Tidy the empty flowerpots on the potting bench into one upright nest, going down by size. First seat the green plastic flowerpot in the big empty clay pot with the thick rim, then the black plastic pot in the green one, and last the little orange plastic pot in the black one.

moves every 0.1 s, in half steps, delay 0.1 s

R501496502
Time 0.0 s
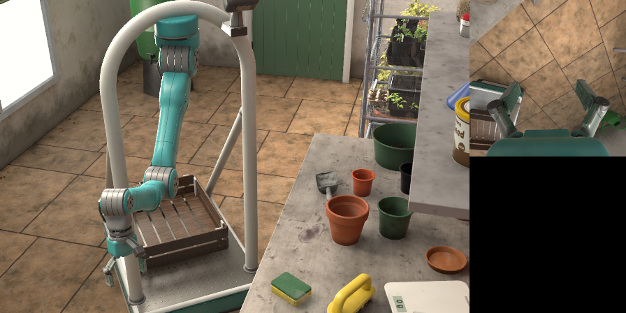C529 R416786584504598482426491433096

R511492504499500498500
R526486507498498496495
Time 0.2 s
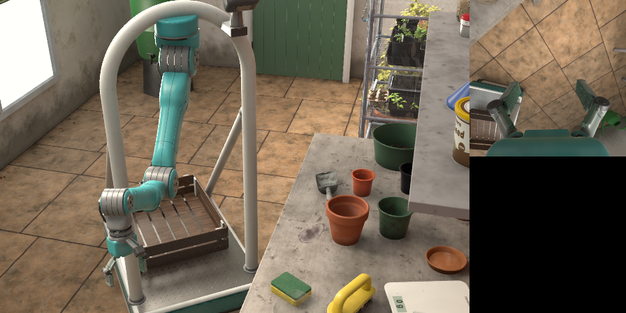C529 R416786584504598482426491433096

R551474513496496495500
R576462519494494492491
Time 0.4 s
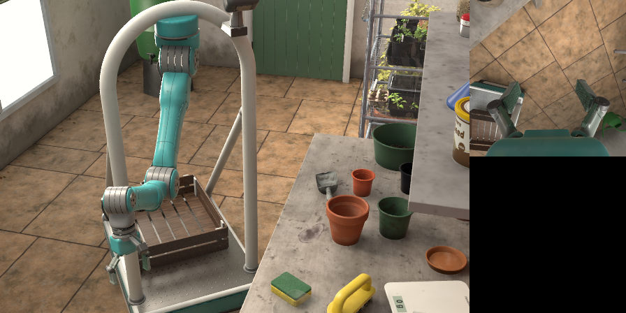C529 R420784584506598481427491433096

R590456521490494489500
R593456522487494486489
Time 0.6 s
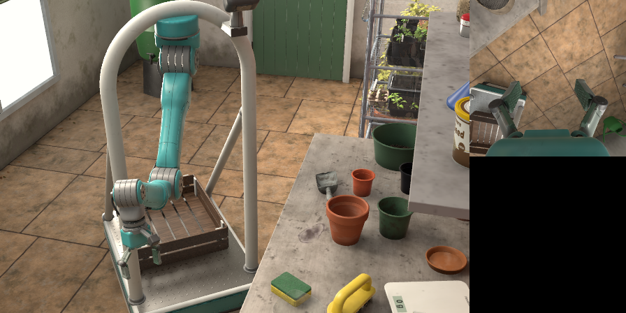C529 R427781586509597479428492431094

R593456522488492484500
R593454522489492486497
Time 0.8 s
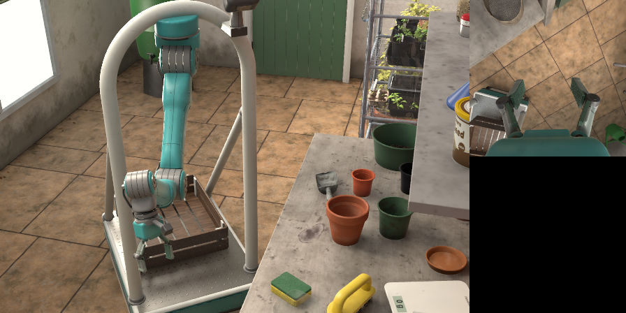C529 R437776588513596474429491430082

R593454522489492486500
R595454521489492483496
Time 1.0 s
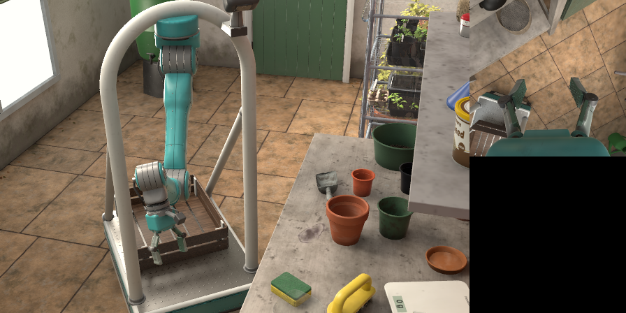C529 R450770591521593470431492428079

R595454521490492485500
R593454522491492486496
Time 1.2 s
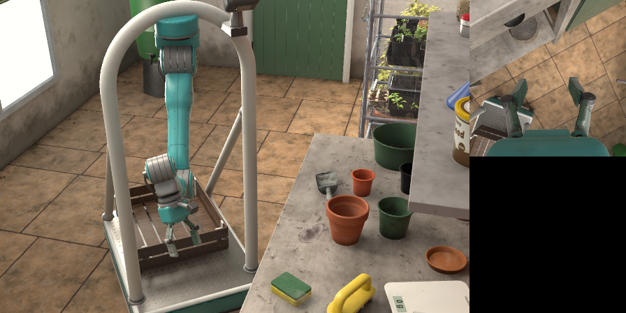C529 R457767592526591467432493427075

R591456522494492487500
R591456522496492487497
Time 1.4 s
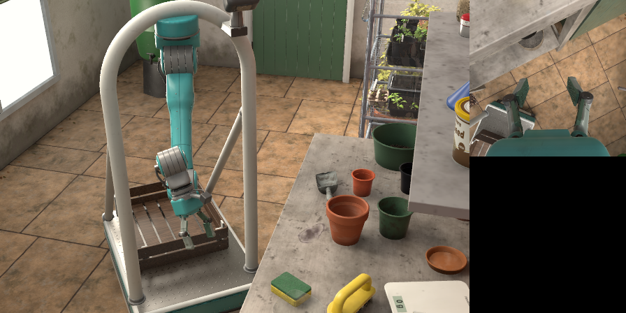C529 R470761595532588465434494425071

R593456522497492488500
R593454522497492490496
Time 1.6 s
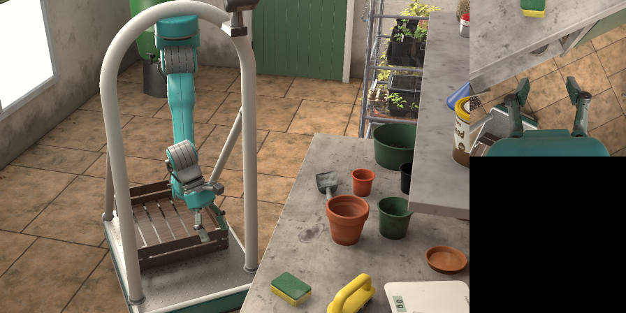C529 R481756598537586465436496423068

R593456522498492492500
R593456522498492492497
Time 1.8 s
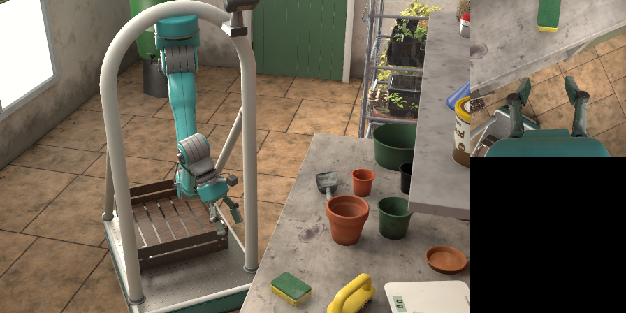C529 R489753599540585465438497422063

R594460523498494492500
R594462523497494495497
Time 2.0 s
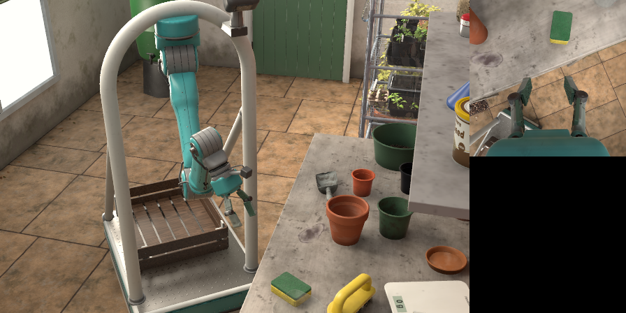C529 R502747602544583466441498420060

R594464523498492496500
R594466523500492496497
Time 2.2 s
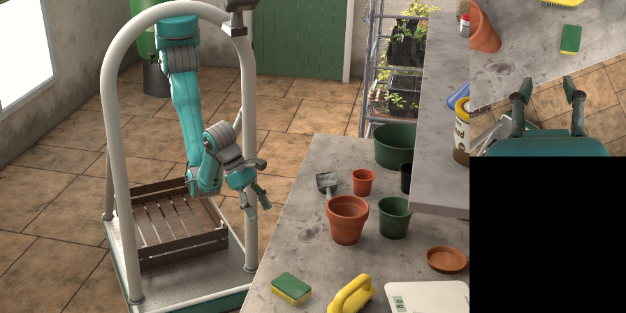C529 R512743604546582466443498418057

R596470524500492496500
R596474524501494497500
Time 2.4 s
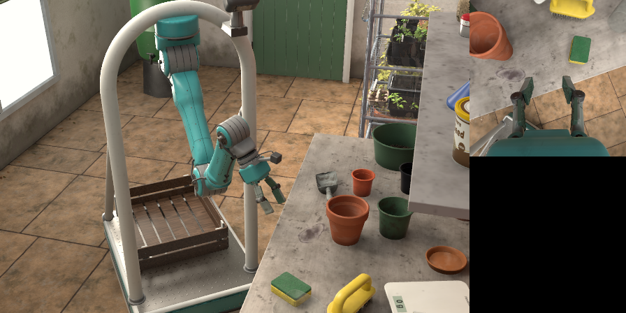C529 R523740607548582468445499417054

R598476523500494500500
R598482523500492500497
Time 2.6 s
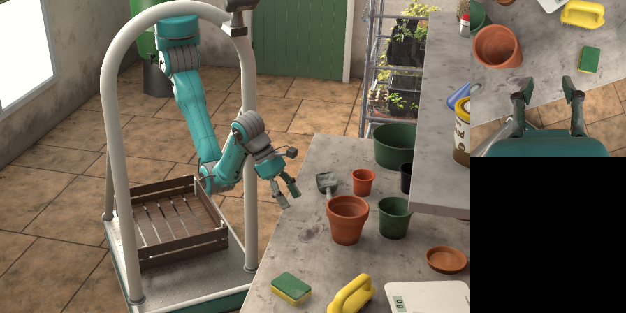C529 R531738609549581469446500416054

R594486523500492500500
R585492523500494500500
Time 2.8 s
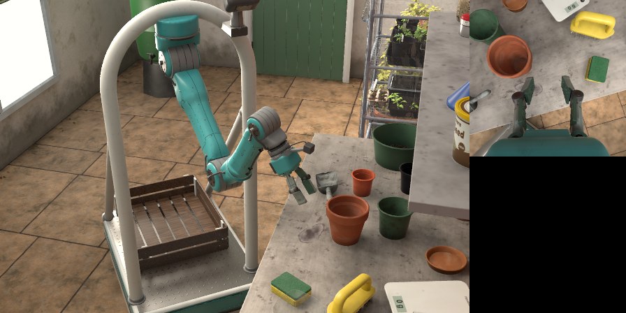C529 R545736612550582471450500414051

R567494519500496500500
R542496513501498502500
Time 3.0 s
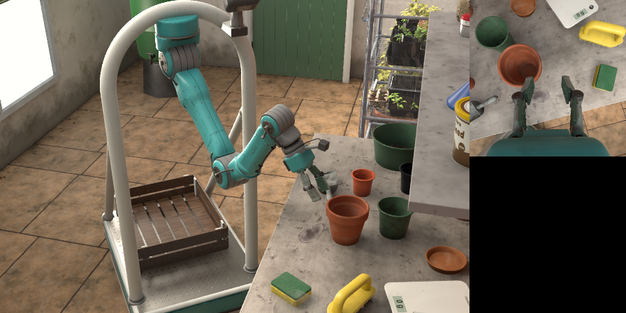C529 R554735614550582472451500413051

R521496507
hold
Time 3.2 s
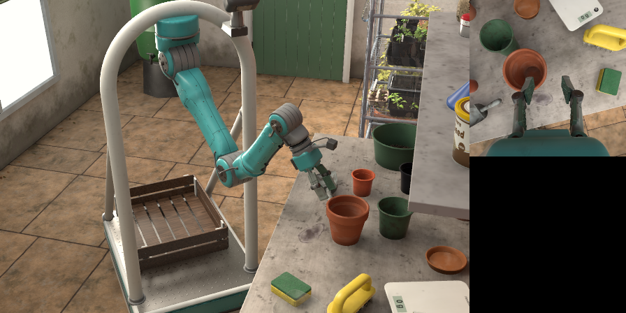C529 R558735615549583472452500412051

hold
hold
hold
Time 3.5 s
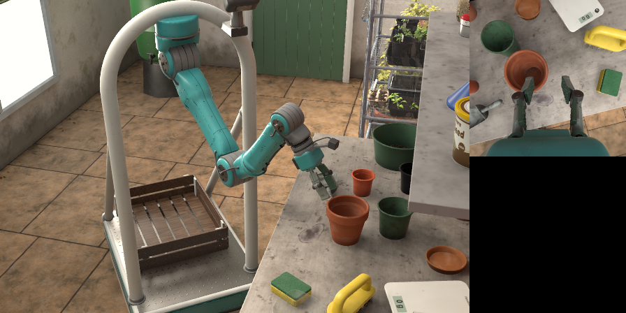C529 R559735615549583472452500412051

hold
R496494502
hold
R496496502
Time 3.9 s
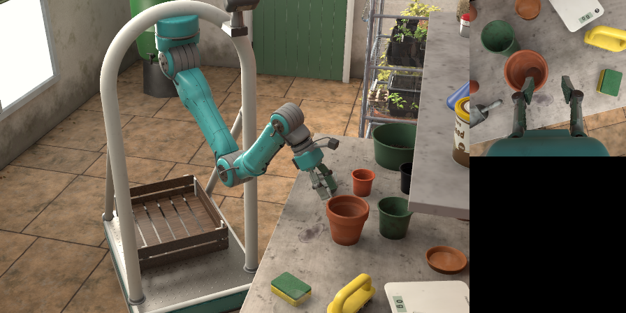C529 R558735615549583472452500412051

hold
hold
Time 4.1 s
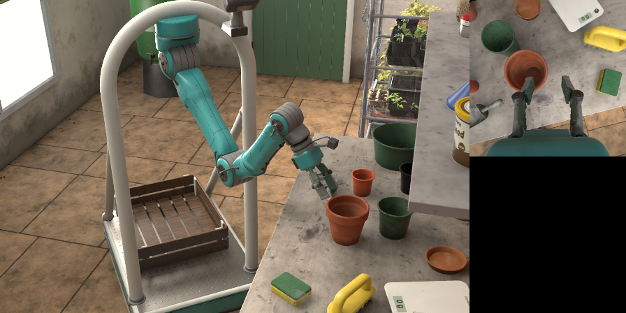C529 R558735615549582472452500412051

R517502507500498500500
R541508516501496502497
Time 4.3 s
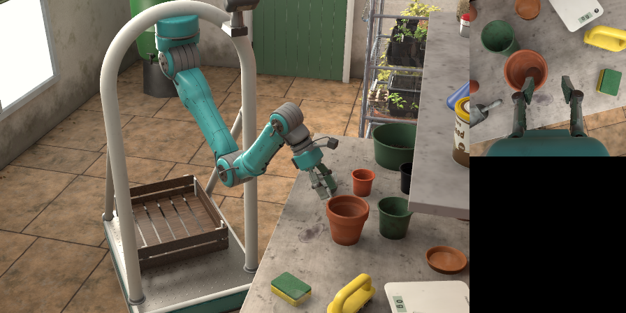C529 R558735615549582472452500412051

R568516525501492502500
R586522530501490502500
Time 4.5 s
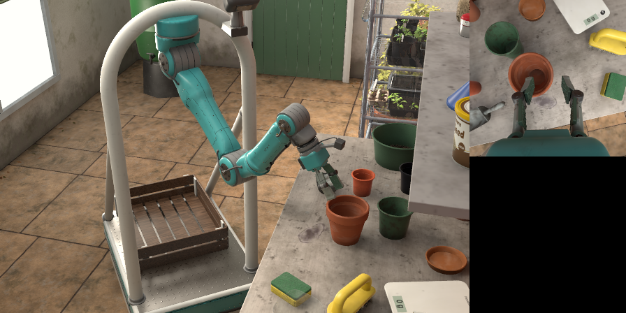C529 R565737617549583474454500411051

R594526534502490504500
R597526535502490504500
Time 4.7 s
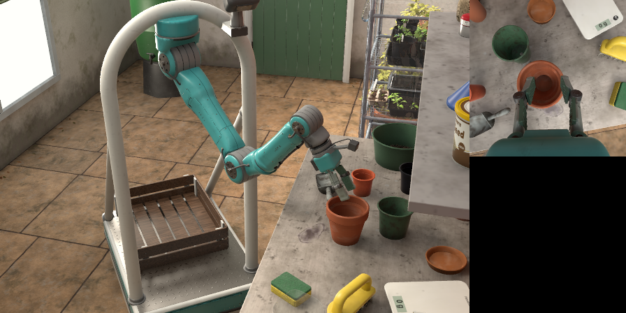C529 R575740620549584477458500409048

R599524534501490502500
R596524533501490502497
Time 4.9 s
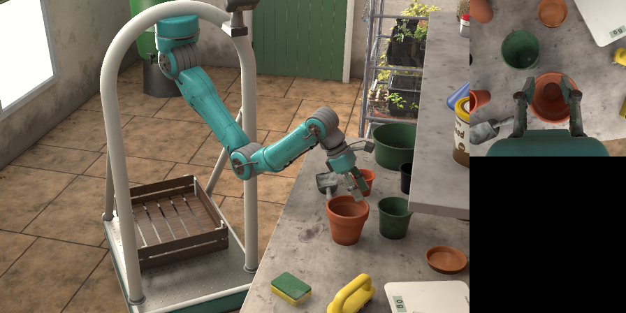C529 R583742623549585479460500408048

R589522532501490502500
R581520529501492502500
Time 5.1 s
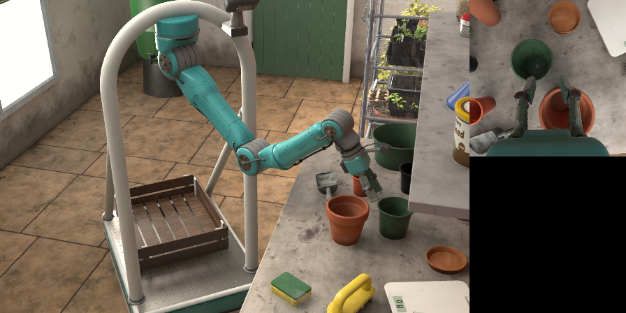C529 R597746627548586482465500406045

R559514520501494502500
R535506512500496500500
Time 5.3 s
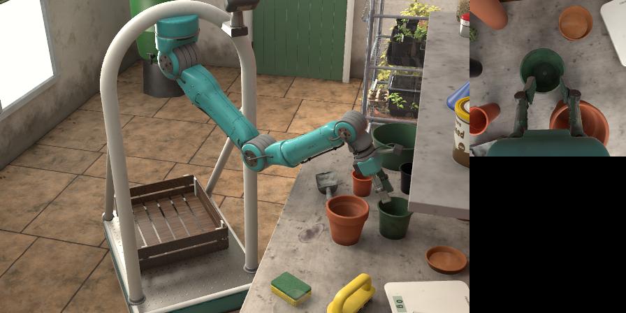C529 R605749630548586484468500405045

R514500506
hold
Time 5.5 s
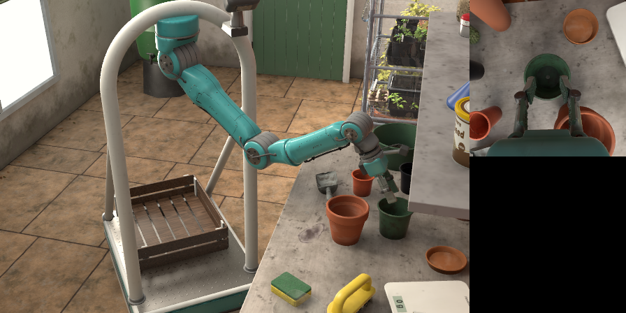C529 R608750631548586484469500405045

hold
hold
R496496502
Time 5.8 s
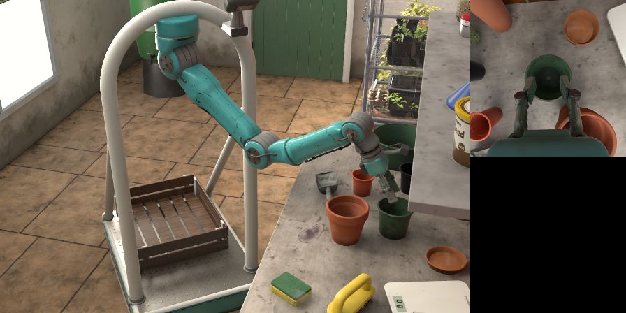C529 R609750631548586484469500405045

R498498501
R509510496
R519522493500498500500
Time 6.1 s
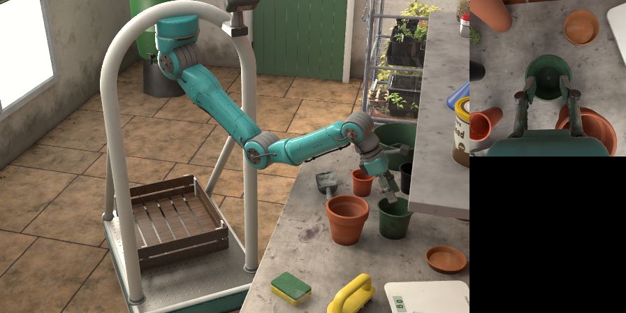C529 R609750631548586484469500405045

R515536495
R508544498
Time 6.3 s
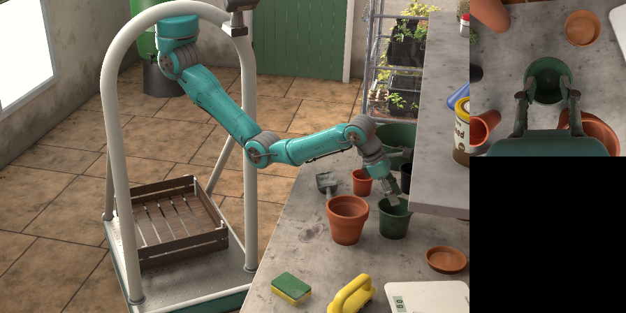C529 R611752630548586485469500405045

R502540499
R500526500500500500528
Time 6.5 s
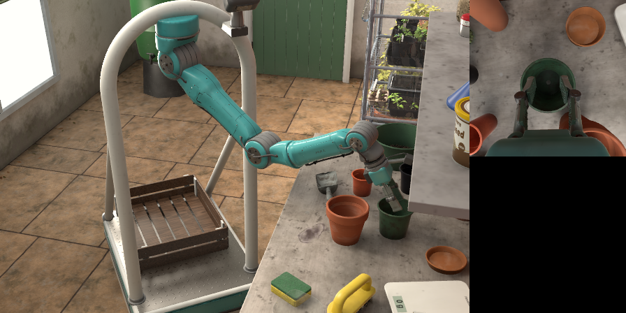C529 R612758630548586485469500405045

R498510501
hold
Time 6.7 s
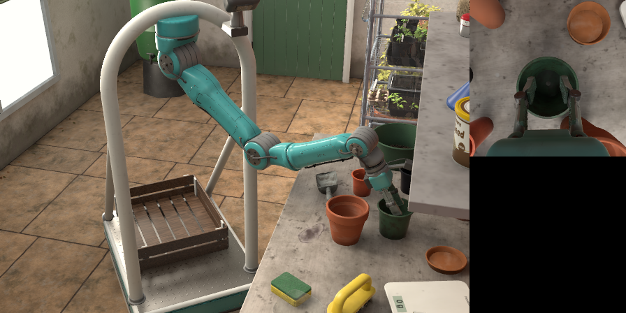C529 R612761630548586485470500405045

hold
R496498502
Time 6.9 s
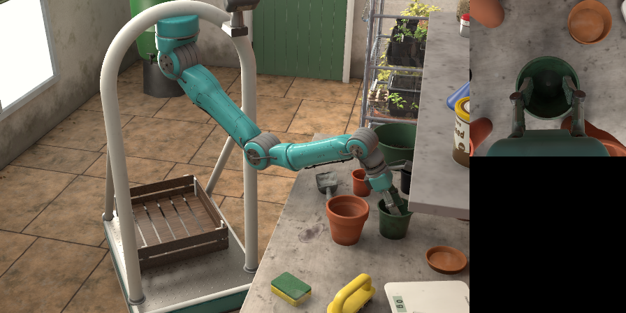C529 R612762630548586485470500405056

hold
hold
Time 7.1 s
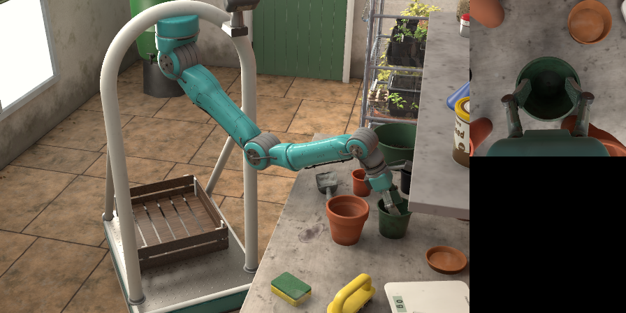C529 R612762630548586485469500405070

hold
R498480501
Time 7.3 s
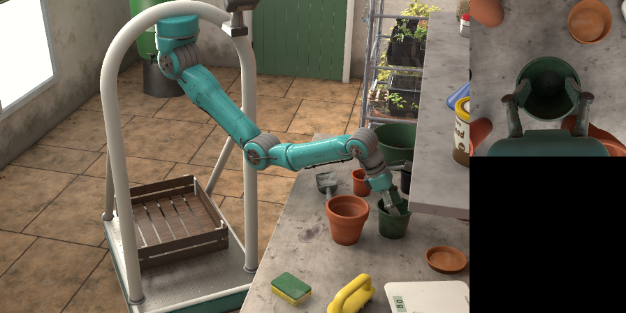C529 R612762630548586485469500405070

R498460501
R498434501
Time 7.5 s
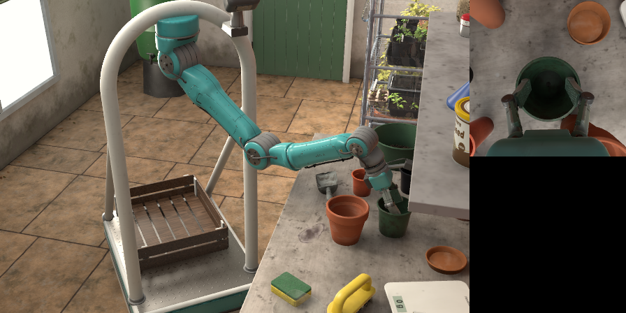C529 R612759630548586485469500405070

R496416502
R495408503497502499500
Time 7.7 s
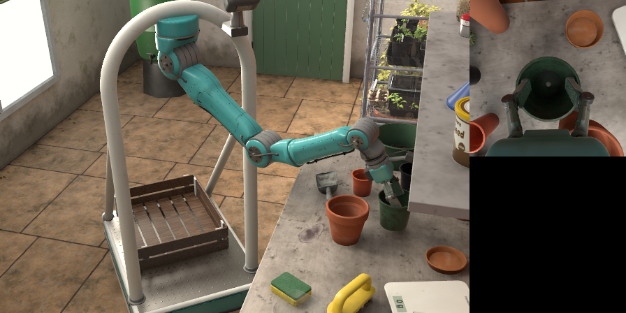C529 R612754630548586485469500405070

R489408501
R479410499500502500500
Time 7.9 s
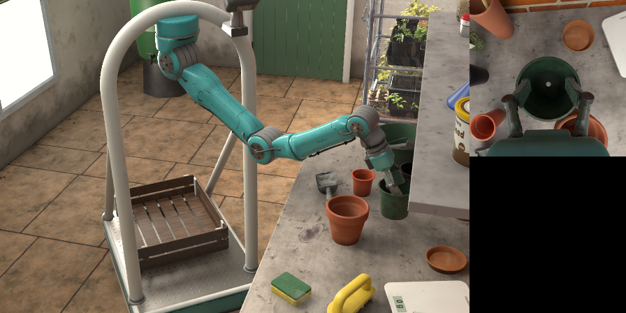C529 R612744630548586484469500405070

R464416495499504498500
R446434493499506498500
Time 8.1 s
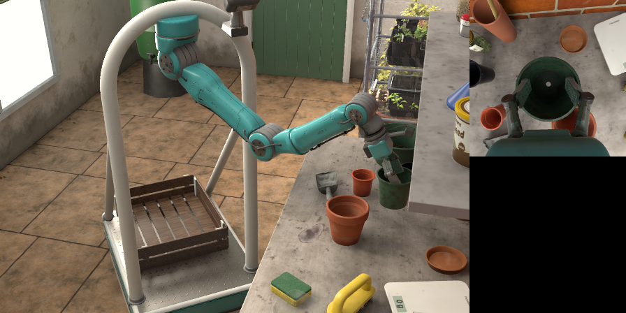C529 R609732629548586483468499405070

R427454491499508498500
R414478488498508496500
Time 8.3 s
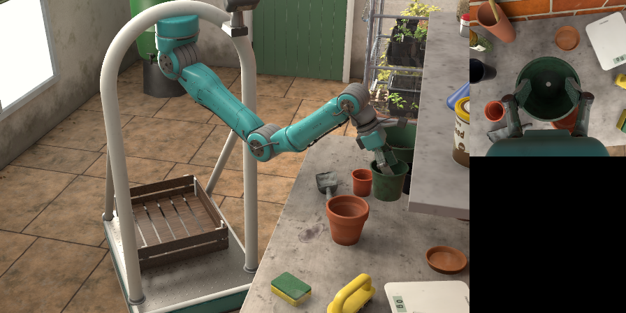C529 R602726628549585481465499406070

R409496487500510496500
R413506487501510497500
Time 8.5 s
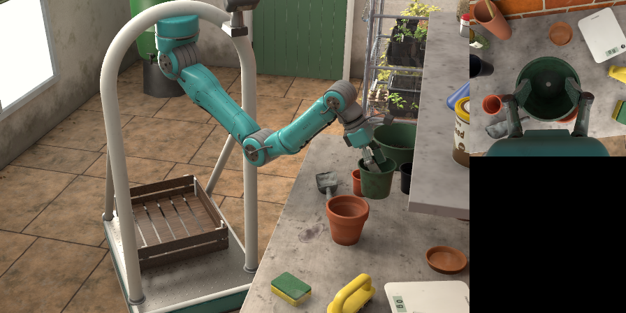C529 R595724627549585479463499407070

R425508488499508498500
R446508493499506498500
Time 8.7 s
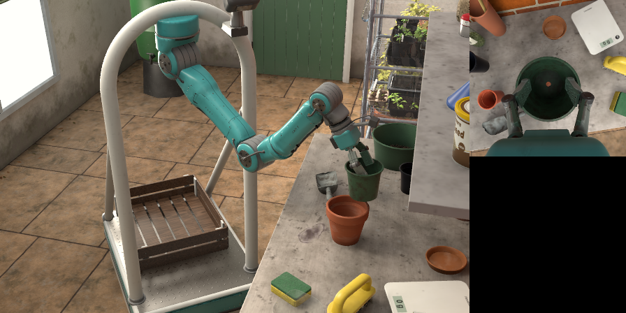C529 R584725625550584477458500409070

R467508496
R484504499
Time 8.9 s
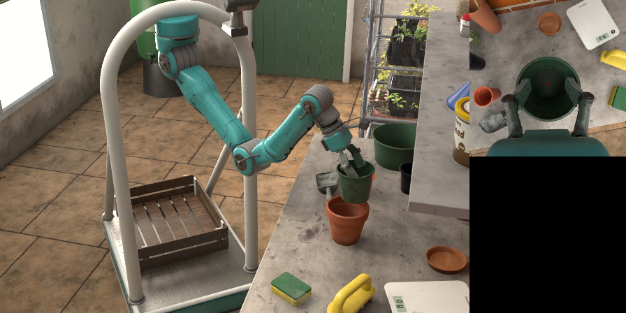C529 R579726625550583476457500410070

hold
hold
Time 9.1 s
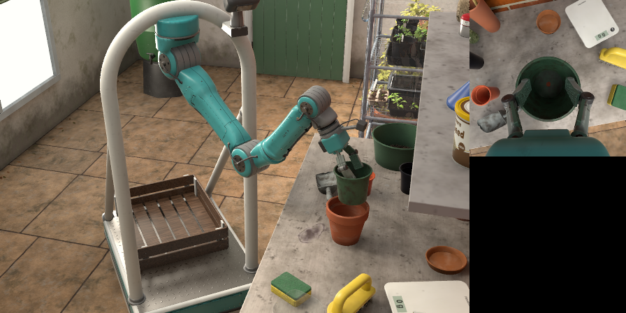C529 R578727624550583476457500410070

hold
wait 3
R502496504
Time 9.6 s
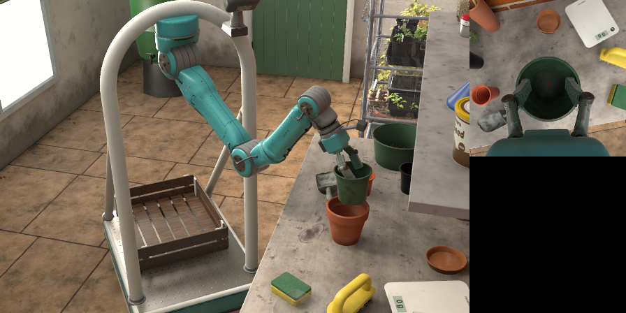C529 R578727624550583476457500410070

hold
hold
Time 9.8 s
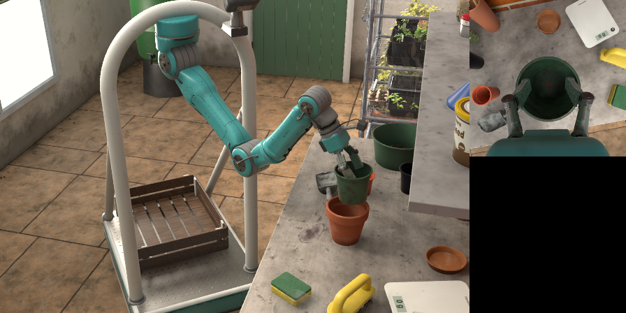C529 R578727624550583476457500410070

hold
R490508498502502504500
R484522494504502507500
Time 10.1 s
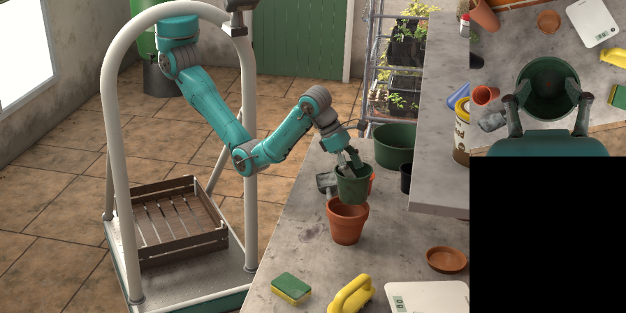C529 R578727624550583476457500410070

R484540494503502505500
R490556498502502504500
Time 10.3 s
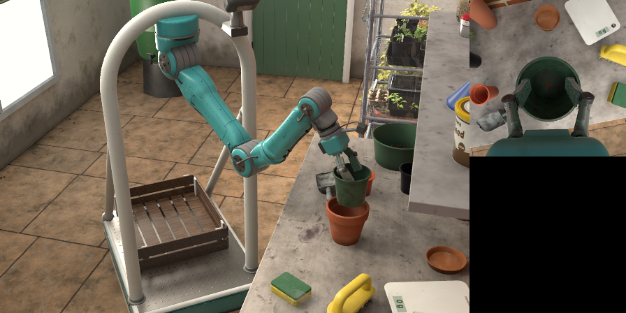C529 R577729624547585477456500410070

R494562501
R496560502
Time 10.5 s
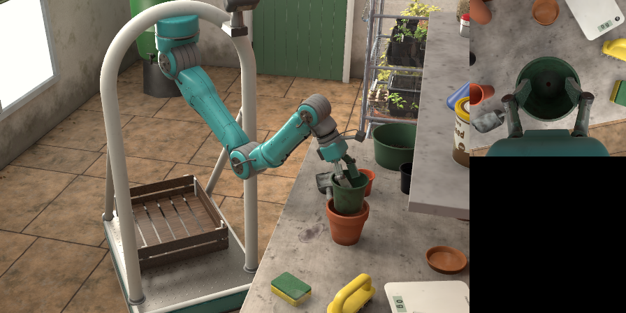C529 R576736623546586477455500411070

R498550501
R498538501
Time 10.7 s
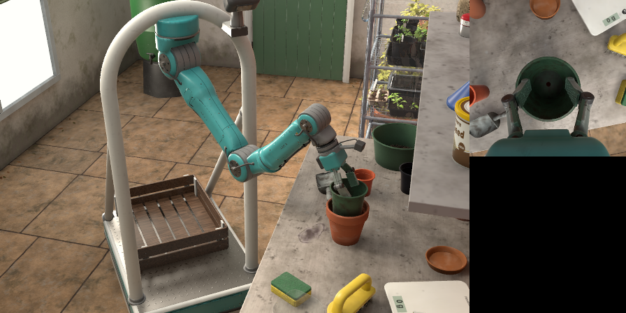C529 R575743623545586477455500411070

R498526501
R498516501
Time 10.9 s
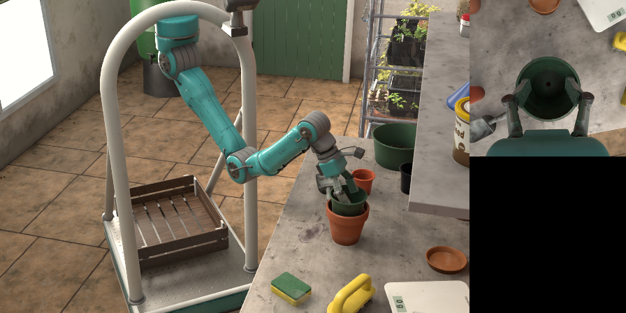C529 R576747623545586477455500411070

R498506501
hold
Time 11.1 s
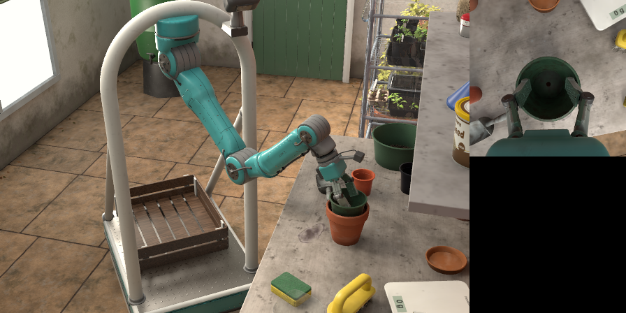C529 R576750623546586477455500411070

hold
R499500503500500500490
R499500503500500500490
R499500503500500500490
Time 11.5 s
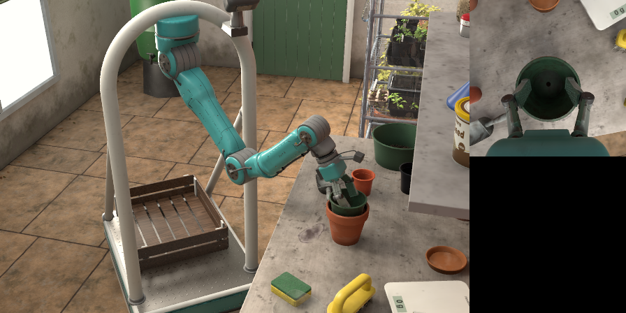C529 R576750623546586477455500411070

hold
R498498501500500500481
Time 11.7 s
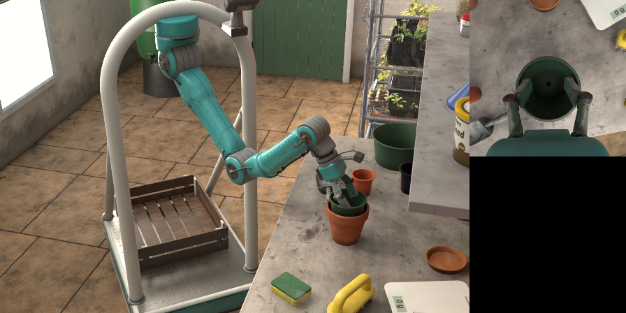C529 R576750623545586477455500411062

hold
hold
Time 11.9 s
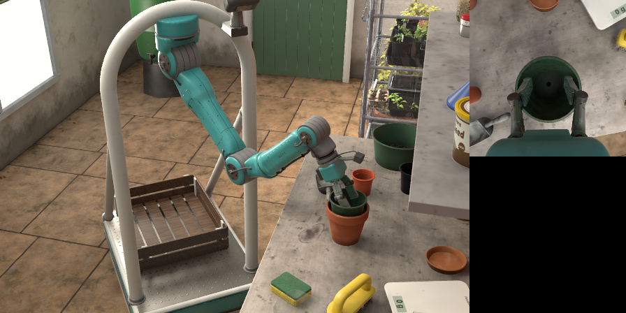C529 R576750623545586477455500411054

hold
hold
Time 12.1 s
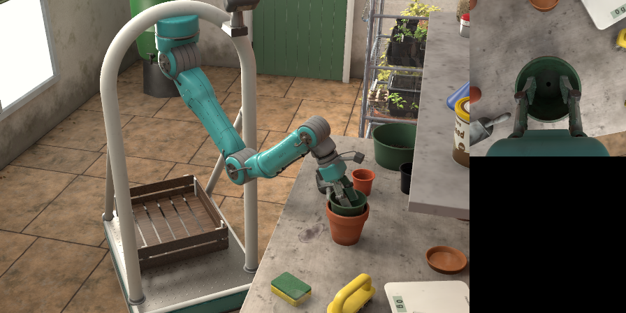C529 R576750623545586477455500411045

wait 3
R496496502
hold
hold
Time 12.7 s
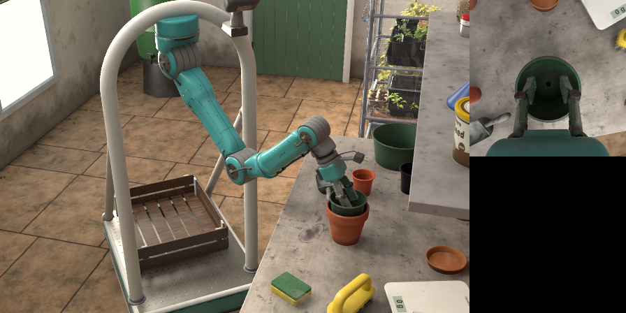C529 R575750623545586477455500411045

hold
R498478501
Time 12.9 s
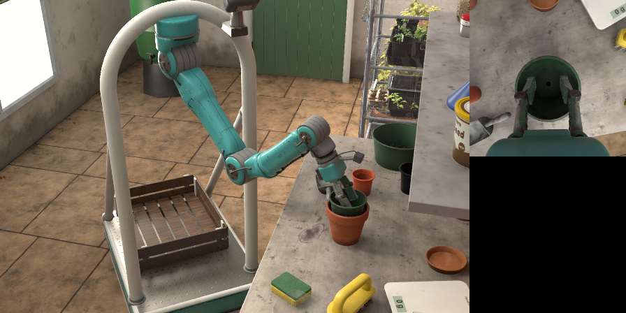C529 R575750623545586477455500411045

R502456504500500500497
R516438519500496500500
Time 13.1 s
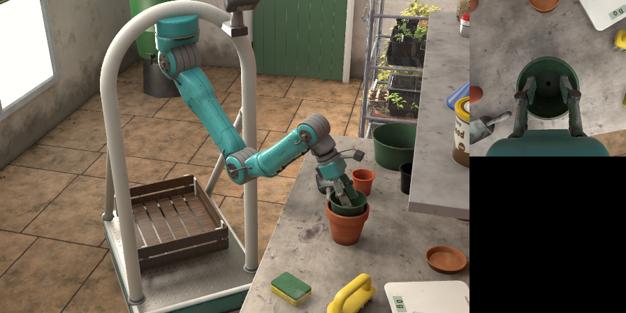C529 R575749623545586477455500411045

R533434540500492500492
R552456561500488500500
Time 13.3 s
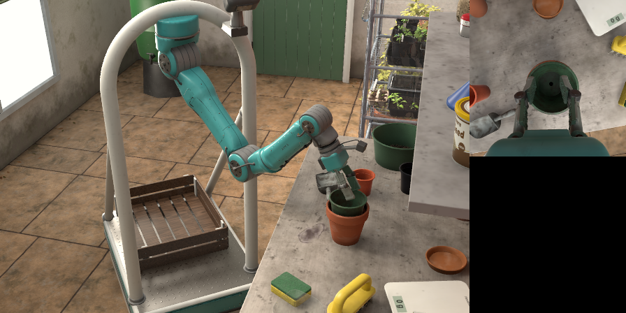C529 R577742625546586478456500410045

R565486575501484502495
R571504581501484502500
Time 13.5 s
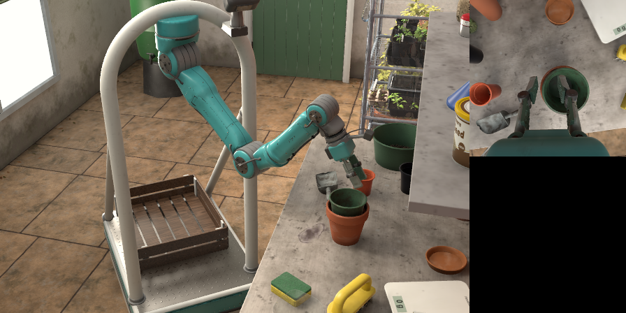C529 R585737633547586480462500408035

R571508581500484500500
R570512579502484499500
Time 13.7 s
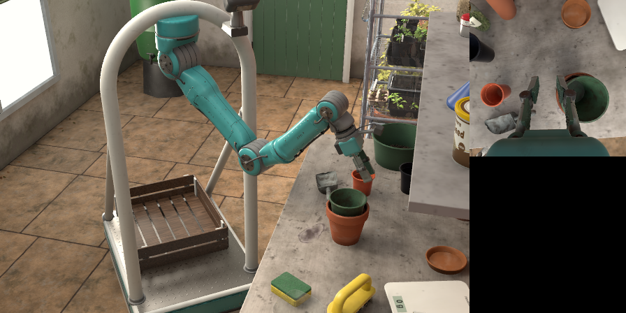C529 R593738642547587483467500406032

R569514578502484499500
R569516578500484500500
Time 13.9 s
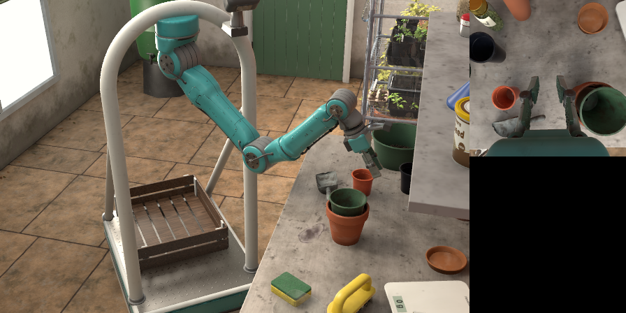C529 R599739648548587486472500404032

R570518579499484498497
R567520579499486498500
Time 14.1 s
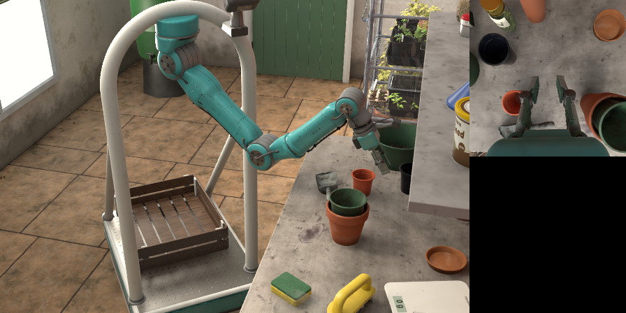C529 R609742659548587490479500402032

R567522579500486500500
R567522579502484499500
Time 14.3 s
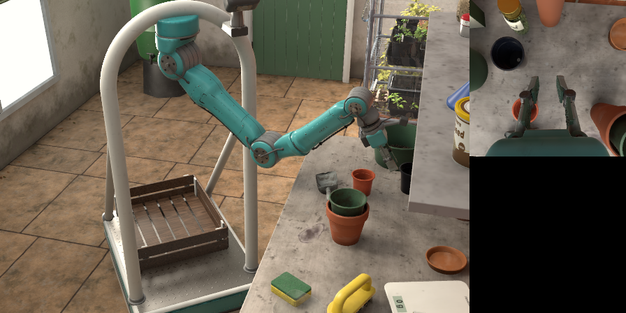C529 R616745668549587492484500401032

R566522577501484497500
R562520572499486498500
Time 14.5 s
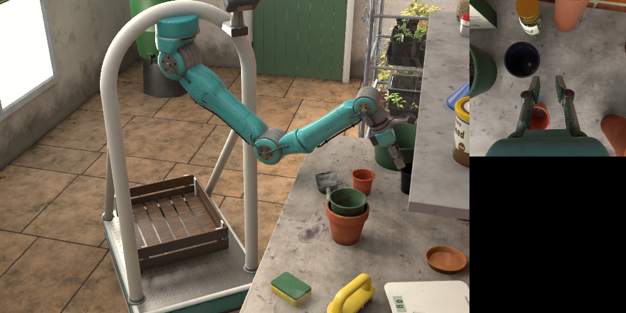C529 R624748676549587495490500400030

R556516564499488498500
R540510545501492497500
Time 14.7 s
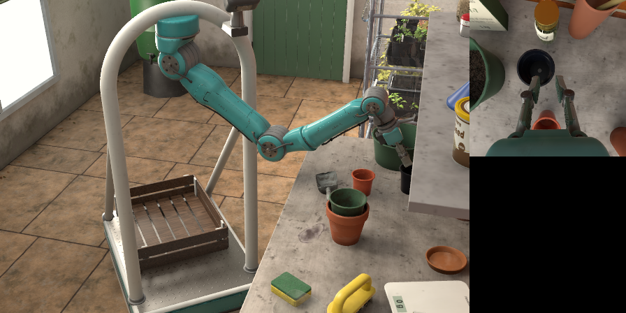C529 R631750684550587498496500400029

R523506529502494499500
R509502514
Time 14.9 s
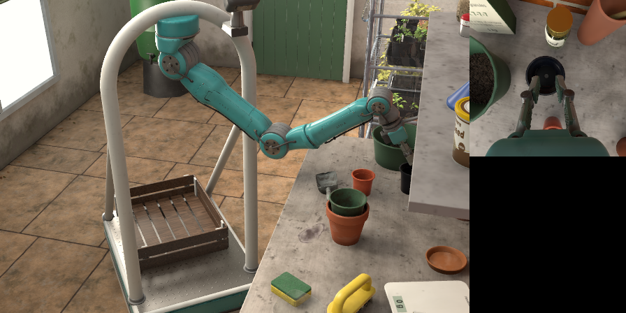C529 R635752688550587499498500400029

hold
R496496500
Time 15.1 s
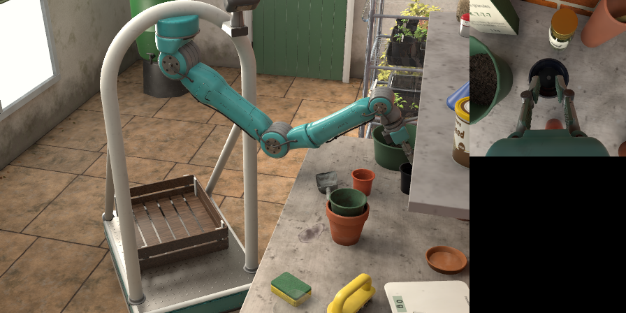C529 R636752689550587500499500400029

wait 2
R496496502
R503504501
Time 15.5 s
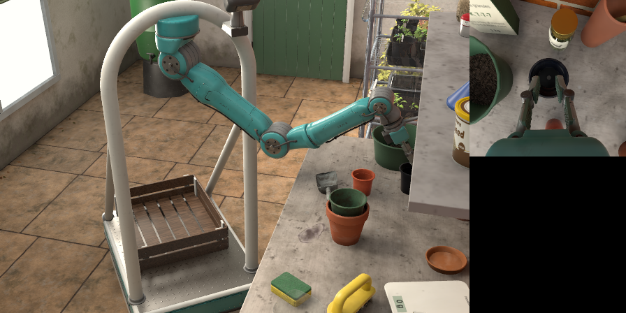C529 R636752689550587500499501400029

R513516500497500499500
R518528500
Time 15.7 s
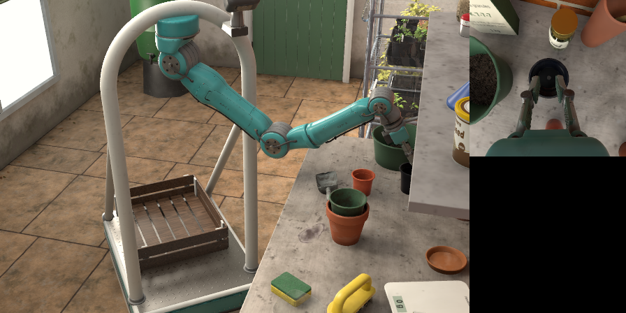C529 R636752689550587500499501400029

R513540500
R504540500
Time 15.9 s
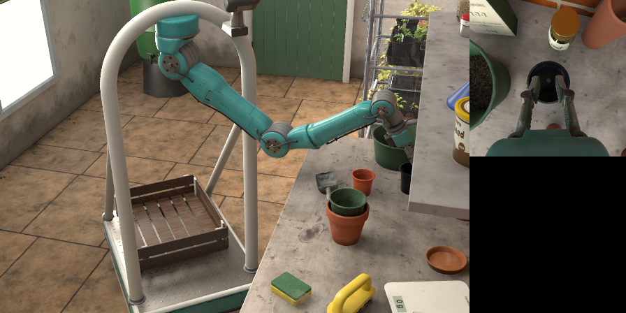C529 R639756689550587499499500400029

R498532501
R498518501500500500526
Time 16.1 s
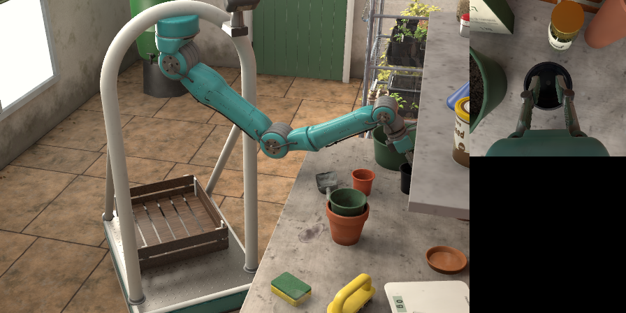C529 R640761689550587499499500400029

R498506501
hold
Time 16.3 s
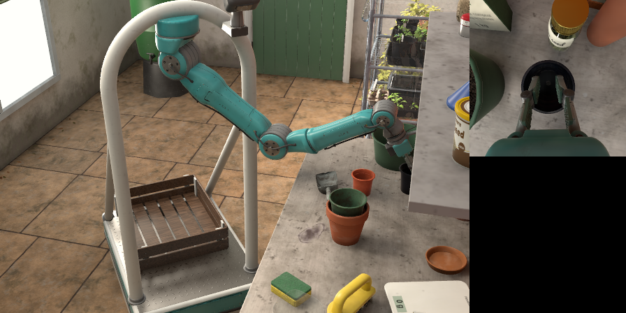C529 R640764689550587499499500400030

hold
hold
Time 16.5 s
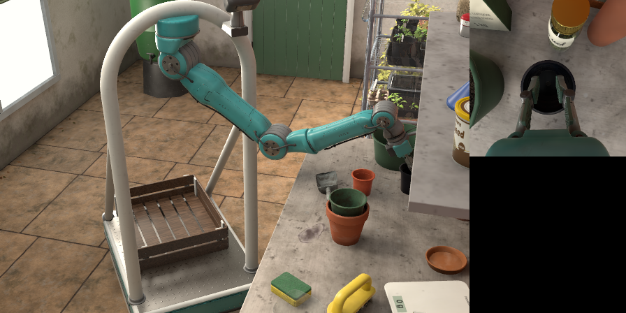C529 R640764689550587499499500400036

hold
hold
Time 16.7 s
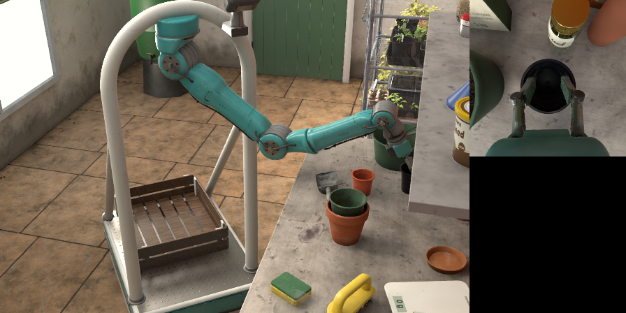C529 R640764689550587499499500400053

hold
R498476501
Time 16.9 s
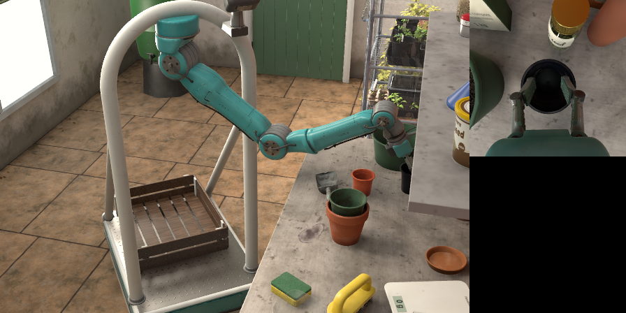C529 R640764689550587499499500400053

R496452500
R491424495
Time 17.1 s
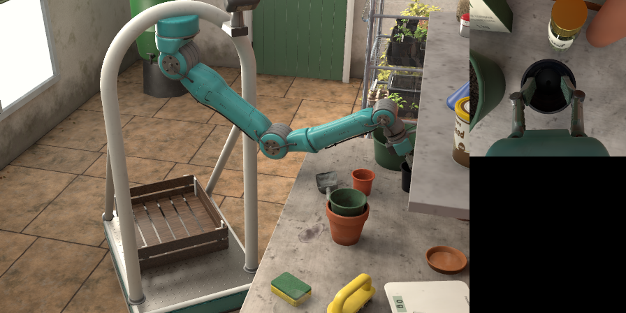C529 R640761689550587499499500400053

R486410489
R476404478501504497500
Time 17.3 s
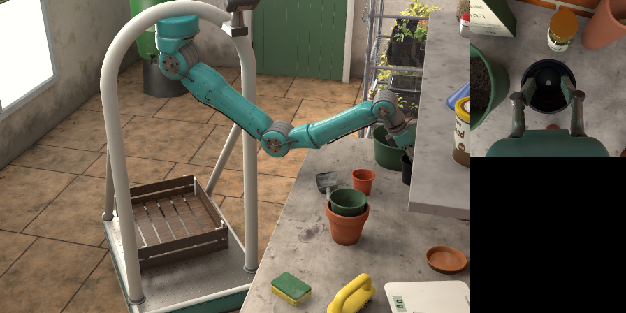C529 R639752688550587499499499400053

R462412467501508497500
R448426452500510500500
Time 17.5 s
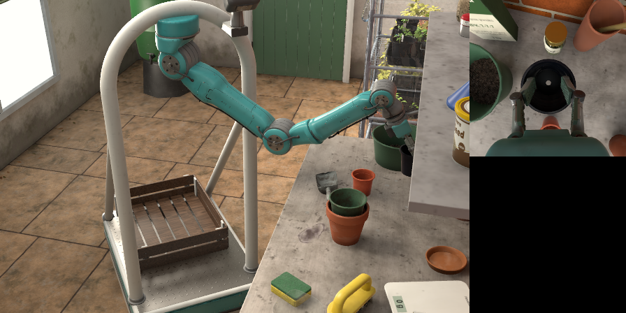C529 R636742685551586498497500400053

R437442439500510500500
R432456433499512498500
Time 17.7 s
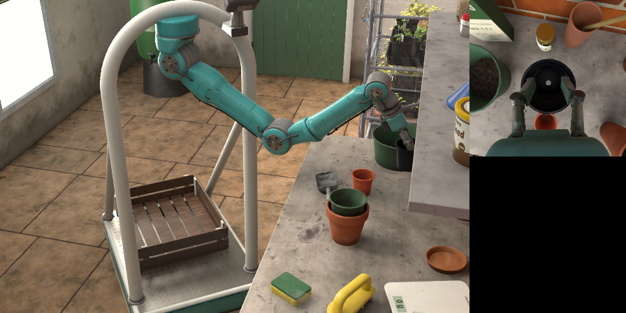C529 R630735679551586496493500400053

R426468429499514498500
R424474426501516497500
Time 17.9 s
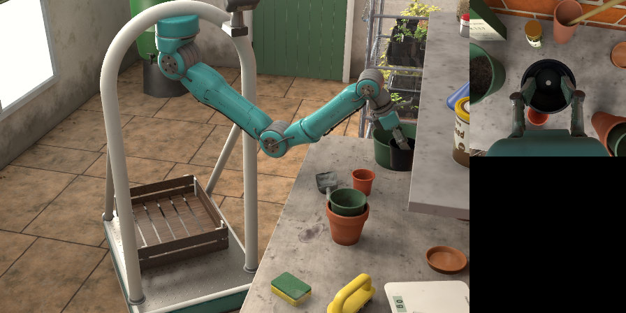C529 R623731671552585494488500401053

R424476426501516497500
R422478427499514498500
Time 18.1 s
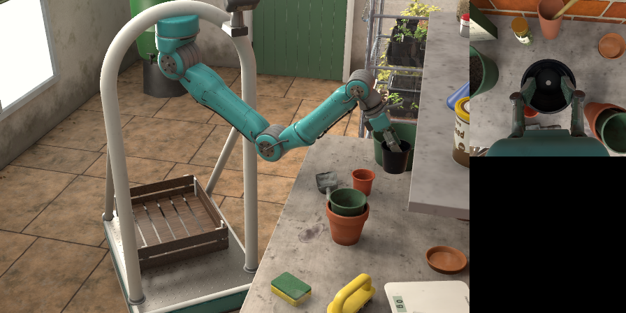C529 R614728663552585491482500402053

R422478427499514498500
R424478426499514498500
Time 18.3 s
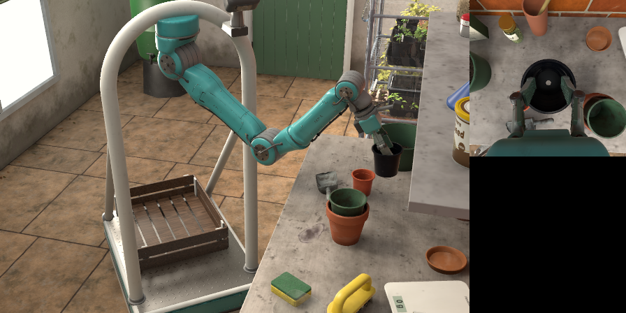C529 R606726655552584488477500403053

R425480428500516500500
R425484428501516502500
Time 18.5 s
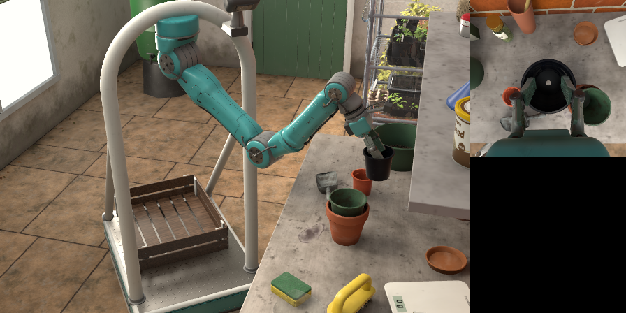C529 R597724646552584485472500404053

R426488429501514502500
R429496432499514503500
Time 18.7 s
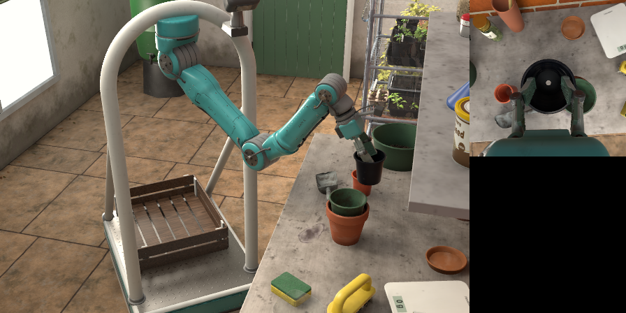C529 R589723638551584482466501406053

R435502440500514504500
R452504457502510504500
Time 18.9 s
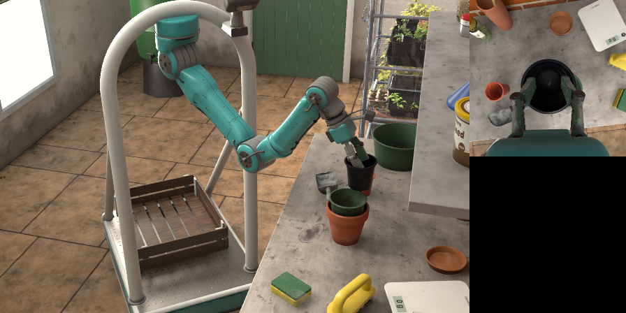C529 R584723632549585480462500407053

R472504474501506502500
R486502489
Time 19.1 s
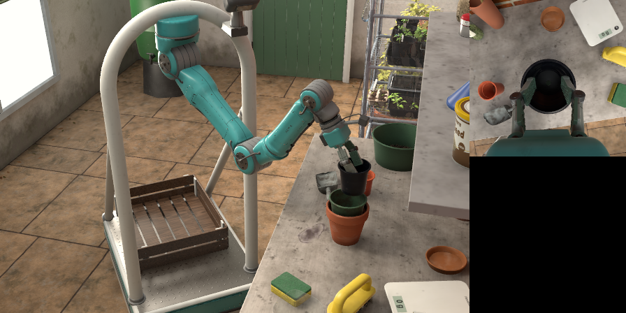C529 R577724626547586479458501409053

hold
hold
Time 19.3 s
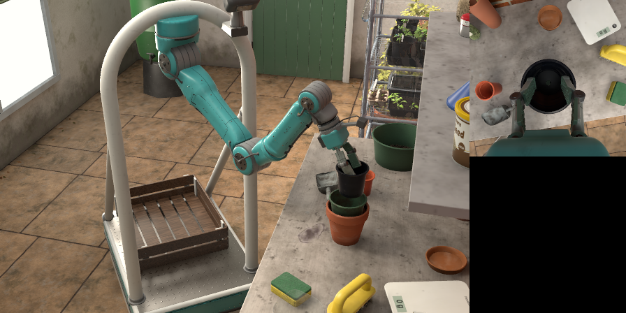C529 R576724625547586478457501409053

hold
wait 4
R495512498500502500500
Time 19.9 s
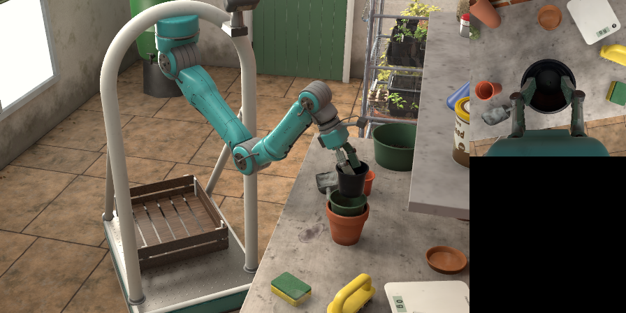C529 R576724625547586478457500410053

R490530494499504503500
R489550492499504503500
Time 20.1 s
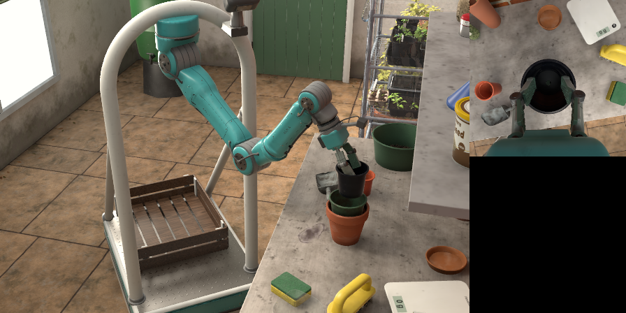C529 R576726625547586478457500410053

R493564495501502502500
R495568498
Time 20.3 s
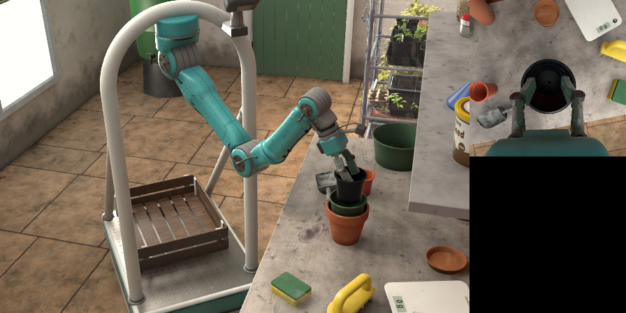C529 R575731624545586477455500410053

R498564501
R499554503
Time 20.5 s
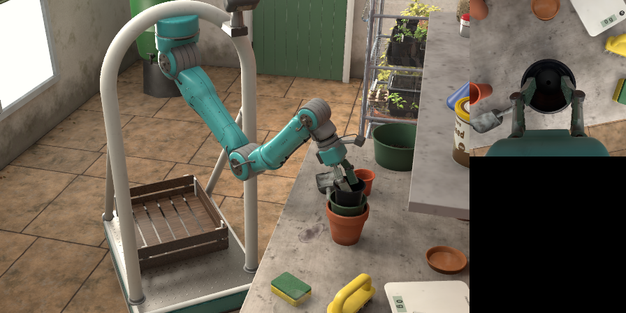C529 R575739624545587478455500411053

R499544503
R498530501
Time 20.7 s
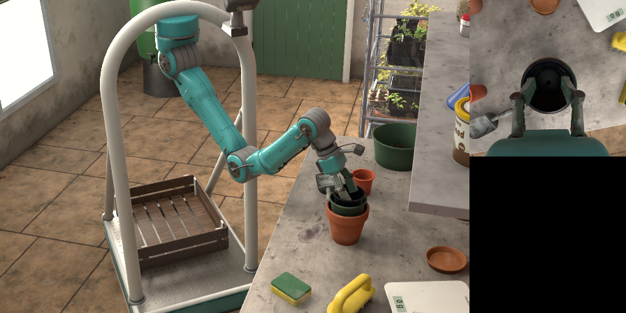C529 R575744624545587478455500411053

R496520502
R496508502
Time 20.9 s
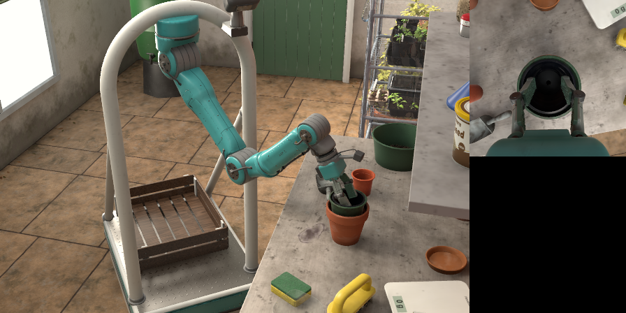C529 R575750624545587478455500411053

R498500501
hold
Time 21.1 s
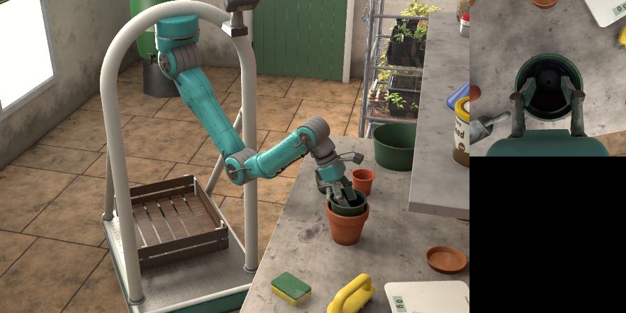C529 R575751624545587477455500411053

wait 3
R498498501
hold
hold
R498498501500500500490
R498498501500500500490
R498498501500500500490
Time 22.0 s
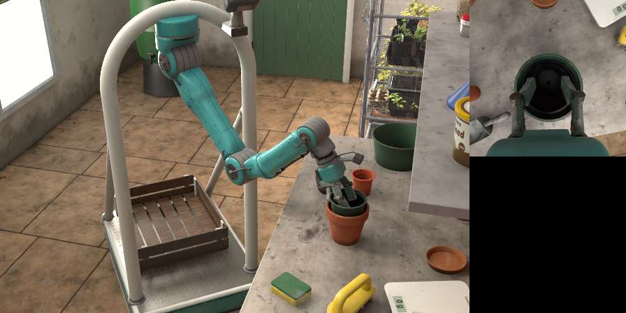C529 R575751624545587477455500411053

hold
R498496501500500500481
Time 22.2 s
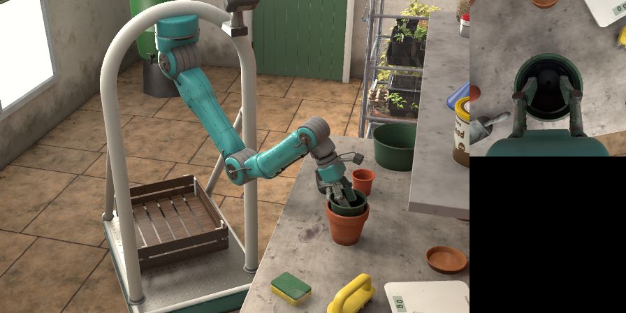C529 R575751624545587478455500411044

hold
hold
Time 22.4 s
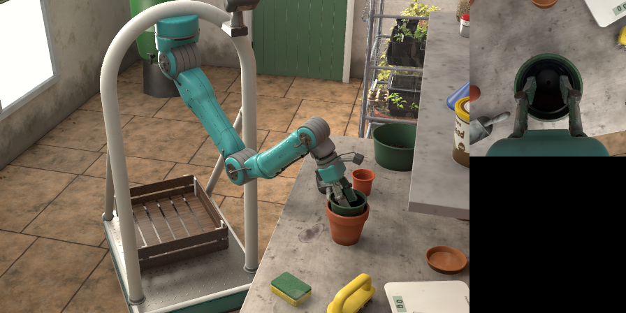C529 R575751623545587478455500411045

hold
hold
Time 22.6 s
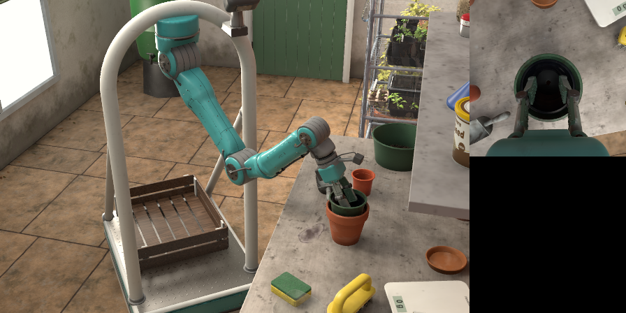C529 R575751623545587478455500411042

hold
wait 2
R498480501
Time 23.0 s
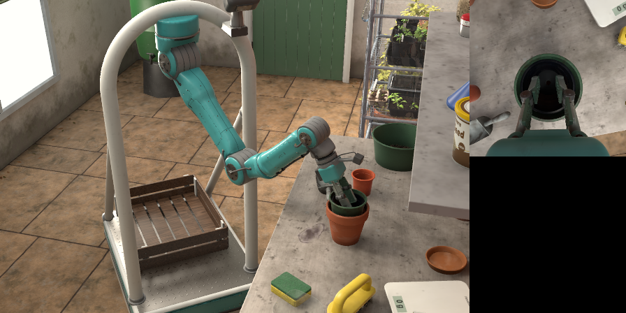C529 R575751623545587478455500411030

R497462504499500498497
R501440515499498498500
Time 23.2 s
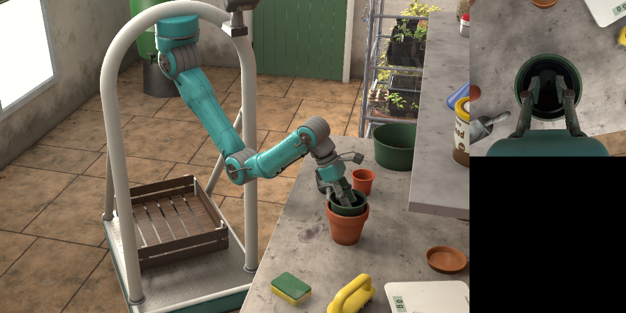C529 R575750623545587478455500411030

R507430532499496498500
R518446560498492496492
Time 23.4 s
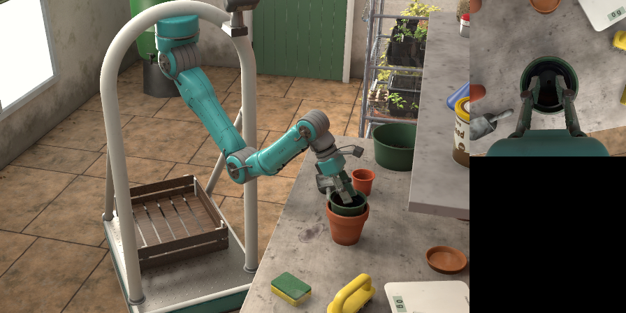C529 R575744625545586477456500410030

R525478583497488495489
R528502593499486494500
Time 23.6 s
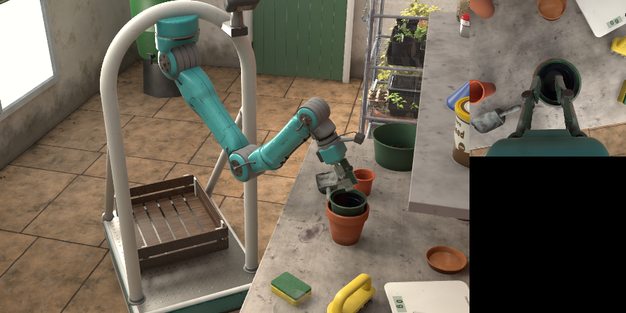C529 R577737631547585478458500409022

R529510595500484496497
R528516593499484498500
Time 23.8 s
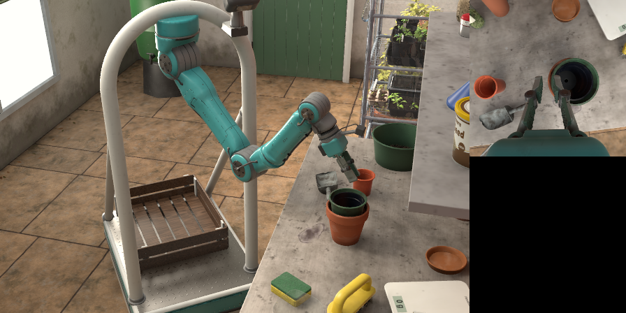C529 R580738641550584480463500407019

R527522592499486498500
R527526592500486500500
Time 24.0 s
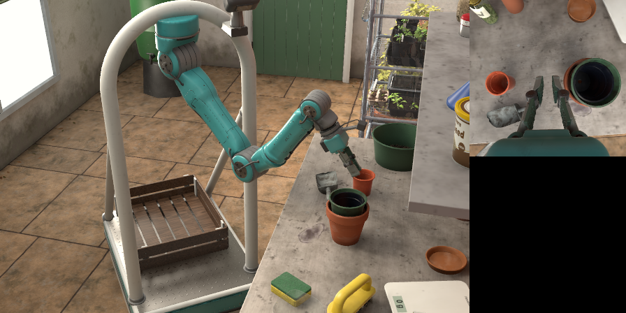C529 R583739648552584482467500406016

R524530591501484502500
R525534588501484502500
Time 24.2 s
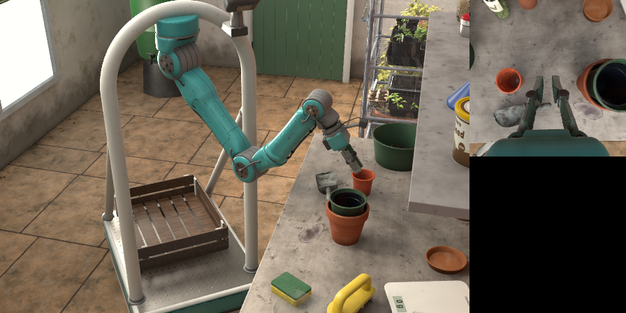C529 R587743661553583485474499404016

R524536586501486502497
R521534579501486502500
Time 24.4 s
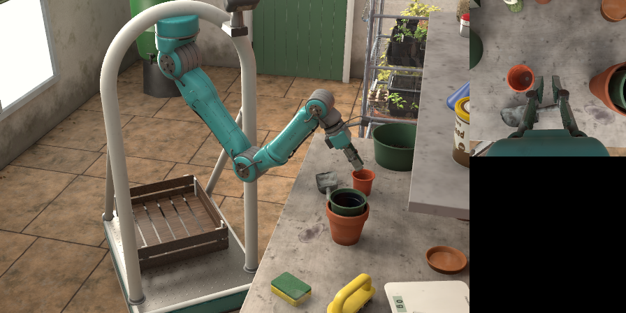C529 R590747671553584488479499402016

R517530567501488502500
R513522549501492502500
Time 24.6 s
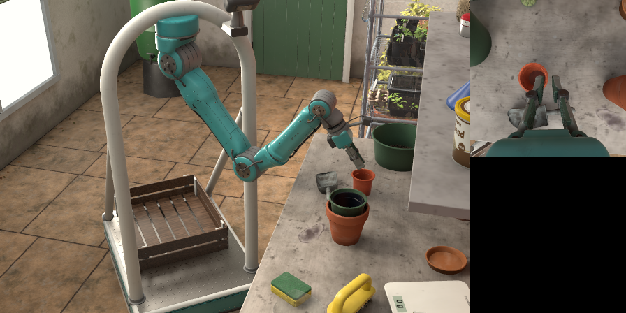C529 R592750678553584490483499401016

R508512530501496502500
R503504514
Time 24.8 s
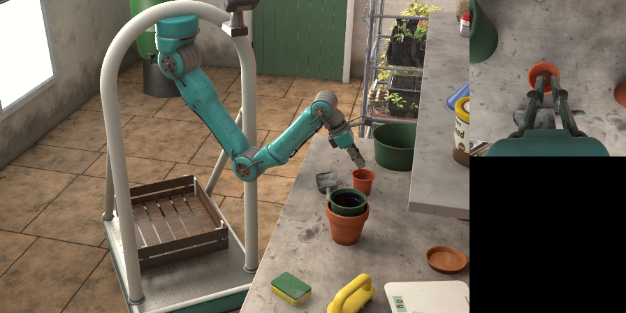C529 R594754685553585493488499401013

R498498505502498499500
R498496501
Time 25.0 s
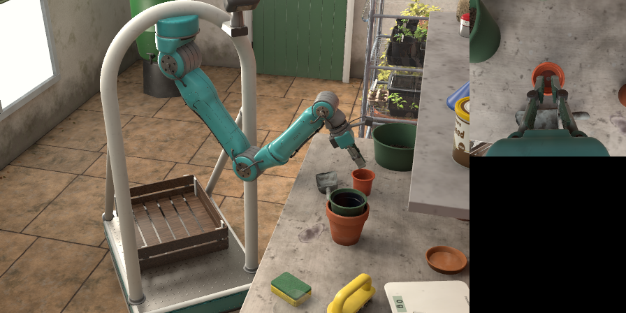C529 R594755687552585493488499401013

hold
hold
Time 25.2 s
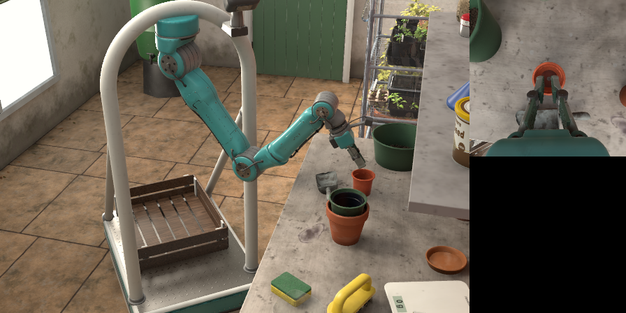C529 R594755687553585494489500401013

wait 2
R496496500
hold
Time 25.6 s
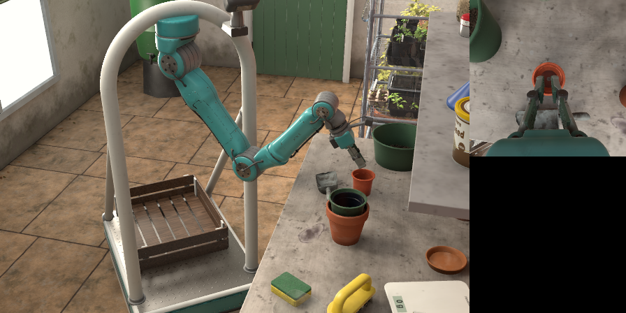C529 R594755687553585494489500401013

hold
hold
R506508499501500506500
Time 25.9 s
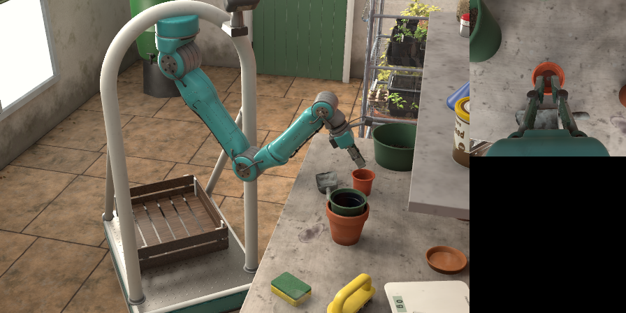C529 R594755687553585494489500401013

R513522500502498513500
R513536500501498511500
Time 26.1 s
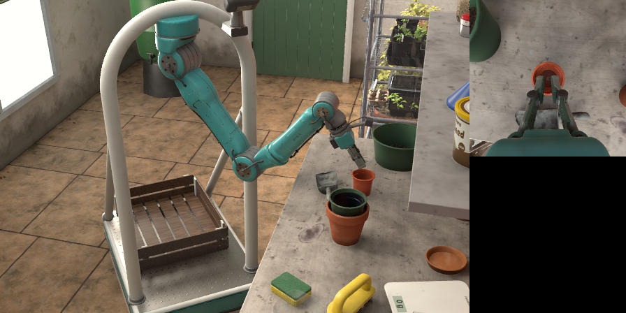C529 R595755687551586494489500401013

R507544501499500507500
R503540501500500504500
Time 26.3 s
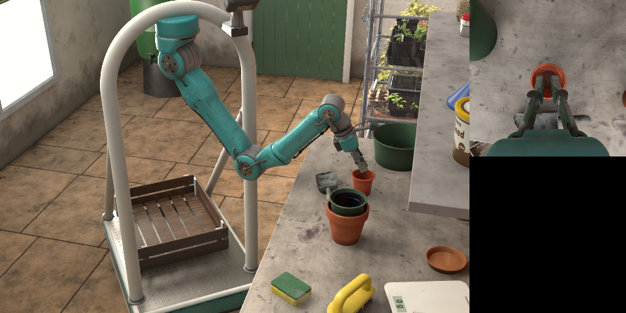C529 R597760686547588495490500401013

R499528503501500502526
R496512502
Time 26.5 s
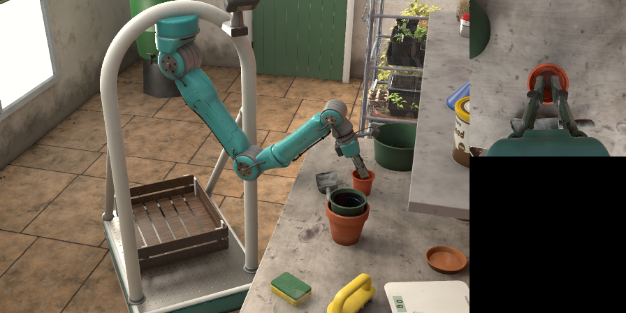C529 R597765686545589495490500401013

R498502501
hold
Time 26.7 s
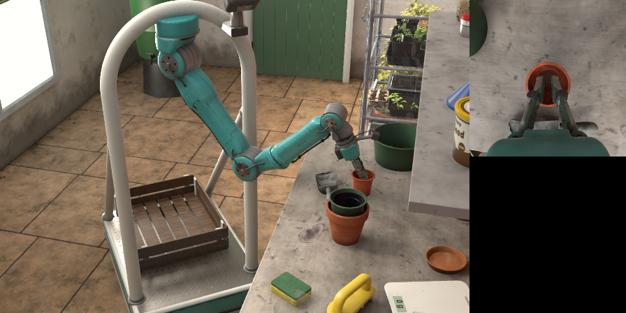C529 R597766686545589495490500401013

hold
hold
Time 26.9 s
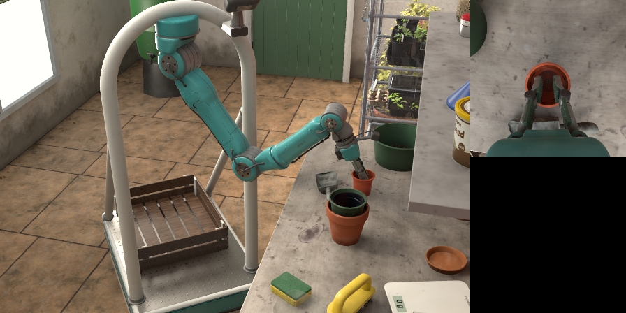C529 R597767686545589495490500401027

hold
hold
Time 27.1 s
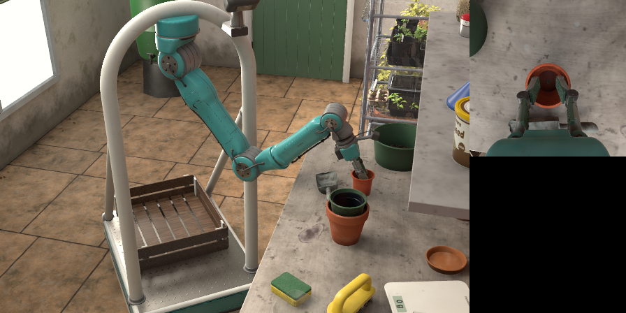C529 R597767686545589495490500401037

hold
hold
R498478501498500496500
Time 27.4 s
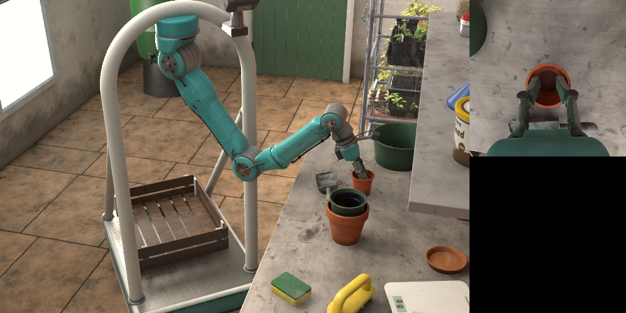C529 R597767686545589495490500401037

R498452501498500492500
R496424497498500487500
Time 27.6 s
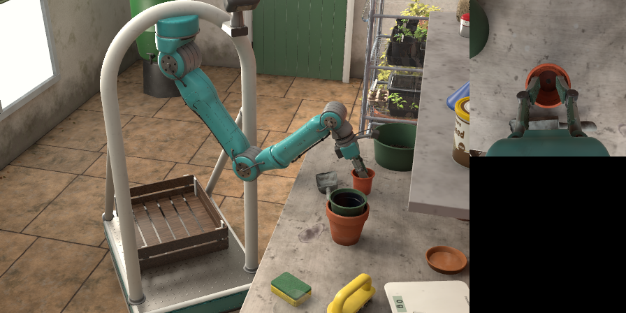C529 R597764686547588495490500401037

R494408487498502483500
R490402474498504483500
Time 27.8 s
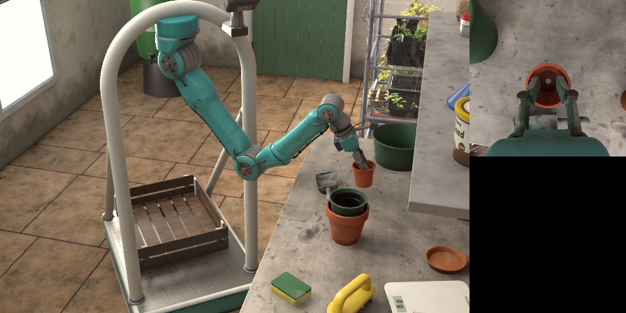C529 R597755686551586494489500401037

R483406461497508486500
R477418444498510487500
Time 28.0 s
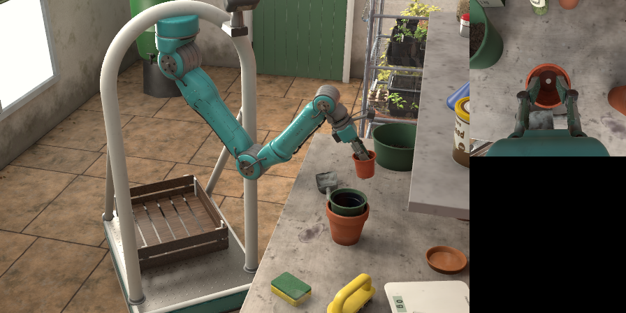C529 R596744682556582492487500401037

R471430427499512489500
R465444415499514494500
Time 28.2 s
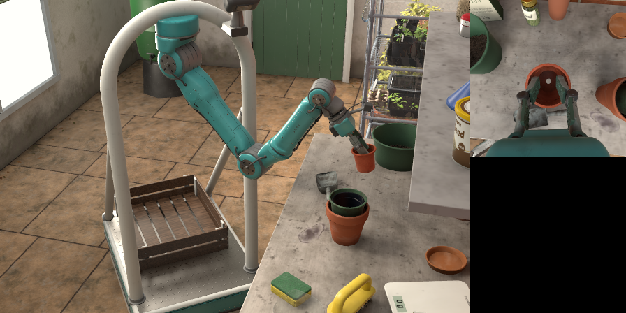C529 R593736675560579490483500401037

R462458409498516496500
R462466407499518498500
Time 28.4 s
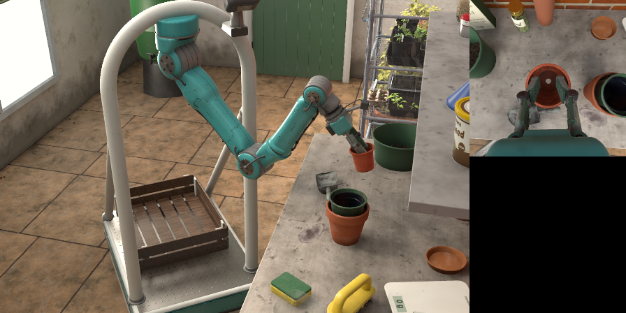C529 R590731665561578486478500403037

R463470405501516502500
R460476404502516504500
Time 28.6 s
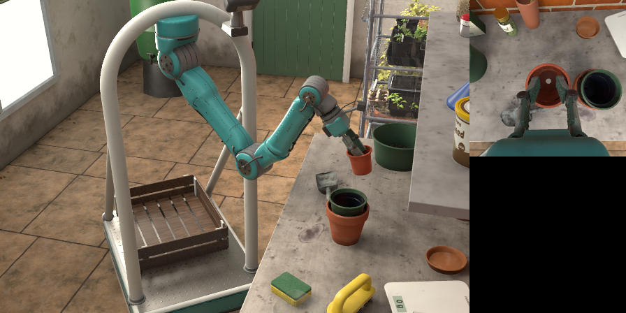C529 R586727655560578482471500404037

R461484406501516506500
R463492411503516510500
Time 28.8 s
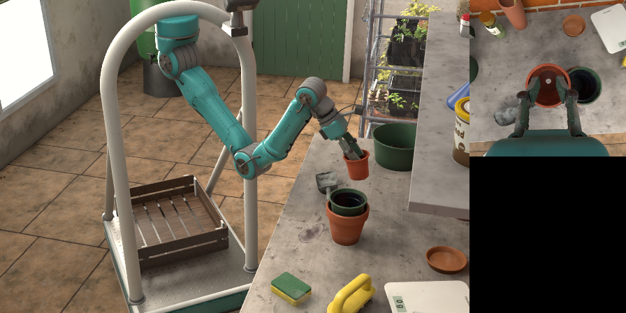C529 R582726646558579480467501406037

R466500421503514512500
R474504442502510508500
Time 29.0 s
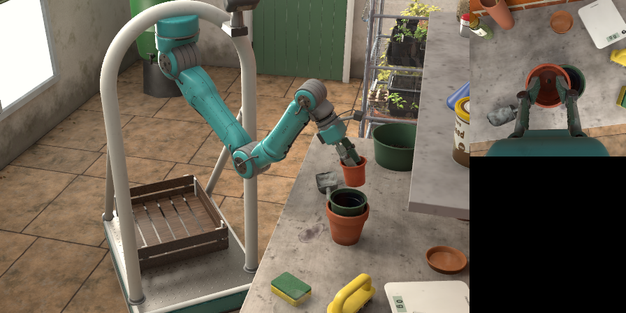C529 R578725634552582478460501408037

R483504466500506504500
R491502486
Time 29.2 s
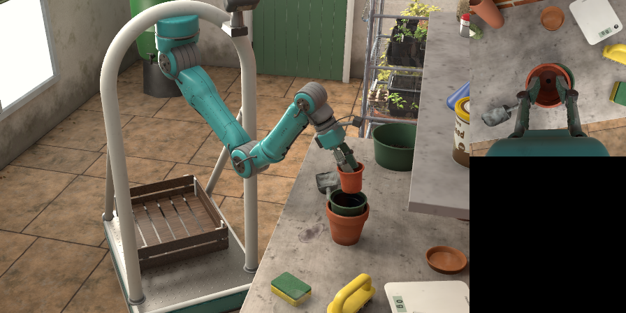C529 R575726628549584477458500409037

hold
hold
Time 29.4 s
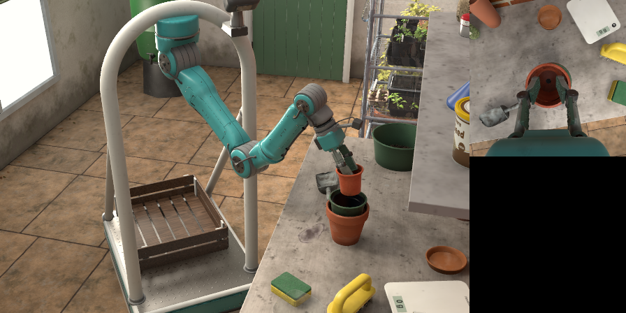C529 R575726627549584477457500410037

hold
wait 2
R502498504
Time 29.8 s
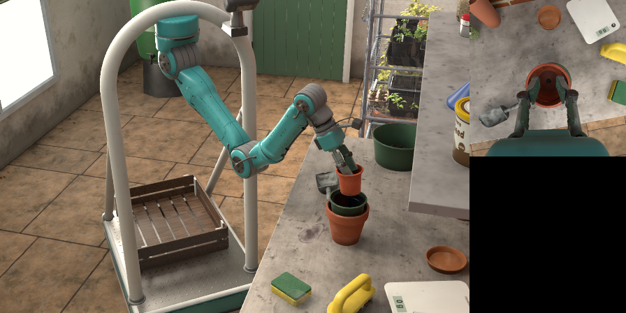C529 R575726627549584476457500410037

hold
hold
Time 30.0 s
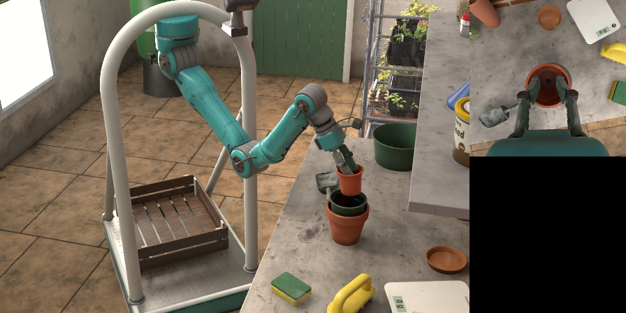C529 R575726627549584476457500410037

hold
R495508494503502505500
R493524486504502509500
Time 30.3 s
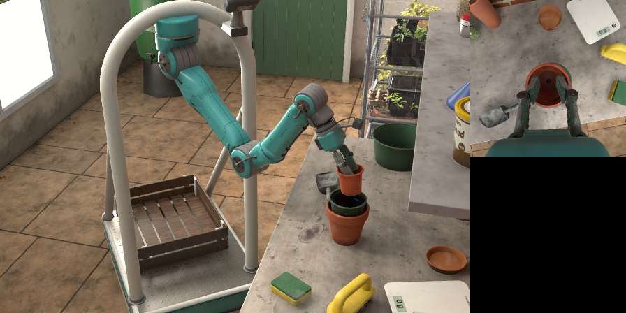C529 R575726627549584476457500410037

R494546487504502509500
R496562491504502509500
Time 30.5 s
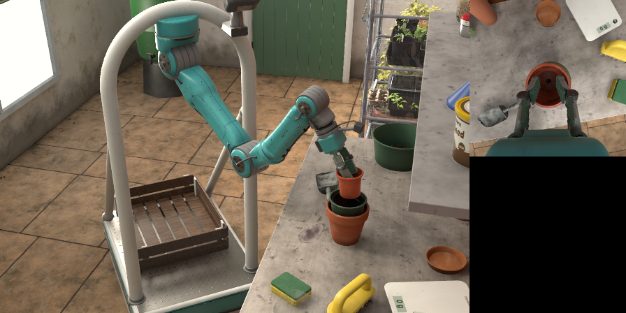C529 R575729625546586478456500410037

R498570496
R498566501502500504500
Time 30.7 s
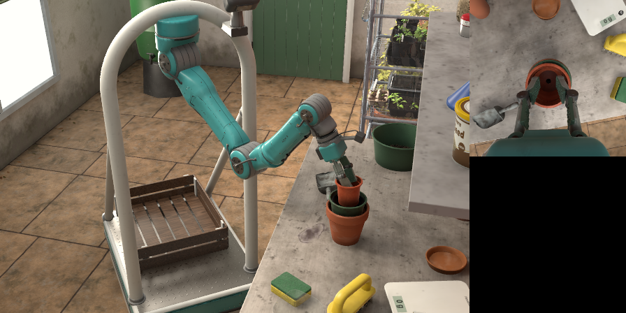C529 R574736624542588479455500410037

R498556501
R498542501
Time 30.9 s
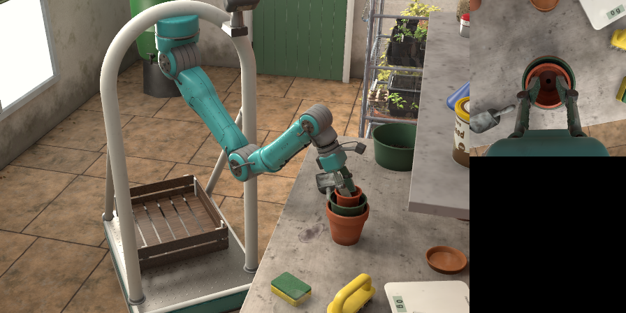C529 R574744624541589480455500410037

R496530502
R499520503
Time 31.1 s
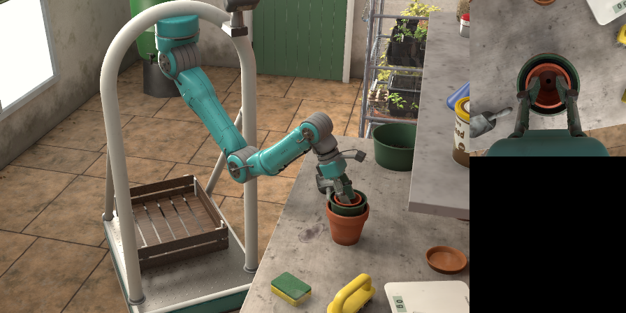C529 R574750624541589480456500410037

R499508503
hold
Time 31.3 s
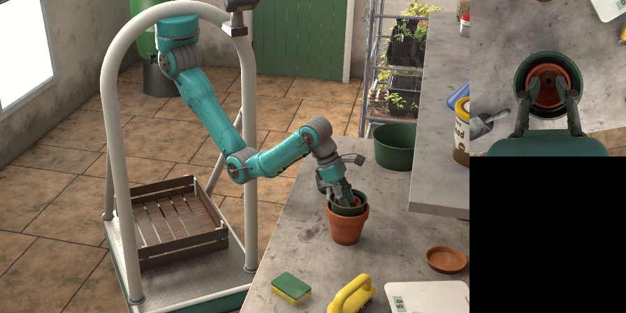C529 R574752624541589480455500410037

hold
R498498501
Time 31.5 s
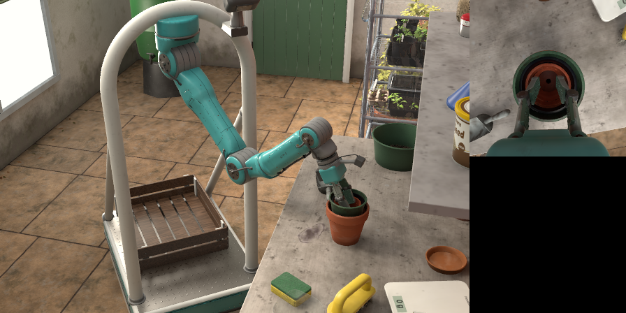C529 R574753624541589480455500410037

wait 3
R497496499
hold
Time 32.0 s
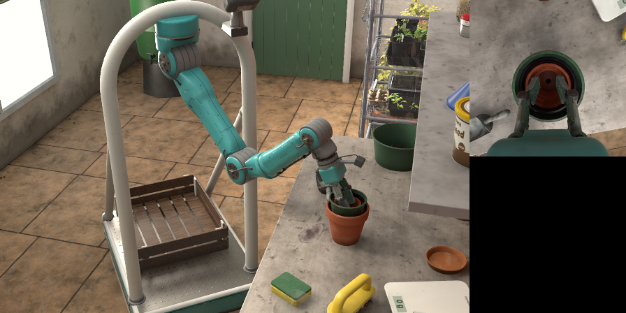C529 R574753624541589480455500410037

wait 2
R499498503500500500490
R499498503500500500490
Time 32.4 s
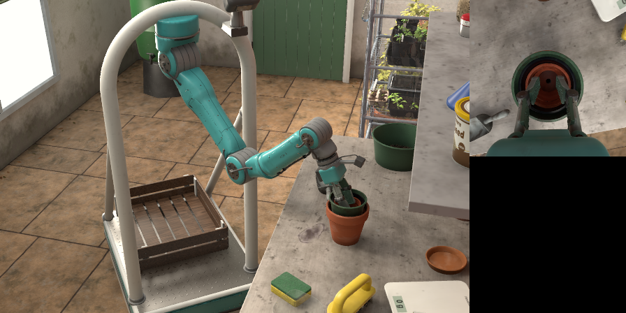C529 R574753624541589480455500410037

R496498502500500500490
R496496502
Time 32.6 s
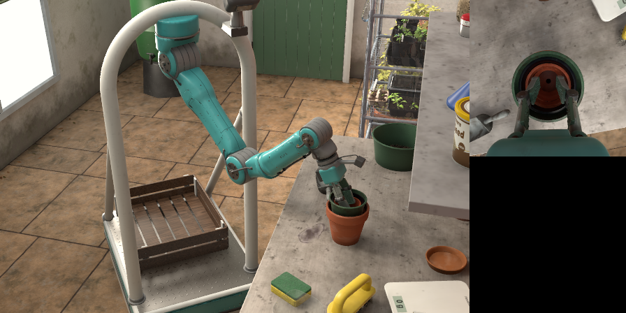C529 R574753624541589480455500410037

R498496501500500500484
hold
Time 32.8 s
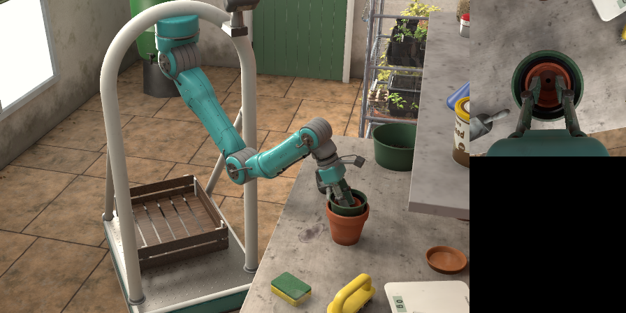C529 R574753624541589480455500410029

hold
hold
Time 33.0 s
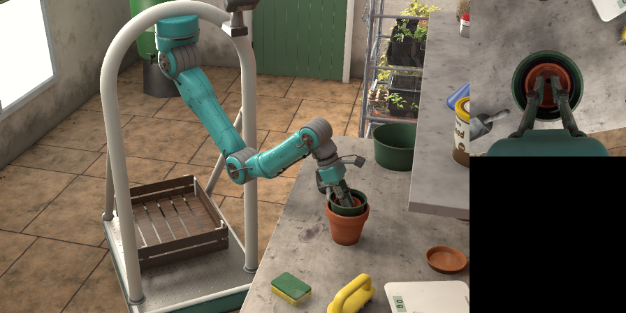C529 R574753624541589480455500410015

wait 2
R499482503
R497462504500500500540
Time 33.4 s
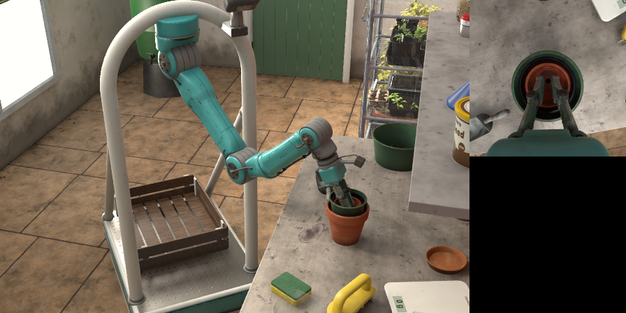C529 R574753624541589480455500410015

R493436504499500498540
R487420506497502495540
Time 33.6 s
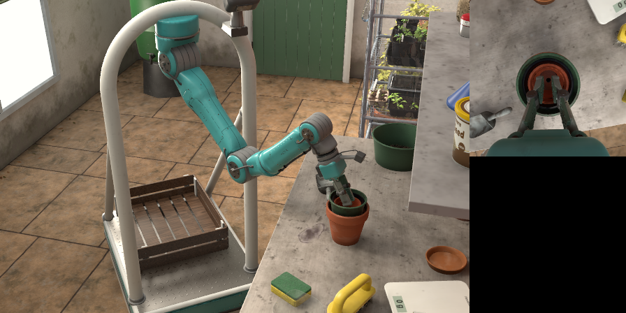C529 R574747624541589480456500410015

R478420511495502489540
R471432514493502486540
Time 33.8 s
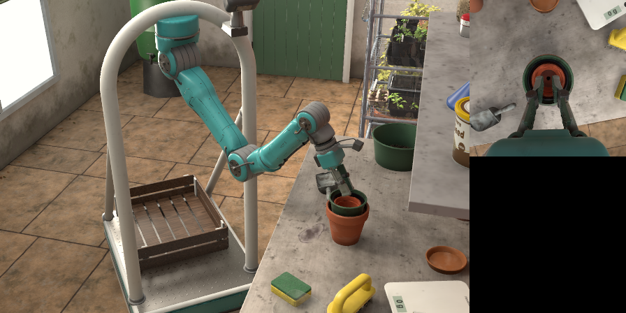C529 R573741624542588479455500411016

R473454513494502487540
R483474511496500491540
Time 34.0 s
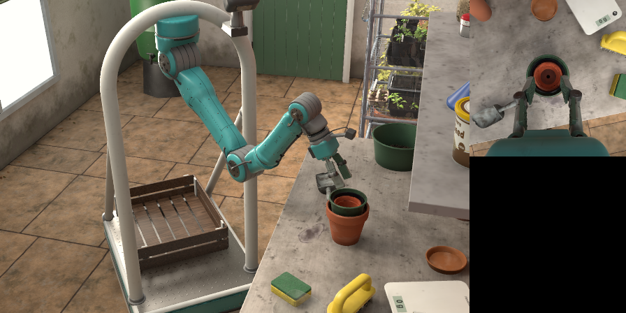C529 R569732626548584475454500411055

R492488506497500495540
R495496503499500498540
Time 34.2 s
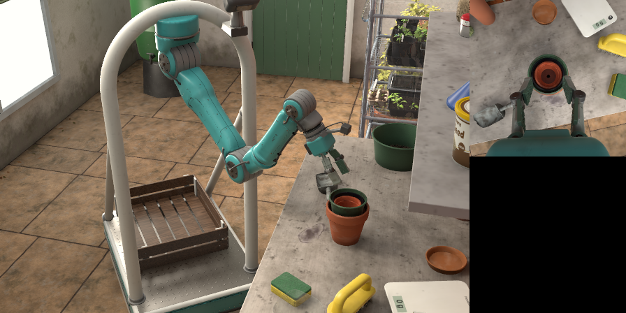C529 R568730627550583474454500411060

R496498502500500500530
hold
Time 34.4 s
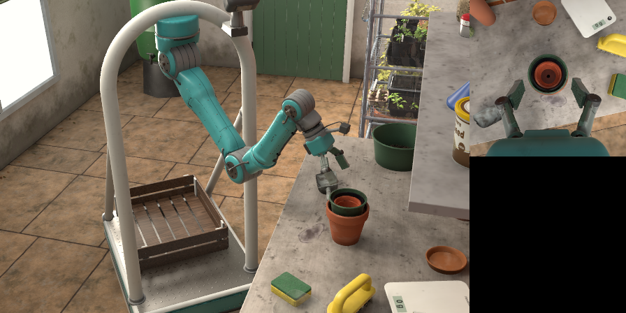C529 R568730627550582474454500411093

hold
hold
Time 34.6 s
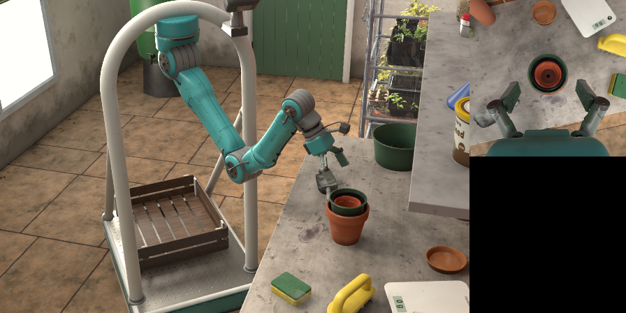C529 R568730627550582474454500411096

hold
hold
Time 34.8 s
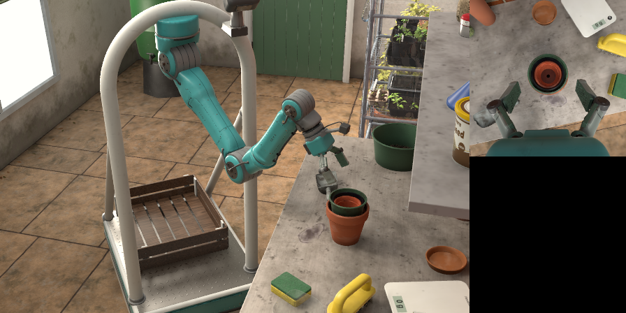C529 R568730627550582474454500411096

hold
hold
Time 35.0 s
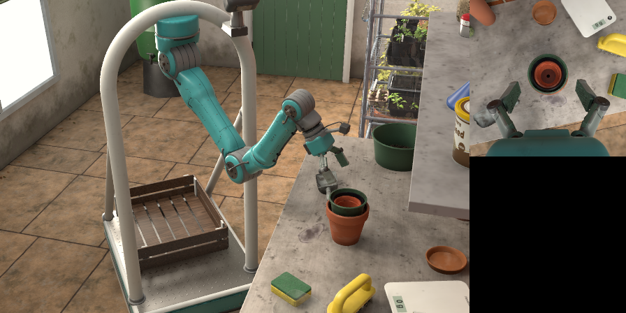C529 R568730627550582474454500411096

hold
hold
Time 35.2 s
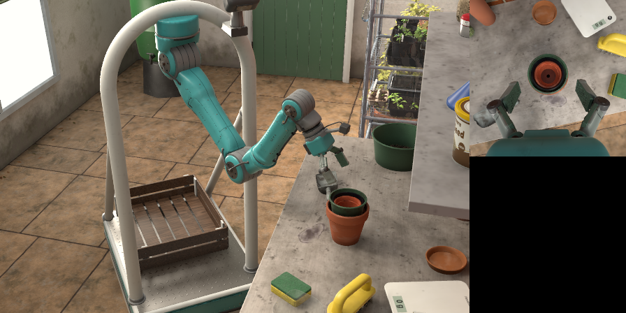C529 R568730627550582474454500411096

done
